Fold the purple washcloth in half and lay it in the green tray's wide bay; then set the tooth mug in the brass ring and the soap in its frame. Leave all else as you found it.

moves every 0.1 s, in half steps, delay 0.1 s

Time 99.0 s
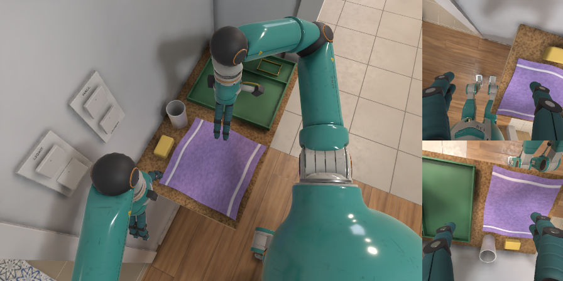C566 R504658344501600501479501402126t500425646i512574647m488574647e559634380 L456664283500600500521500598126t500575645i512426647m488426647e452630212

hold
B500498495
B499493481
B499486464
B498480449
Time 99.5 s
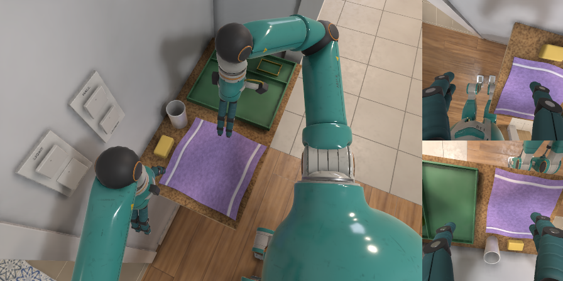C566 R508658347501600501475501403126t500425646i512574647m488574647e562633381 L458664288500600500524499597126t500575645i512426647m488426647e452630216

B497476439
B497474436
B497476439
B498480448
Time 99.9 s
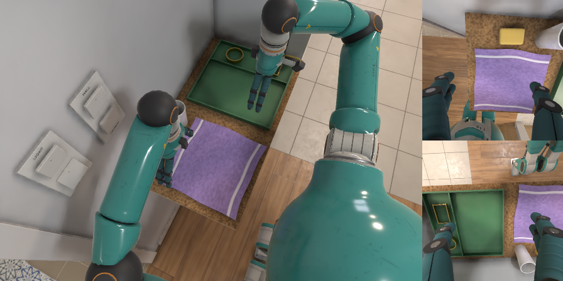C566 R533658366501600500458501409126t500425646i512574647m488574647e591634388 L473664317500600500541500591126t500575645i512426647m488426647e453630245

B498485461
B499492479
hold
hold
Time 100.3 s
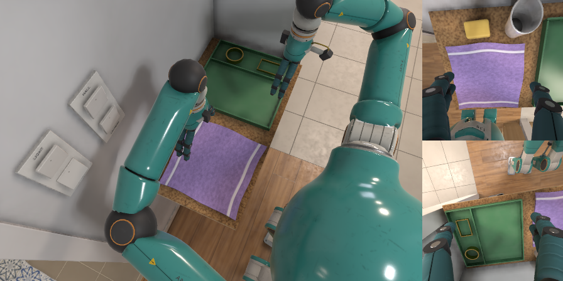C566 R548658374501600500449500414126t500425646i512574647m488574647e611634390 L484664331500600500550500586126t500575645i512426647m488426647e458630265

hold
hold
hold
hold
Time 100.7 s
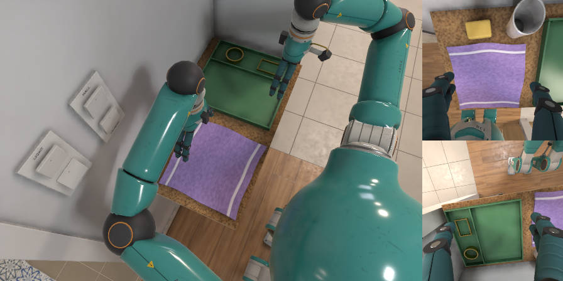C566 R547658373501600500450501414126t500425646i512574647m488574647e611634390 L483664330500600500550500587126t500575645i512426647m488426647e457630264

hold
R496504500498500504500t500504500i500496500m500496500 L504502498t500496500i500504500m500504500
R492508498496500510500t500512500i500488500m500488500 L510504496t500488500i500512500m500512500e498488492
R488514499495500520500 L516506491500498500500t500488500i500512500m500512500e498478490
R482520497491500528500t500510499i500490499m500490499 L521506487500496500500t500490500i500511500m500511500e497476488
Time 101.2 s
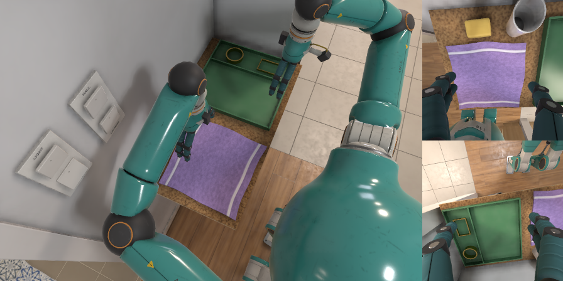C566 R546659373498600499450498414121t500430646i512568647m488568647e611635391 L484665329500600500550500587121t500570646i512431647m488431647e457629263

R478526497490500533500t500507500i500489500m500489500e530560495 L527510485t500493500i500511500m500511500e497480488
R476528499488500535500t500506500i500489500m500489500e534566490 L527510483500496500500t500495500i500511500m500511500e498486492
R476528499488500535500t500506500i500495500m500495500 L527510483t500495500i500510500m500510500
R476530497488500537500t500506500i500496500m500496500 L529512483500496498500t500494500i500504500m500504500
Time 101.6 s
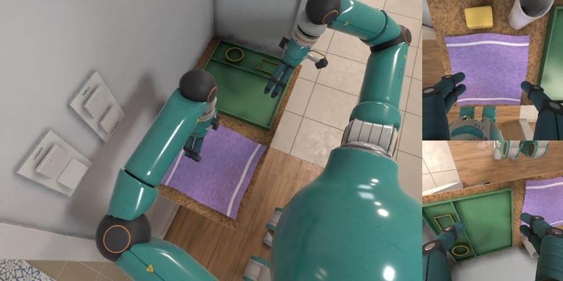C566 R541664372475596491452480415095t500442646i512554647m488554647e617649390 L489666326500600500548500588095t500558646i512446647m488446647e457624261

R476530497490500537500t500507500i500496500m500496500 L529512483t500492500i500503500m500503500
R476530497490500537500t500499500 L529510483500496500500t500501500i500503500m500503500
R474530495488500535500t500508501i500489500m500489500 L529512483t500492501i500511500m500511500
R468528494490500533500t500503500i500499500m500499500 L529514483500498500500t500497500i500501500m500501500
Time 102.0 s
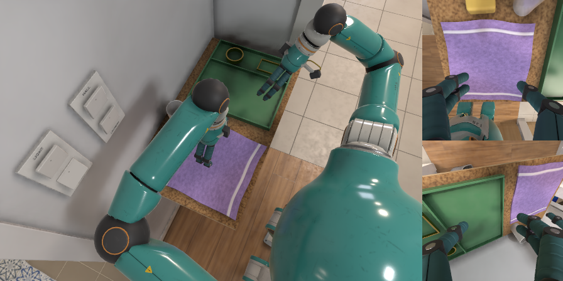C566 R535670371450585483460460417084t500448646i512549647m488549647e622668385 L495669322500600500545500589084t500552646i512452647m488452647e456625261

R453526490493498522500t500504500i500497500m500497500 L529516481t500490500i500505500m500505500
R437522483496496508500t500500499i500504500m500504500 L531518480500498500500t500500499i500495500m500495500
R419516474500494494500e446454545 L531520480
R408510468501494484500e421422560 L531524482
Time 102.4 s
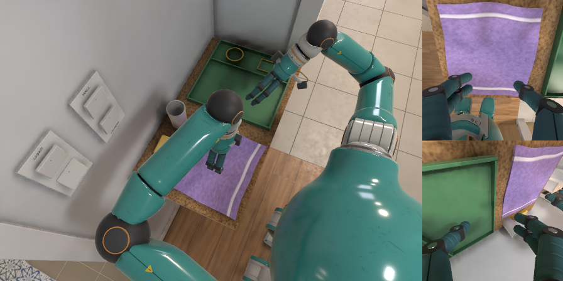C566 R525676368437575478469450419077t500452646i512545647m488545647e620678383 L502672318500600501544500590072t500546646i512456647m488456647e456626261

R421506474503496482500e424412552 L523522485
R437504479503496486500 L517516487
R447504483503496488500 L517512489
R449502482503498488500 L518512491
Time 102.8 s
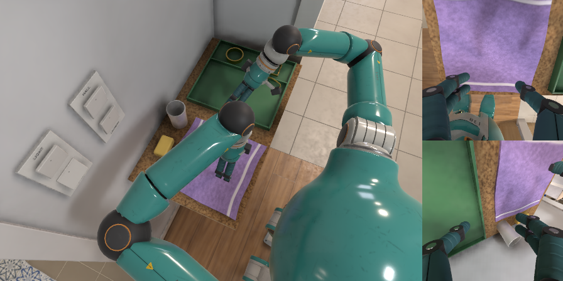C566 R508678362447582476467455417079t500451645i512548647m488548647e605660393 L507677315499600500544500590079t500549646i512452647m488452647e456628262

R453502482503498488500e435446515 L514512491
R457504482503498488500e431484513 L510510494
R461504480503498488500 L510508496
R461504478503500488500 L512508493
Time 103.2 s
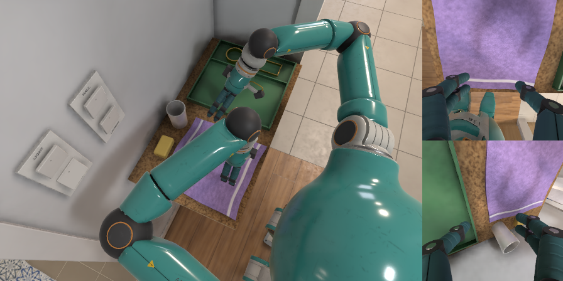C566 R498679358456587478465461415079t500451645i512548647m488548647e591649397 L511679313500600500544500590080t500549646i512452647m488452647e456629263

R454506466507500482500 L512508493
R441510449513498473500 L510510494
R433510435517498469500 L508510494
R434510429518500467500e344482454 L508510494
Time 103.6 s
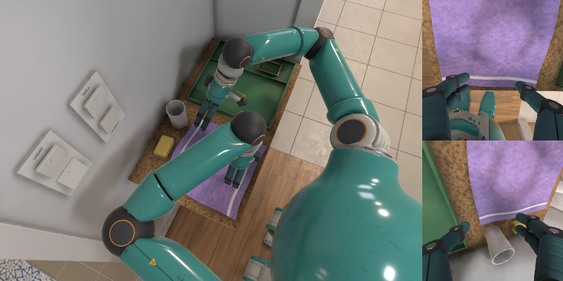C566 R488681351469594483461471413079t500451645i512548647m488548647e565654396 L513681312499600500544500590080t500549646i512452647m488452647e457630263

R441508431519500469500e363454445 L510508494
R445508439517500471500e387444441 L510506496
R458508452513500477500e419454450 L506506496
R470506467507500486500e446468461 L504504498
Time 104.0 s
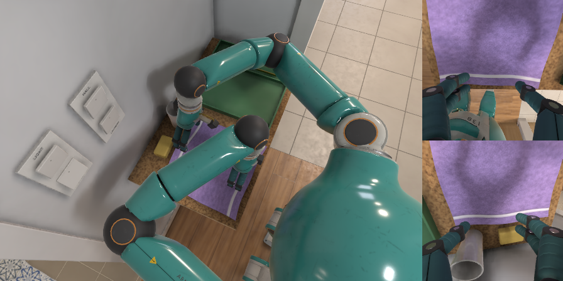C566 R475683337493600496457493410079t500451645i512548647m488548647e535647384 L515683311500600500544500590080t500549646i512452647m488452647e457631264

R483504483504500492500e471484477
R494500492
L500500500
hold
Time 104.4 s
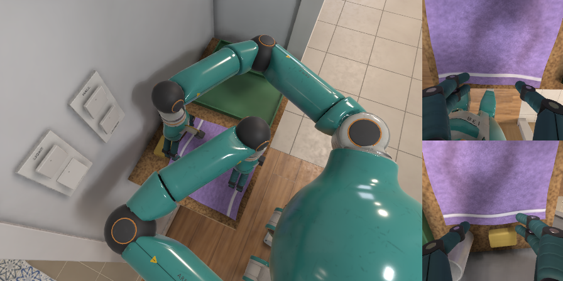C566 R471684332501600500457500410079t500451645i512548647m488548647e527642378 L515684310500600500544500590080t500549646i512452647m488452647e457631264

hold
R500510500t500506500i500496500m500496500 L498510500t500494500i500504500m500504500
R502522500e504500504 L498520498
R502536498i500495500m500495500e510496508 L496532498500498498500i500504500m500504500
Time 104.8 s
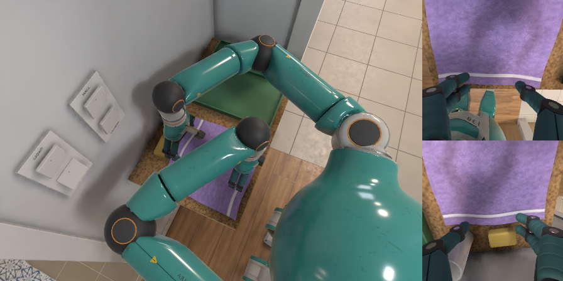C566 R471684332500600500457500410078t500452645i512547647m488547647e527643379 L515684310500600500544500590078t500548646i512453647m488453647e457632264

R502542498t500503500i500495500m500495500e504506504 L496538498t500497500i500505500m500505500
R500540500t500503500i500498500m500498500e504514504 L496536498t500498500i500502500m500502500
R500532500t500510499i500493499m500493499 L498530498t500489499i500508499m500508499
R500518500t500503500i500497500m500497500 L500518500t500498500i500502500m500502500
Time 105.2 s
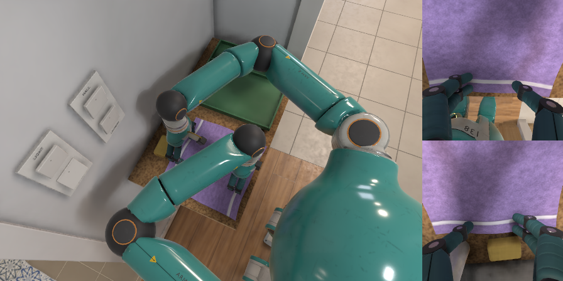C566 R472693332500600500457500410067t500458645i512542647m488542647e528644380 L514692310501600500543500590067t500542646i512458647m488458647e456637264

R502514500t500498500i500499500m500499500 L500514500t500502500
L502510502500500500500t500505500
Rt500495500i500502500m500502500 Lt500505500
R500506502t500495500
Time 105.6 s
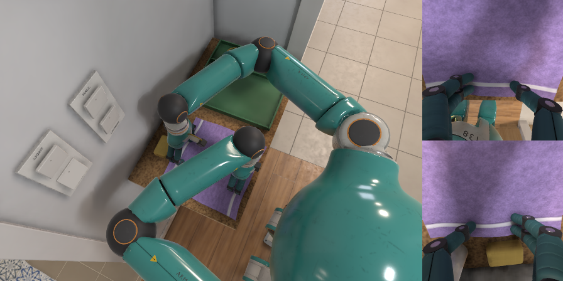C566 R471695331500600500457500410060t500462645i512539646m488539646e528645380 L514694310500600500543501590063t500539645i512459646m488460646e456637264

Rt500494500 Lt500504500
Rt500494501 Lt500505500
Ri500503501m500503501 L500506500
R500504502t500502501i500497501m500497501 L500504500t500498500i500504500m500504500
Rt500504500i500495500m500495500 L502504502t500496500i500505500m500505500
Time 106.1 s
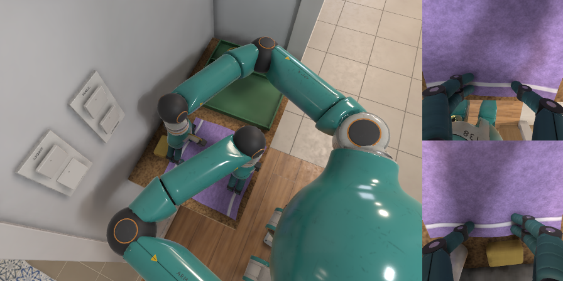C566 R471695331500600500457500410063t500459645i512539647m488539646e528645380 L514694310499600499543501590064t500541645i512460646m488460647e456637264

Rt500505500 L502504502t500495500
R502504502i500495500m500495500 Lt500495500
Rt500505500i500495500m500495500 Lt500495500i500505500m500505500
Rt500505500i500495500m500495500 Lt500495500
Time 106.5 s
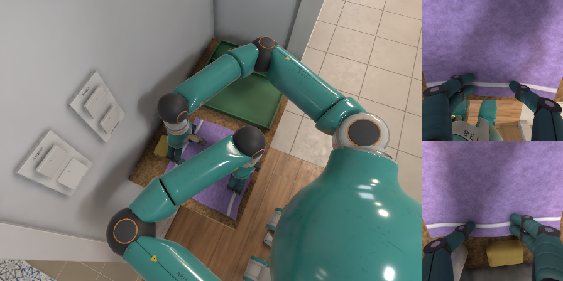C566 R471695332500600500457500410058t500461646i512537647m488537647e529645380 L514694310500600499543501590060t500537645i512460646m488460646e456637264

R500504500t500505500i500495500m500495500 Lt500495500i500501500m500501500
Rt500505500i500495500m500495500 Lt500495500
Rt500505500i500495500m500495500 Lt500495500
Rt500505500i500495500m500495500 Lt500495500i500501500m500501500
Rt500506500i500495500m500495500 Lt500495500m500501500
Ri500494500m500494500 Lt500495500i500501500
Rt500506500 Lt500495500m500501500
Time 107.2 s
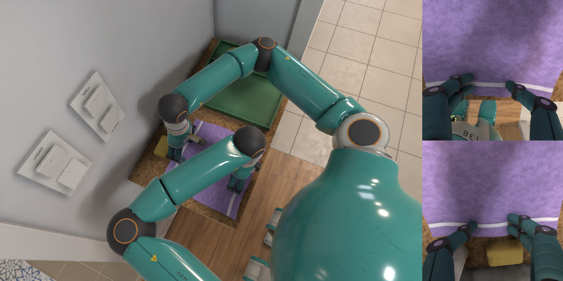C566 R471695331500600500457500410050t500465646i512532647m488532647e528645380 L514693310500600500543500590054t500530646i512459646m488459646e456637264

Rt500506499i500494499m500494499 Lt500495500
Rt500502499i500494499m500494499 Lt500494499i500501500
Lm500501500
Ri500495500m500495500 Lt500494499
Ri500495500m500495500 Lt500495500
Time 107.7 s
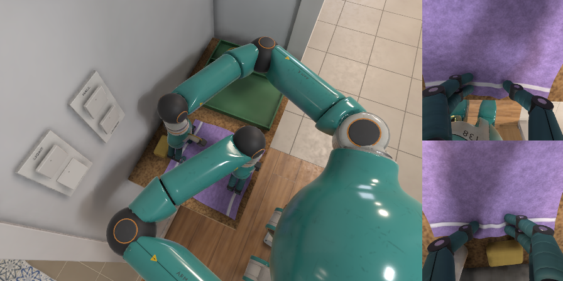C566 R471695331500600500457500410043t500467645i512528647m488528647e528645380 L514693310500600500543500590050t500526645i512459646m488459646e456637264

Rt500501500i500495500m500495500
Rt500501500i500494500m500494500 Lt500495500
Ri500494500m500494500 Lt500495500i500500501
Ri500494500m500494500 Lt500494500
Ri500493499m500493499 Lt500494499
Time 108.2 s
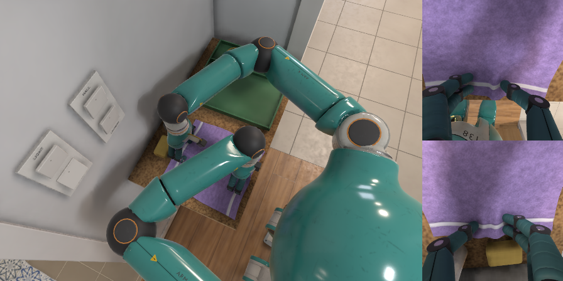C566 R471695331500600500457500410041t500467646i512525647m488524647e528645380 L514693310500600500543500590046t500521646i512459646m488459646e456637264

Ri500493499m500493499 Lt500493499
Ri500493499m500493499 Lt500494499
Ri500493499m500493499 Lt500494500
Lt500495500
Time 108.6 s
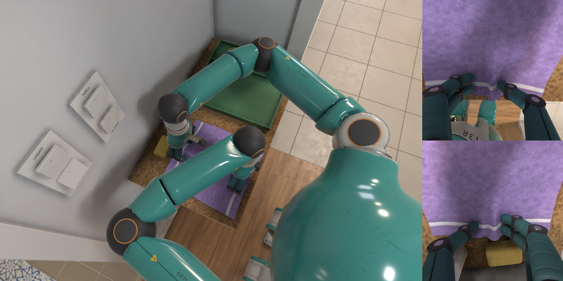C566 R471695331500600500457499410036t500467646i512520647m488520647e528645380 L514693310500600500543500590040t500516646i512459647m488459646e456637264

Ri500494500m500494500 Lt500495500
Ri500494500m500495500 Lt500494499
Ri500494500m500494500 Lt500493499
Ri500492499m500493499 Lt500493499
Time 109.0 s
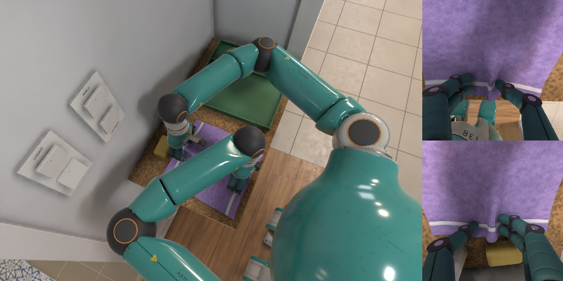C566 R471695331500600500457499410033t500467645i512517648m488516647e528645380 L514693310500600500543500590037t500512646i512458647m488459646e456637264

Ri500497499m500493499 Lt500494500m500500501
Rm500493499 Lt500494500
Rm500493499 Lt500494500
Rm500493499 Lt500493496i500506499m500506499
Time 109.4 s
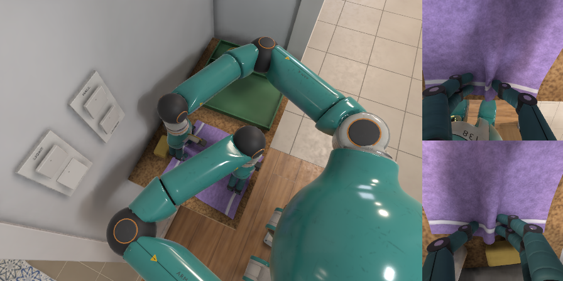C566 R471695331500600499457499410029t500467645i512516648m488511647e528645380 L514693310500600500543500590031t500506646i512458647m488458647e456637264

Ri500497499m500497499 Lt500487492i500513498m500513498
Rt500508498i500492497m500493496 Lt500483489i500518497m500518497
Rt500516496i500487495m500488494
Rt500519495i500485494m500485493 Lt500492497i500512499m500512499
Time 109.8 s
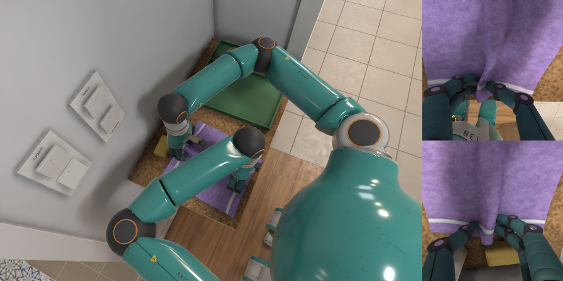C566 R471695331500600500457500410026t500468645i512513647m488509647e528645380 L514694310500600500543501590011t500494640i512466645m488466645e456637264

Rt500515496i500488496 Lt500495499i500509499m500508499
Rt500510497i500491497m500491497 Lm500508499
Rt500509497i500493498 L500500502i500510499m500510499
Rm500491497
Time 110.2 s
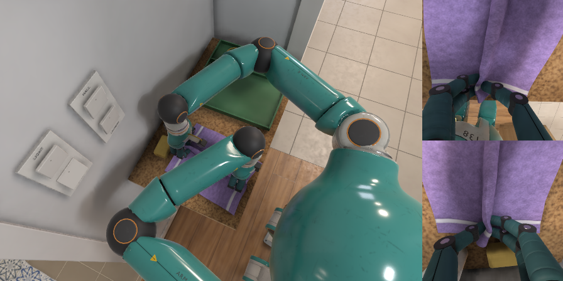C566 R472695331500600500457500410002t500482642i512501643m488499643e528645380 L514694310500600500543500590001t500490640i512472645m488472645e456637264

Rt500510497i500493498m500491497 Lm500509498
R500498502m500491497 L502500500i500509498m500509498
R500492502t500511496i500493497m500490496 L502494500
R500486502t500512496i500492497m500489496 L500486502
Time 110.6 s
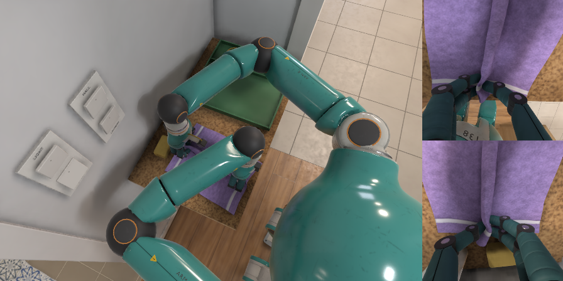C566 R472695331500600500457500410001t500481643i512500644m488498644e528645380 L514694310500600500543500590000t500491640i512474645m488474645e456637264

R500468500 L500468500
R500450498500498500500 L500450500
R500436498t500514495i500491496m500489495e498462496 L500438500
R502434500e502446496 L500434500e506456496
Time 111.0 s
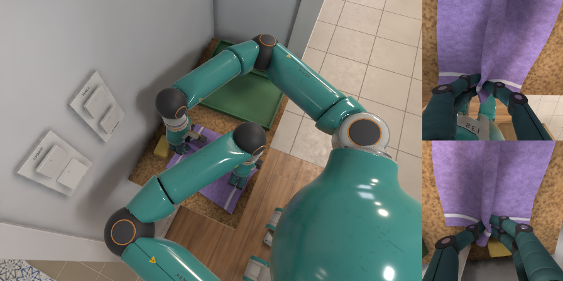C566 R471688332500600500457500410000t500481644i512499644m488497645e528642379 L514687310500600500543500590000t500491640i512475645m488475645e456633263

R500446500m500489494e504448496 L500444500
R498462500t500515494e504460496 L500462500e504478498
R500484500e502478498 L500484500e502494500
Re502492500
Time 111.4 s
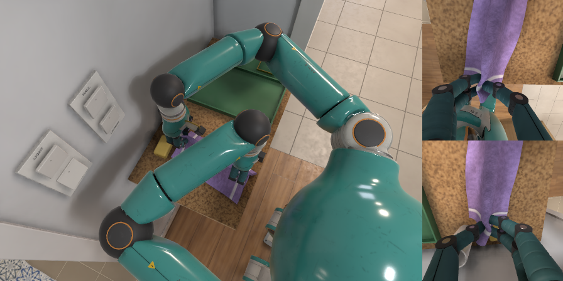C566 R472677332500600500458500409000t500481644i512499644m488497645e529632378 L514675310500600500543500590000t500491640i512475645m488475646e457626263

hold
hold
hold
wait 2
R506490506 L506490510502500500500
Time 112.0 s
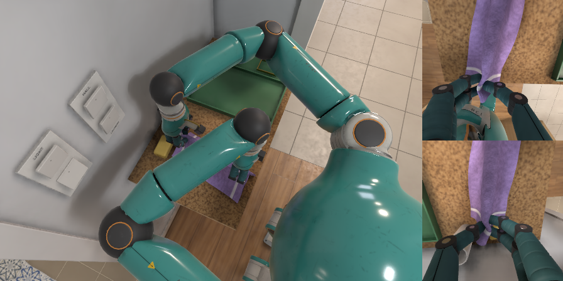C566 R472676332500600500458500409000t500481644i512499644m488497645e529630378 L514675310500600500543500590000t500492641i512475645m488475645e457626263

R515478515e518480509 L517480519506498498500
R527464529502500500500e533462514 L530466535512498495500
R536454540e545458520 L540456550516500493500
R541456554502498498500e557456523 L545456566522500491500
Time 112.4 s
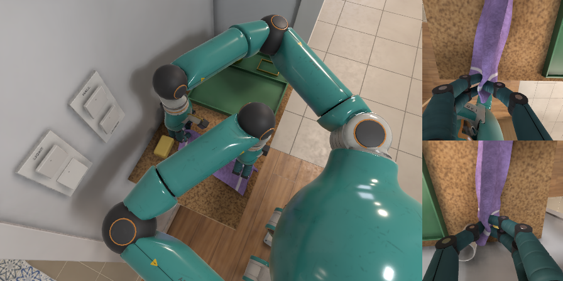C566 R475672335500600501458501409000t500481644i512499644m488497645e533626380 L518671314502600505542495591000t500491641i512475645m488475646e460624265

R541468568502498498500e563470527 L546466578523498489500
R540478580 L544478588525498487500
R538488588502500500500 L543486594527500487500
R533494593504500498500 L535492598527500487500
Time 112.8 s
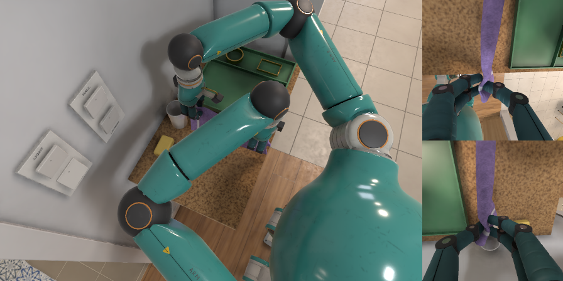C566 R483664349501600502458502409000t500481644i512499644m488497645e546620386 L528663331510597521540477589000t500492641i512475645m488475646e467622272

R525496595504498498500 L527494601525500489500
R515500597 L517498603522498491500
R509502600504500500500 L511500608518498493500
R505504600 L509500608518500493500
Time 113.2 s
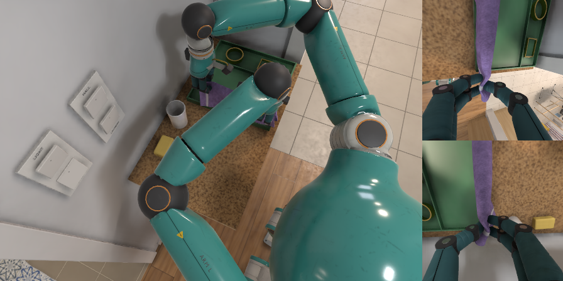C566 R489663370502600503459504409000t500481644i512499644m488497645e557622391 L534661353517591538537459583000t500492641i512476645m488476645e474625279

R505504600504500498500 L507502606518500493500
R509506594504500498500e516498503 L509504600516498493500
R512510586504498500500 L513508593514498495500
R518514577506498500500 L520512581512500497500
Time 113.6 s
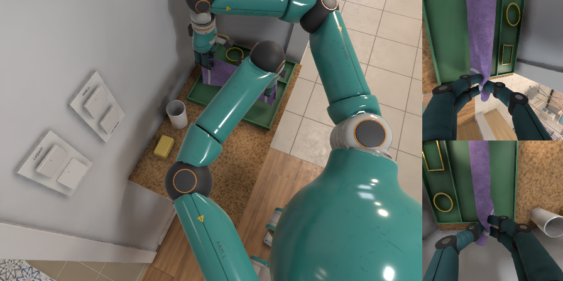C566 R490664391503600505459506409000t500481644i512499644m488497645e561623392 L536661376522585547534448578000t500492641i512476645m488476645e486629287

R523520567 L523518567508500498500
R518526545504502500500 L518526545
R509532522506502500500 L509534524500500500500
R498540496506500498500 L498542500494500504500
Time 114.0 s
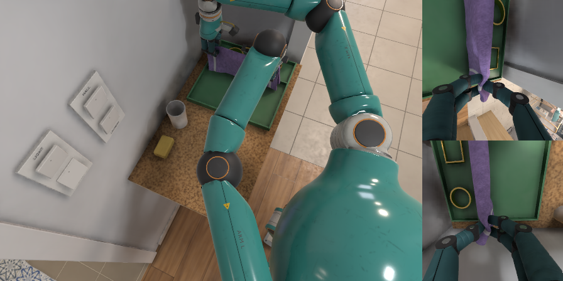C566 R494668406503600507460508409000t500481644i512499644m488497645e566625394 L541665391523582552533443575000t500492641i512476645m488475645e500632293

R489546477506500498500 L491546480488498507500
R484550467506500496500 L486548469486500507500
R482548463506500498500 L484548465486500505500
R480544459506500498500 L482546461486500505500
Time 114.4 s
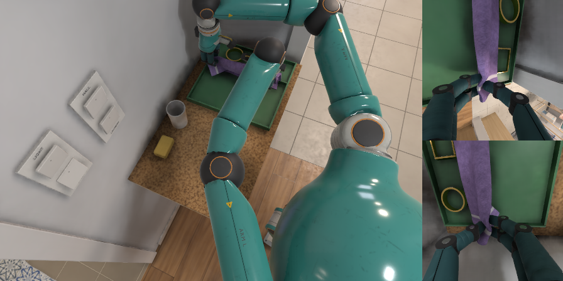C566 R493678402505599512460513409000t500481644i512498644m488497645e564628394 L539675388520587546535450579000t500492641i512476645m488476645e499635293

R480540455506500498500 L480542459488500507500
R480538455506500498500 L480536457488500507500
R480534457506500498500 L482532459488500505500
R482526463504500498500 L484526465490500504500
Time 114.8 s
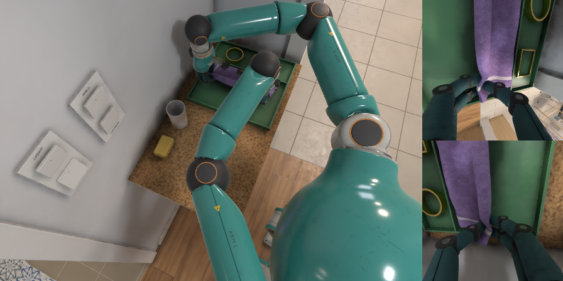C566 R489687393507598517460518410000t500481644i512498644m488497645e559631394 L535684379516591538537459583000t500492641i512476645m488476645e492638291

R486518469504500498500 L487520471492500502500
R491512476504500498500 L491512478494500502500
R493506486 L495508486
R498502492 L498502494498500500500
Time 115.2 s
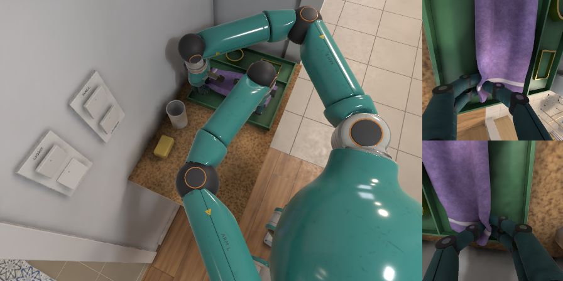C566 R486692386509598520461522411000t500481644i512498644m488497645e554633392 L532689372514594532538465586000t500492641i512475645m488475646e487640289

R500500498
hold
Ri500492496
Rm500490495
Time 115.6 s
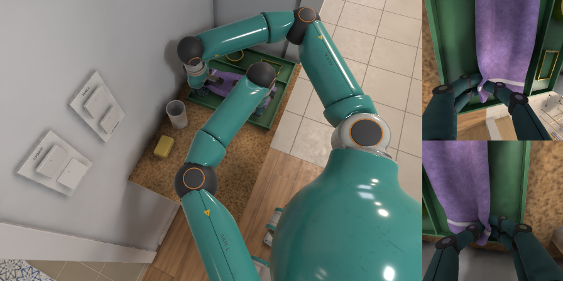C566 R485692385509598520461522411000t500481644i512498644m488497645e553633392 L532689372514594532538465586000t500492641i512476645m488475645e486640289

Rt500511496i500499498m500498497 Lt500502501i500507499m500507499
Rt500504500i500511502m500512501 Lt500515503i500506500m500506500
Rt500499501i500520502m500518501 Lt500526504i500505501m500505501
Rt500497502i500519503m500521502 Lt500524504
R500500500502500500500i500513501 Lt500518502
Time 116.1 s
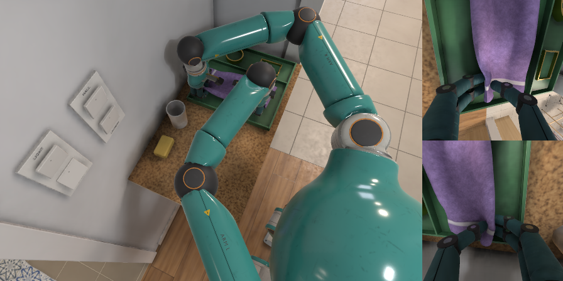C566 R485692385509598520461522411011t500482645i512511646m488509646e553633392 L532689372514594532538465586013t500510644i512480646m488480646e486640289

Ri500505501m500508501 Lt500506499
Rm500502500 Lt500502499
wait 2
R498492498 L500494498
R498484496 L498484494
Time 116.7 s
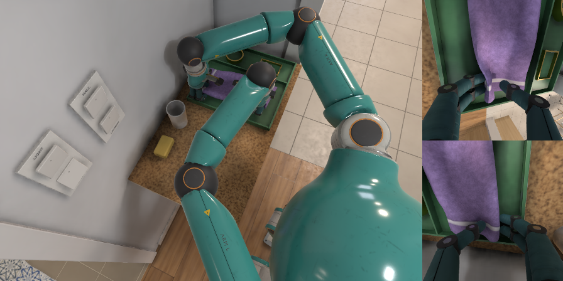C566 R485692385509597521461523411023t500479646i512520647m488520647e553633392 L532689372514594532538465586023t500520645i512480646m488481647e486640289

R500470494e498482496 L493470482498500500500
R500462490498500502500t500497500i500503500m500503500e500478496 L488462467t500502500i500499500m500498500
R501456486498500506500t500488500i500512500m500512500 L479458445496500502500
R503456484498498508500t500480499i500520499m500520500 L472460425492500504500m500499500
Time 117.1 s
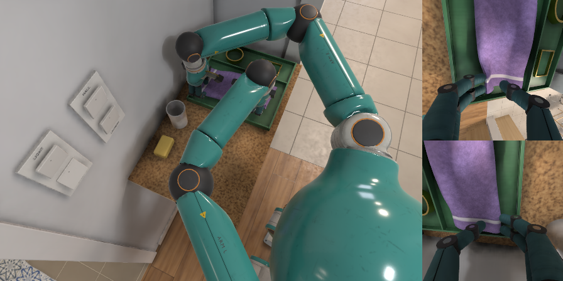C566 R485686384508598521460522411024t500479646i512520647m488520647e553630391 L530683368514594531538466586023t500521645i512480646m488480647e483636287

R505456482498498510500t500475499i500525499m500525500 L467462407490500504500i500499500
R505460482499498512500m500518500 L465466396488500503500
R505462480499498512500t500490500 L461468390488500503500
R503466478499498512500i500504500 L461470390488502505500
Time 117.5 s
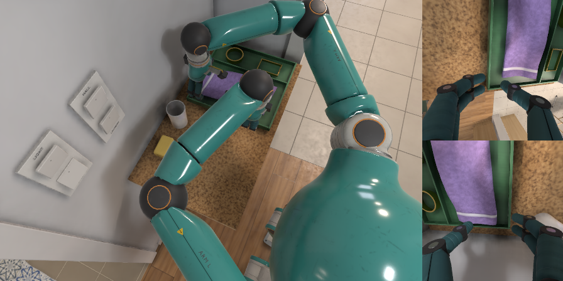C566 R486677380500598520460518410073t500454645i512544647m488544647e557626392 L524675348511596526539472588026t500522645i512479646m488479647e470631277

R499472474499498514500 L459472390488502505500
R494480468499498514500 L457476390486500505500
R488486463499500516500 L453482390486500505500
R482492459499500518500 L451486392486500505500
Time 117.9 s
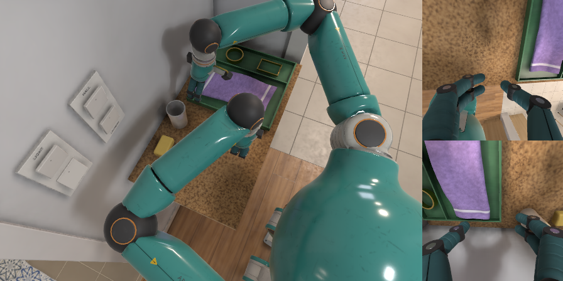C566 R485671374490598519460513409080t500451646i512548646m488547647e560624392 L515669324508598518540480590026t500522645i512479646m488479647e457627263

R480496455499498518500 L451488392486500505500
R480498455499498518500 L451488390486500505500
R480498455499500518500e494492496 L449488390488500505500
R480498455499500518500e492494496 L449488392488500505500
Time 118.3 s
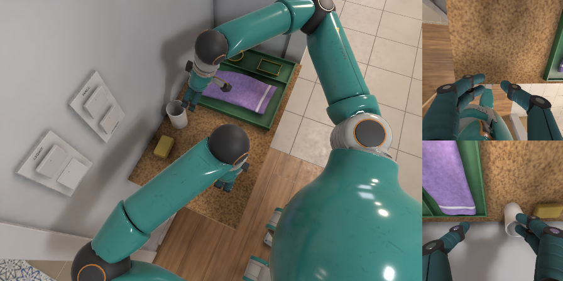C566 R481669365476595518459507409080t500451646i512548647m488547647e559624392 L504666300504599510540489591026t500522645i512479646m488479647e448625246

R480498459499498516500 L453488400488500505500
R484500465499498514500 L460490412488500503500e488490416
R489500475500500510500 L471492435490500502500
R493498484500500508500 L482494459
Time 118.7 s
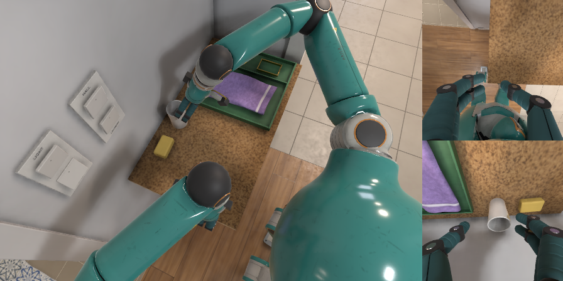C566 R477669356464592517459501409080t500451646i512548647m488548647e557624391 L494664278501600503540497591026t500522645i512479646m488479647e443624226

R496500492 L491498480496500500500
hold
R500500500
hold
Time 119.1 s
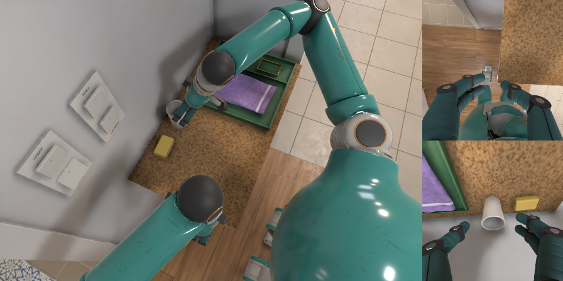C566 R475669354461590517459500409080t500451646i512548647m488548647e556624391 L492663273500600500540500592026t500522645i512479646m488479647e442624220

hold
hold
R496506502t500503500i500498500m500499500
R490516504t500507500i500495500m500496500
R484528509t500503500i500499500m500499500
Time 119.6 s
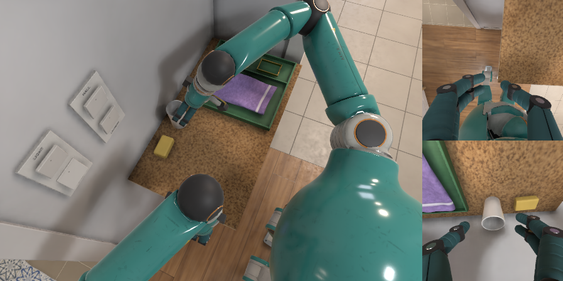C566 R475669354461591517459500409079t500451646i512548647m488547647e556624391 L492663273500600500540500592026t500522645i512479646m488479647e442624220

R481538511t500505500i500496500m500496500
R477542513t500499500i500498500m500499500
R477540511i500500501
R478534509i500501500m500501500
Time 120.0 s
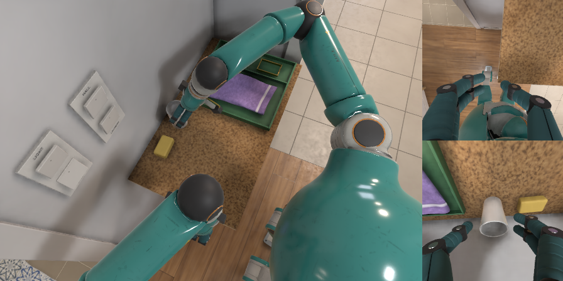C566 R471676356461591517459500409071t500456646i512544647m488544647e553628391 L492663273500600500540500592026t500522645i512479646m488479647e442624220

R482528509
R490518506t500499500
R494508502
hold
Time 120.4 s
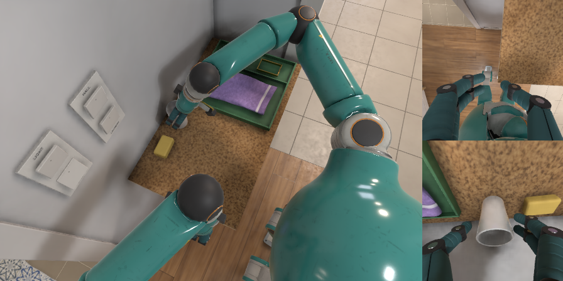C566 R468683358461591517459500409073t500455646i512545647m488545647e551631391 L492663273500600500540500592026t500522645i512479646m488479647e442624220

hold
Rt500504500i500496500m500496500
Rt500512500i500488500m500488500
Ri500488500
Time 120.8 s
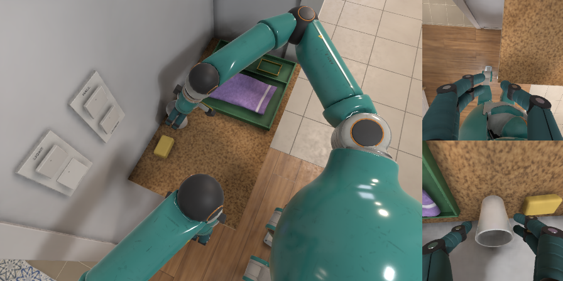C566 R467683358461591517459500409070t500456646i512543647m488543647e551631391 L492663273500600500540500592026t500522645i512479646m488479647e442624220

Rt500511500i500489500m500489500
Rt500501500i500499500m500499500
Rt500504499i500498499m500497499
Rt500509498i500495499m500493499
hold
Rt500512498i500491499m500489498
R500500500
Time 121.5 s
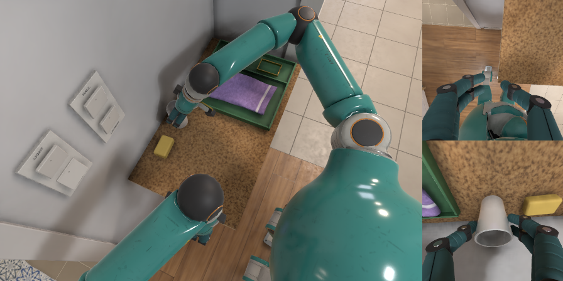C566 R467683358461591517459500409051t500466645i512533646m488535647e551631391 L492663273500600500540500592026t500522645i512479646m488479647e442624220

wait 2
R500494500
R502484502
R510470510500502500500
R519460519500504500500
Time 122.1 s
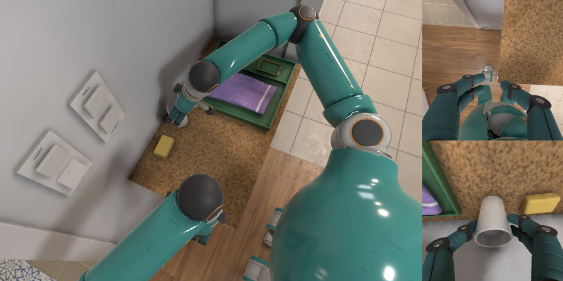C566 R468681358461591517459500409051t500466645i512533646m488535647e551631391 L492663273500600500540500592026t500522645i512479646m488479647e442624220

R530456535500508500500e538474506
R538456550500514500500e553474509
R549464566500518500500e563484511
R558476573500522500500e571488511
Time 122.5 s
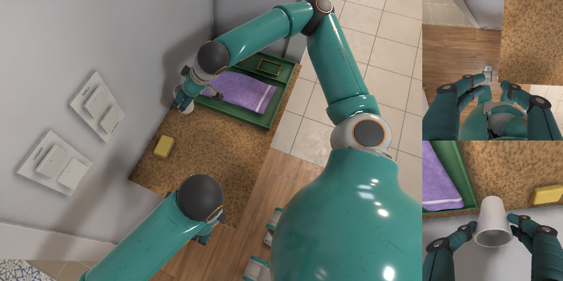C566 R475671367463591520452500412051t500466645i512533646m488535647e559626393 L492663273500600500540500592026t500522645i512479646m488479647e442624220

R562488579500528500500
R564494583500530500500
R566500585500530498500
R566500583500530498500
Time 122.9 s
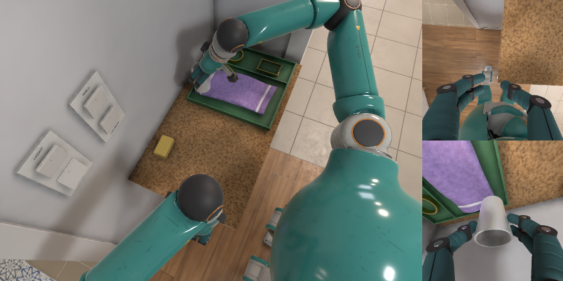C566 R488669385467591527435500424051t500466645i512533646m488535647e575625395 L492663273500600500540500592026t500522645i512479646m488479647e442624220

R560500575500528500500
R551498568500524500500
R538498550500518500500
R526500531502512500500
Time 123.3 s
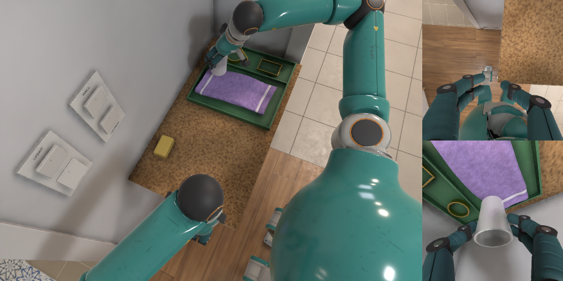C566 R501669401474591533422500438051t500466645i512532646m488535647e589625394 L492663273500600500540500592026t500522645i512479646m488479647e442624220

R513500515
hold
hold
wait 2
R508500510504500502500
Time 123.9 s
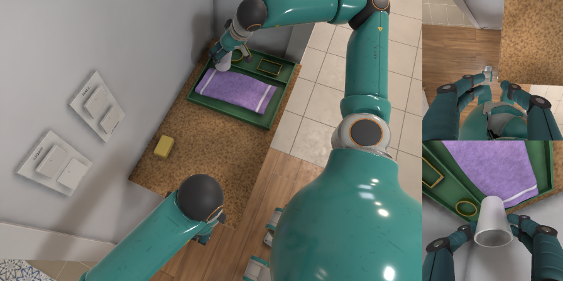C566 R503669404475590534420500441051t500466645i512533646m488535647e592624394 L492663273500600500540500592026t500522645i512479646m488479647e442624220

R519502523508500506500
R530506539515500511500
R538508550519500515500
R541510552519500515500
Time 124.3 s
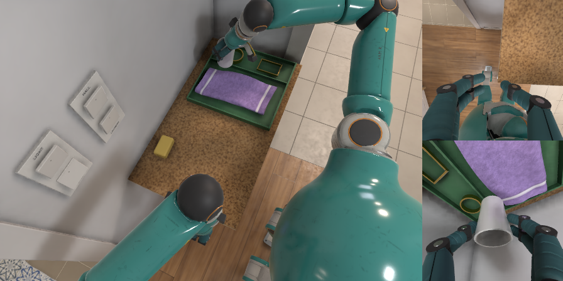C566 R507670409471587540420500441051t500466645i512533646m488535647e598624392 L492663273500600500540500592026t500522645i512479646m488479647e442624220

R538510548517500513500
R530514539515500511500
R521518529510500508500
R513520515506500504500
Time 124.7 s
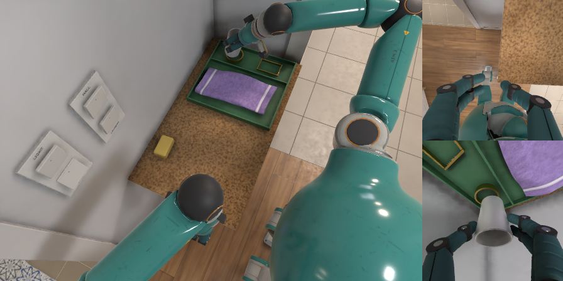C566 R514672419462578550420499440051t500466645i512533646m488535647e611622387 L492663273500600500540500592026t500522645i512479646m488479647e442624220

R506520506
R504516498
R506510494
R506504492
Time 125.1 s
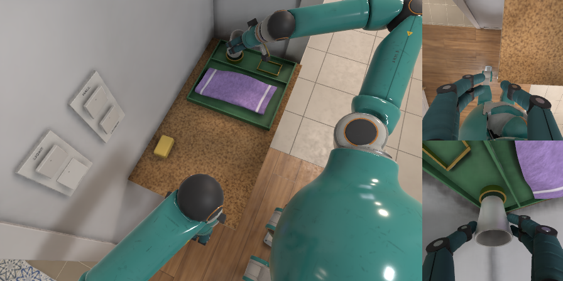C566 R516677421461576552420499440051t500466645i512533646m488535647e613622386 L492663273500600500540500592026t500522645i512479646m488479647e442624220

R506500492496500498500
R500500500490502492500
R494500508485500489500
R490502510483500487500
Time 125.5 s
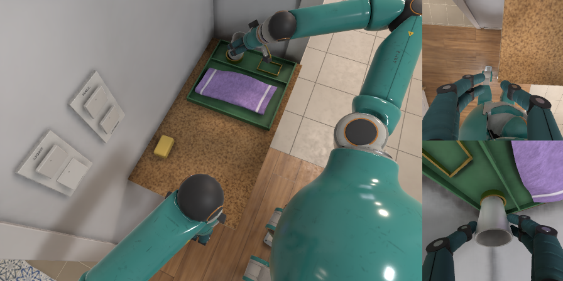C566 R517677420463579550419499441051t500466645i512533646m488535647e613622386 L492663273500600500540500592026t500522645i512479646m488479647e442624220

R490504510483500487500
R490504510483500489500
R491504512484500491500
R492508510488500493500
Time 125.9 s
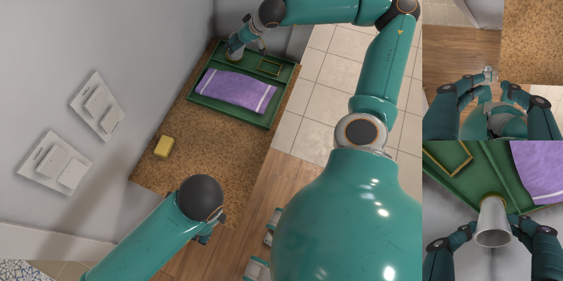C566 R515678422471587539419500441051t500466645i512533646m488535647e607624389 L492663273500600500540500592026t500522645i512479646m488479647e442624220

R494510506494500494500
R498510504498500496500
R498508502
hold
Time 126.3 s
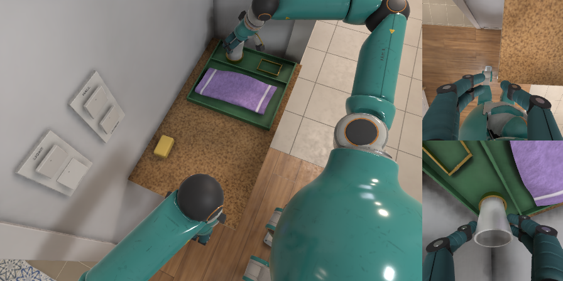C566 R514680424475591533419500441051t500466645i512533646m488535647e603625391 L492663273500600500540500592026t500522645i512479646m488479647e442624220

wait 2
R500500500t500506499i500496499m500495499
Rt500501500i500499500m500499500
Rt500499500i500502500m500502500
Rt500497500i500503500m500503500
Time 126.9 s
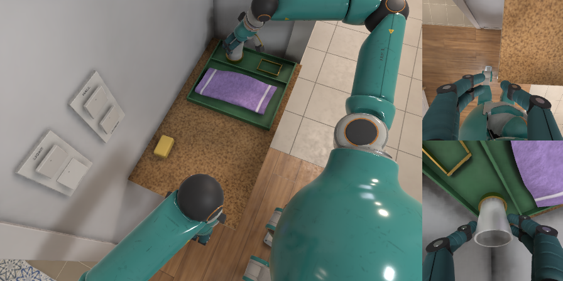C566 R514681424475591533419500441052t500465646i512533646m488535647e602625391 L492663273500600500540500592026t500522645i512479646m488479647e442624220

Rt500496500i500504500m500504500
Rt500493500i500508500m500507500
Rm500504500
hold
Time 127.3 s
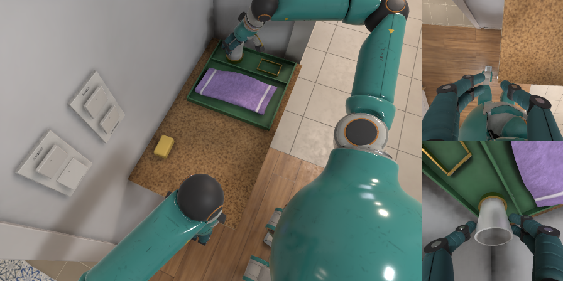C566 R514681424475591533419500441061t500461646i512538647m488540647e602625391 L492663273500600500540500592026t500522645i512479646m488479647e442624220

hold
hold
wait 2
R502490500t500492500i500508500m500508500
R504478496
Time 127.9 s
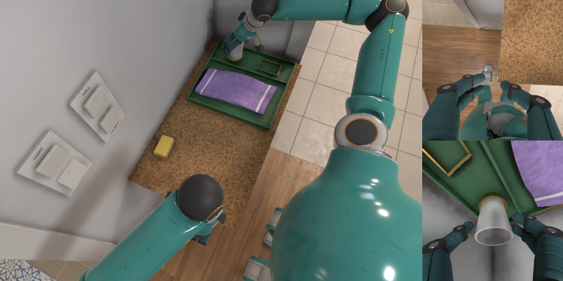C566 R514681424475591533419500441068t500457646i512542646m488542647e602625391 L492663273500600500540500592026t500522645i512479646m488479647e442624220

R506460492m500507500
R505446484500496500500
R496446468502486496500
R485456449506474492500
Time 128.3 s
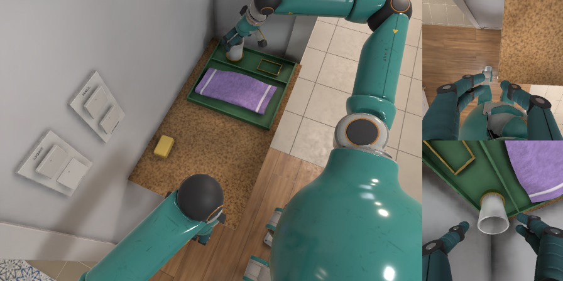C566 R515673422475591533420500440083t500450646i512549647m488549647e604624390 L492663273500600500540500592026t500522645i512479646m488479647e442624220

R473474429511454485500
R466486418517438479500
R466496416519426477500
R468502419519420477500e470494505
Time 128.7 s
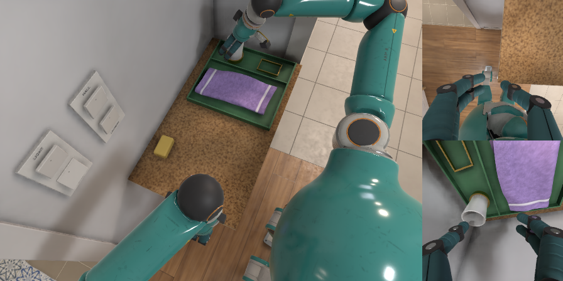C566 R510666408473591532444513418083t500449646i512550647m488550647e600624392 L492663273500600500540500592026t500522645i512479646m488479647e442624220

R472504423519418477500
R472502423521418477500
R470506423521418477500
R468508425521418477500
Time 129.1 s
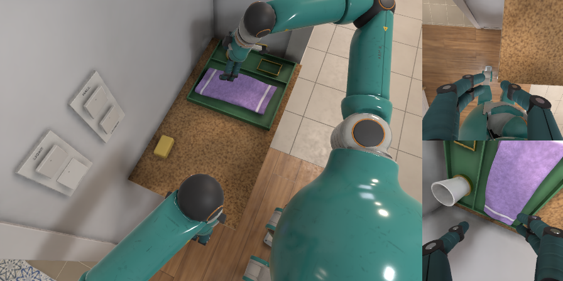C566 R504666390471591529504531405083t500449646i512550647m488550647e592623393 L492663273500600500540500592026t500522645i512479646m488479647e442624220

R466508428521418479500
R464508428521416479500
R462508428523416481500e436496499
R462510428523416481500e434492495
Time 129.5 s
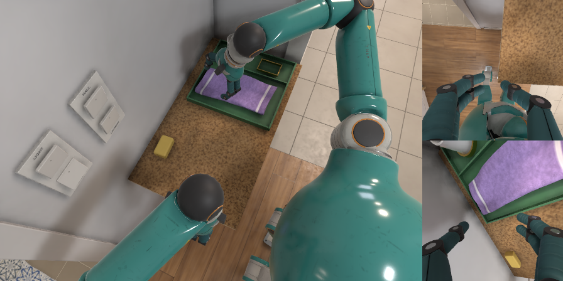C566 R496668374469592524563539433083t500449646i512550647m488550647e580624394 L492663273500600500540500592026t500522645i512479646m488479647e442624220

R462510428521416481500
R458512428521418483500
R455514430523418485500
R451516434523416485500
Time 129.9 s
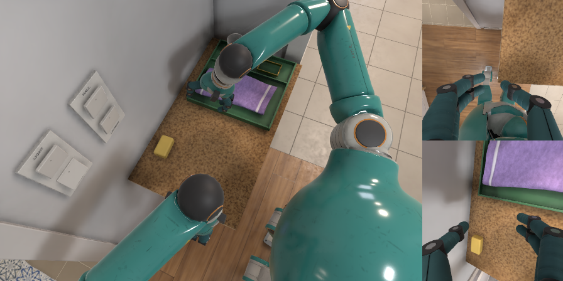C566 R488670358468593520594534491083t500449646i512550647m488550647e565623393 L492663273500600500540500592026t500522645i512479646m488479647e442624220

R445518437523416485500e423504478
R441520439523416485500e423502472
R441520441521420487500
R441524447521424489500
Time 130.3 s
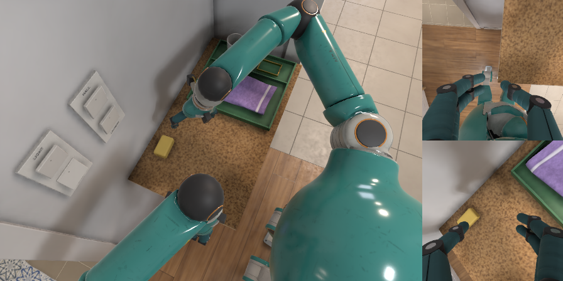C566 R476674344468593516582519554083t500449646i512550647m488550647e547624388 L492663273500600500540500592026t500522645i512479646m488479647e442623220

R444524457518432491500
R448522464516444493500
R463516476512460495500
R475510485506474498500
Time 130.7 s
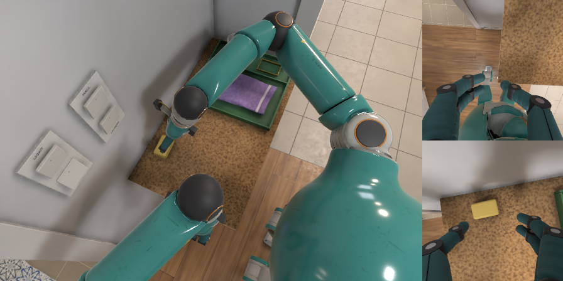C566 R464679334468594513546503589083t500449646i512550647m488550647e533627381 L492663273500600500540500592026t500522645i512479646m488479647e442623220

R488506495502488500500
hold
hold
hold
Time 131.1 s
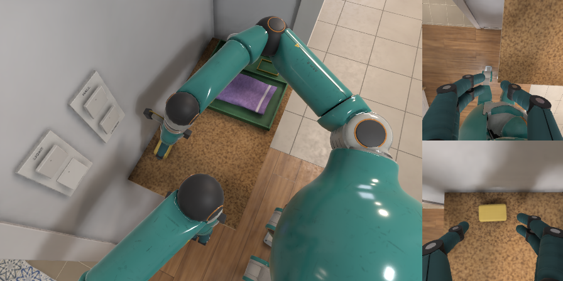C566 R461681332468594512535500594083t500449646i512550647m488550647e531628379 L492663273500600500540500592026t500522645i512479646m488479647e442624220

hold
R496508502
R490516502
R482530505
R478538507e492512496
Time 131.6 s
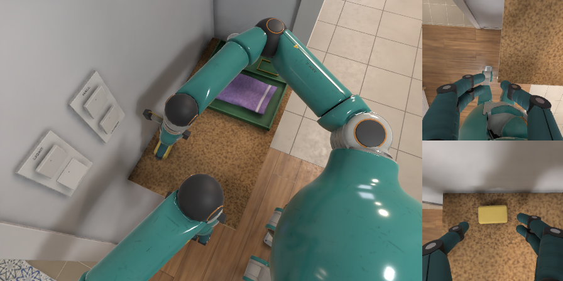C566 R459683332468594512535500594083t500449646i512550647m488550647e530629379 L492663273500600500540500592026t500522645i512479646m488479647e442624220

R482540509e494514500
R488534505
R494526502
R496514502
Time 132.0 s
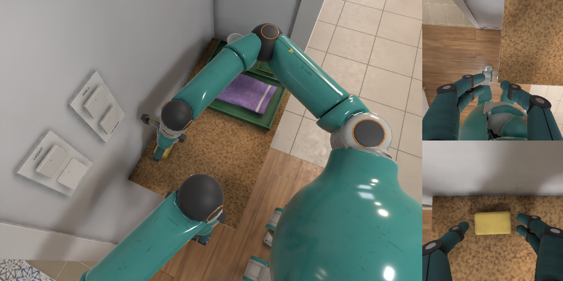C566 R456691333468594512535500594083t500449646i512550647m488550647e529633379 L492663273500600500540500592026t500522645i512479646m488479647e442624220

hold
R500502500
Rt500506500i500496500m500496500
Rt500513500i500488500m500488500
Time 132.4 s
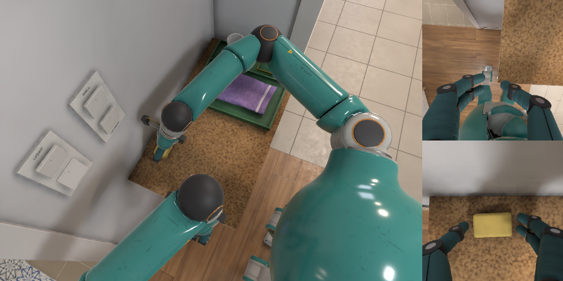C566 R456693334468594512535500594083t500449646i512550647m488550647e528634379 L492663273500600500540500592026t500522645i512479646m488479647e442624220

Ri500488500
Rt500499500i500499500m500500499
Rt500500499i500499500m500500499
Rt500505499i500497500m500497500
Rt500510499i500492500m500492500
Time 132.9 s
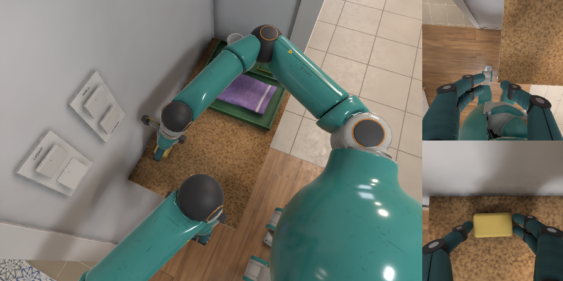C566 R456693334468594512535500594068t500458645i512542647m488542646e528634379 L492663273500600500540500592026t500522645i512479646m488479647e442624220

Rt500509499i500492499m500492500
Rt500509499i500491499m500492499
hold
Rt500510499
hold
R502492500
R506482502
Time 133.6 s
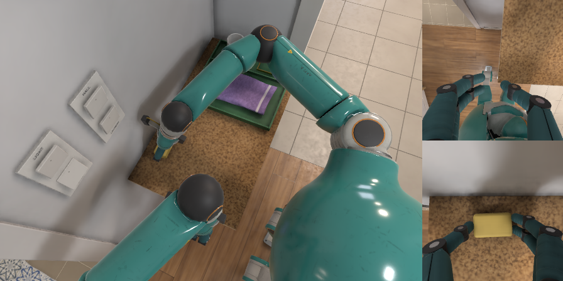C566 R456693334468594512535500594064t500459645i512540647m488540646e528634379 L492663273500600500540500592026t500522645i512479646m488479647e442624220

R518464507500502500500
R533452514500506500500
R549450528500514500500
R562456539500524500500
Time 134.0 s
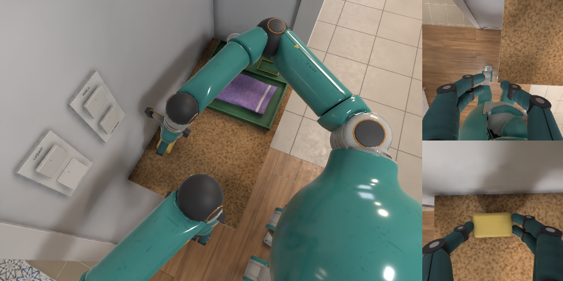C566 R461684336468594513538500592064t500459645i512540647m488540646e532630380 L492663273500600500540500592026t500522645i512479646m488479647e442624220

R570470549500536498500
R573482553500544498500
R571490555500546498500e557482523
R571492557500548498500
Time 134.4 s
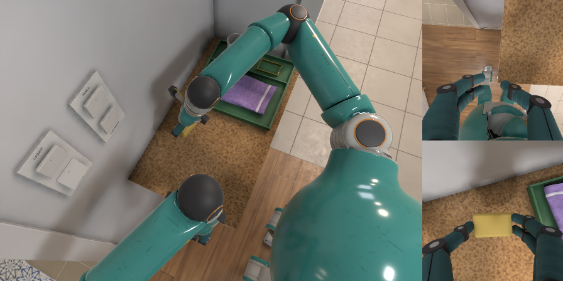C566 R476678347473594521562500578064t500459645i512540647m488540646e544626387 L492663273500600500540500592026t500522645i512479646m488479647e442624220

R573492559500548498500
R573492557500548500500
R571496557500548500500
R571498557500548498500
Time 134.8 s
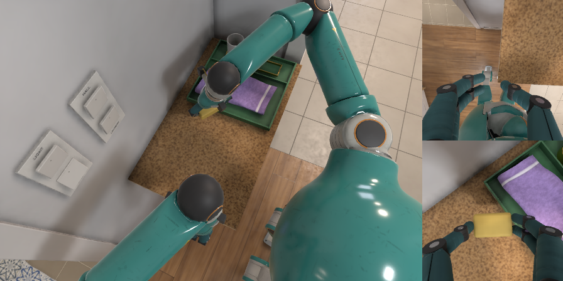C566 R492677360482594529586501551064t500459645i512540647m488540646e557624391 L492663273500600500540500592026t500522645i512479646m488479647e442624220

R571500559500548498500
R571502559500548498500e566494507
R573502559500550498500e568496505
R571502557500550500500e572498502
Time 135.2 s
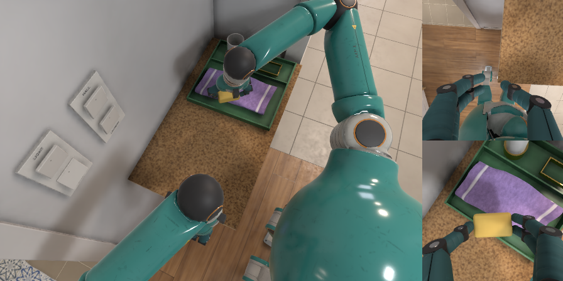C566 R508677373494594533599500516064t500459645i512540647m488540646e572623394 L492663273500600500540500592026t500522645i512479646m488479647e442624220

R571504559500548498500
R571502559500546498500
R569504557500544500500
R567504555500540500500
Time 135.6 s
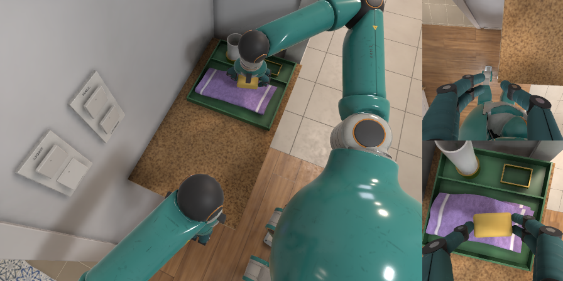C566 R524678386507594533598500480064t500459645i512540647m488540646e588623394 L492663273500600500540500592026t500522645i512479646m488479647e442624220

R560506549500530498500
R550508542502520498500
R536508530502510500500
R523506519500506500500
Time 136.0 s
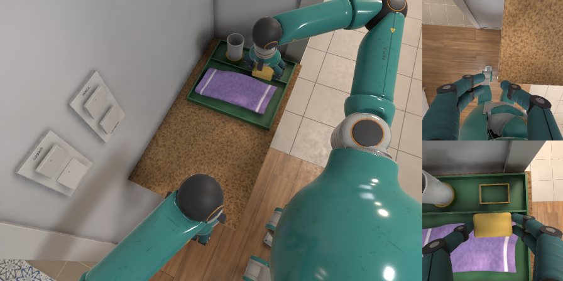C566 R536679396513594531592500461063t500459645i512540647m488540646e601624391 L492663273500600500540500592026t500522645i512479646m488479647e442624220

R510502508
R502500502
hold
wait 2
R505504512504500496500
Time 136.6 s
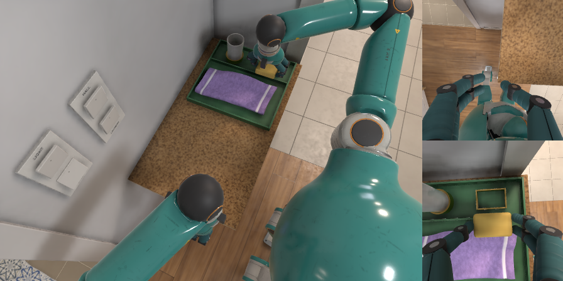C566 R538680397514594531591500459063t500459645i512540647m488540646e604624390 L492663273500600500540500592026t500522645i512479646m488479647e442624220

R509508524508500492500
R514512537511500485500
R518514545513498481500
R518518543511498483500
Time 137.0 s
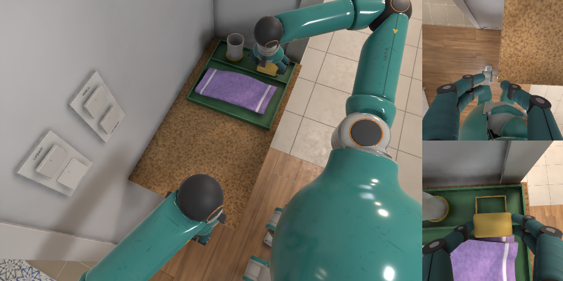C566 R540681402520591536591496459063t500459645i512540647m488540646e603624391 L492663273500600500540500592026t500522645i512479646m488479647e442624220

R516520535508500490500
R509520522506500494500
R502518510
R496514502
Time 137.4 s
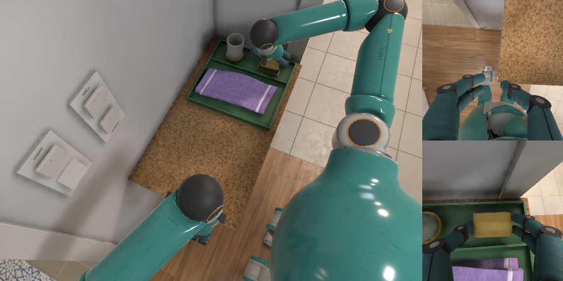C566 R543685410528587541591490459063t500459645i512540647m488540646e602625392 L492663273500600500540500592026t500522645i512479646m488479647e442624220

R492510496
R490506494498500502500
R490504496496500504500
R496502500493500512500
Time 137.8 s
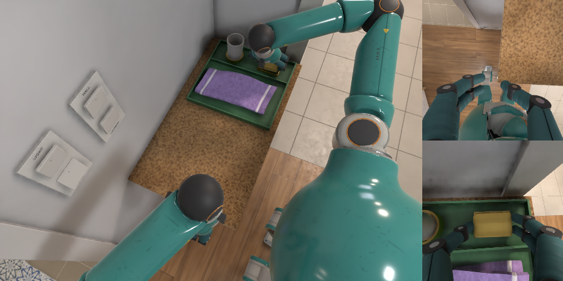C566 R542688410527587541591491460063t500459645i512540647m488540646e600626392 L492663273500600500540500592026t500522645i512479646m488479647e442624220

R502504504489500519500
R504508504487500519500
R504508504489500517500
R506506504492500510500
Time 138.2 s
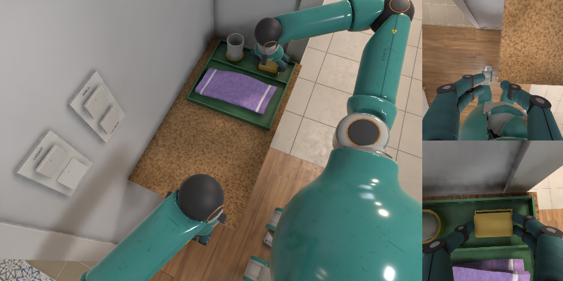C566 R542689410518592535591497460063t500460645i512541646m488541646e606625390 L492663273500600500540500592026t500522645i512479646m488479647e442624220

R504504504496500506500
R504504502
hold
hold
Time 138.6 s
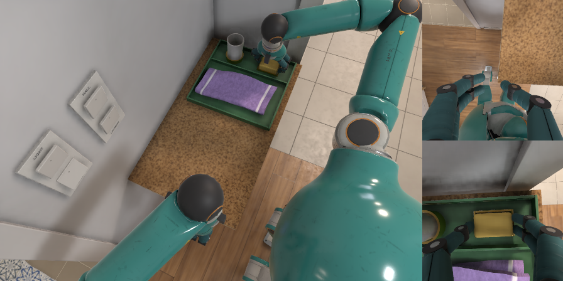C566 R543690410513594531592501460063t500460645i512541646m488541646e610624388 L492663273500600500540500592026t500522645i512479646m488479647e442624220

hold
Rt500504500i500496500m500496500
Rt500501500i500499500m500500501
Rt500499500i500502500m500502500
Rt500498500i500503500m500503500
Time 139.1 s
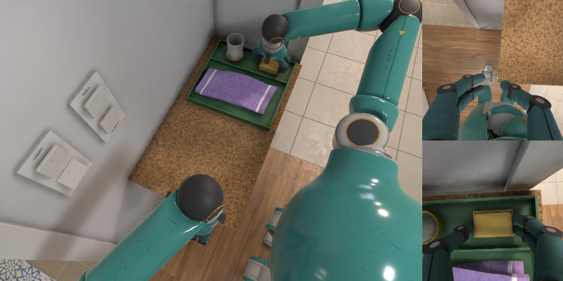C566 R543691410513594531591501460065t500459646i512541647m488542647e610624388 L492663273500600500540500592026t500522645i512479646m488479647e442624220

Rt500496500i500504500m500504500
Rt500494500i500505500m500505500
Ri500503500m500503500
Rm500501500
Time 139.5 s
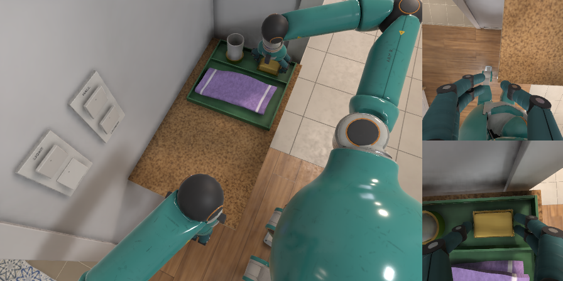C566 R543691410513594531591501460075t500454646i512546647m488546647e610624388 L492663273500600500540500592026t500522645i512479646m488479647e442624220

R500496500
R498488498
R498476496
R500464492
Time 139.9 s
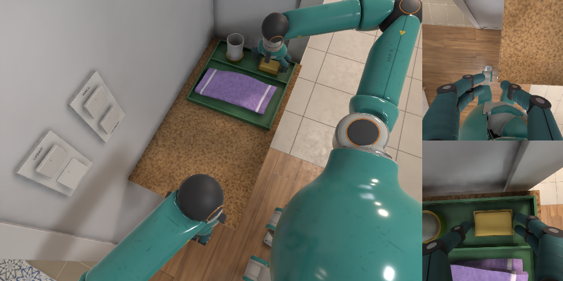C566 R543689410513594531591501460077t500453646i512546647m488547647e610624388 L492663273500600500540500592026t500522645i512479646m488479647e442624220

R501450482t500493500i500507500m500506500
R503436472
R508430460500496502500t500495500
R515430447500492504500e522502491
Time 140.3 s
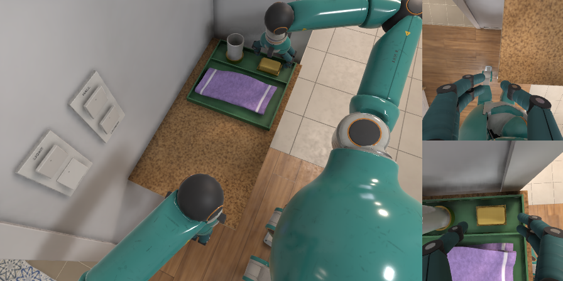C566 R543677406512594531592501460088t500447646i512552647m488551647e611623387 L492663273500600500540500592026t500522645i512479646m488479647e442624220

R525436439504488506500
R531446432506482510500m500501500
R533458432507478512500
R533464436509476514500
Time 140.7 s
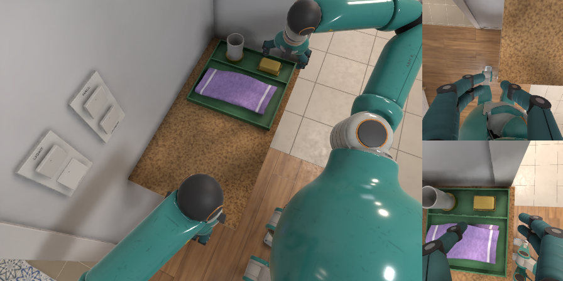C566 R549664392503593536595509471089t500446646i512553647m488552647e618623384 L492663273500600500540500592026t500522645i512479646m488479647e442623220

R528478453505482512500e556500459
R521490473500490508500e552472447
R511492483500494504500e543442436
R501488486502494502500e527430437
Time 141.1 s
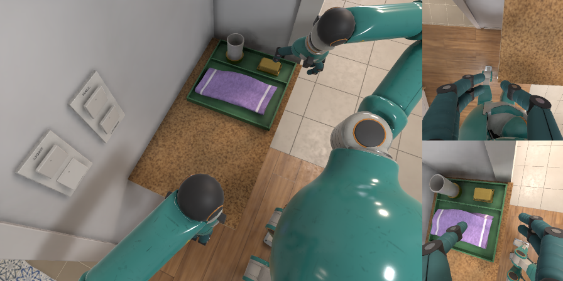C566 R554659383491592539597517482089t500446646i512553647m488553647e630622375 L492663273500600500540500592026t500522645i512479646m488479647e442624220

R498492492502496500500e510454461
hold
hold
hold
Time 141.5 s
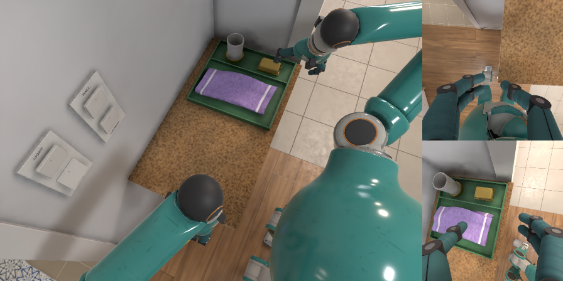C566 R554658382490591540597517484089t500446646i512553647m488553647e634613366 L492663273500600500540500592026t500522645i512479646m488479647e442624220

hold
hold
hold
hold
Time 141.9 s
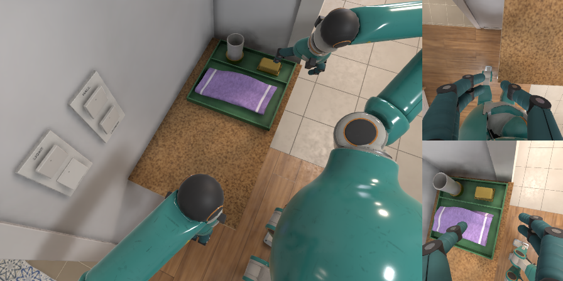C566 R554658382490591539597517484089t500446646i512553647m488553647e634613366 L492663273500600500540500592026t500522645i512479646m488479647e442624220

hold
hold
hold
hold
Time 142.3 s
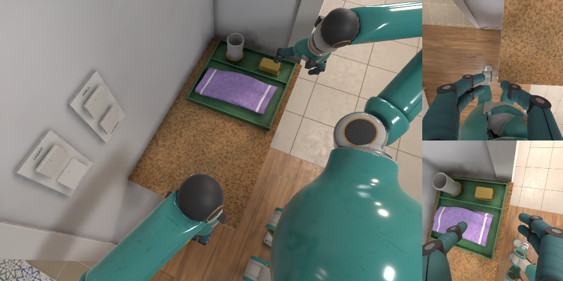C566 R554658382490591539597517484089t500446646i512553647m488553647e634613366 L492663273500600500540500592026t500522645i512479646m488479647e442624220

done
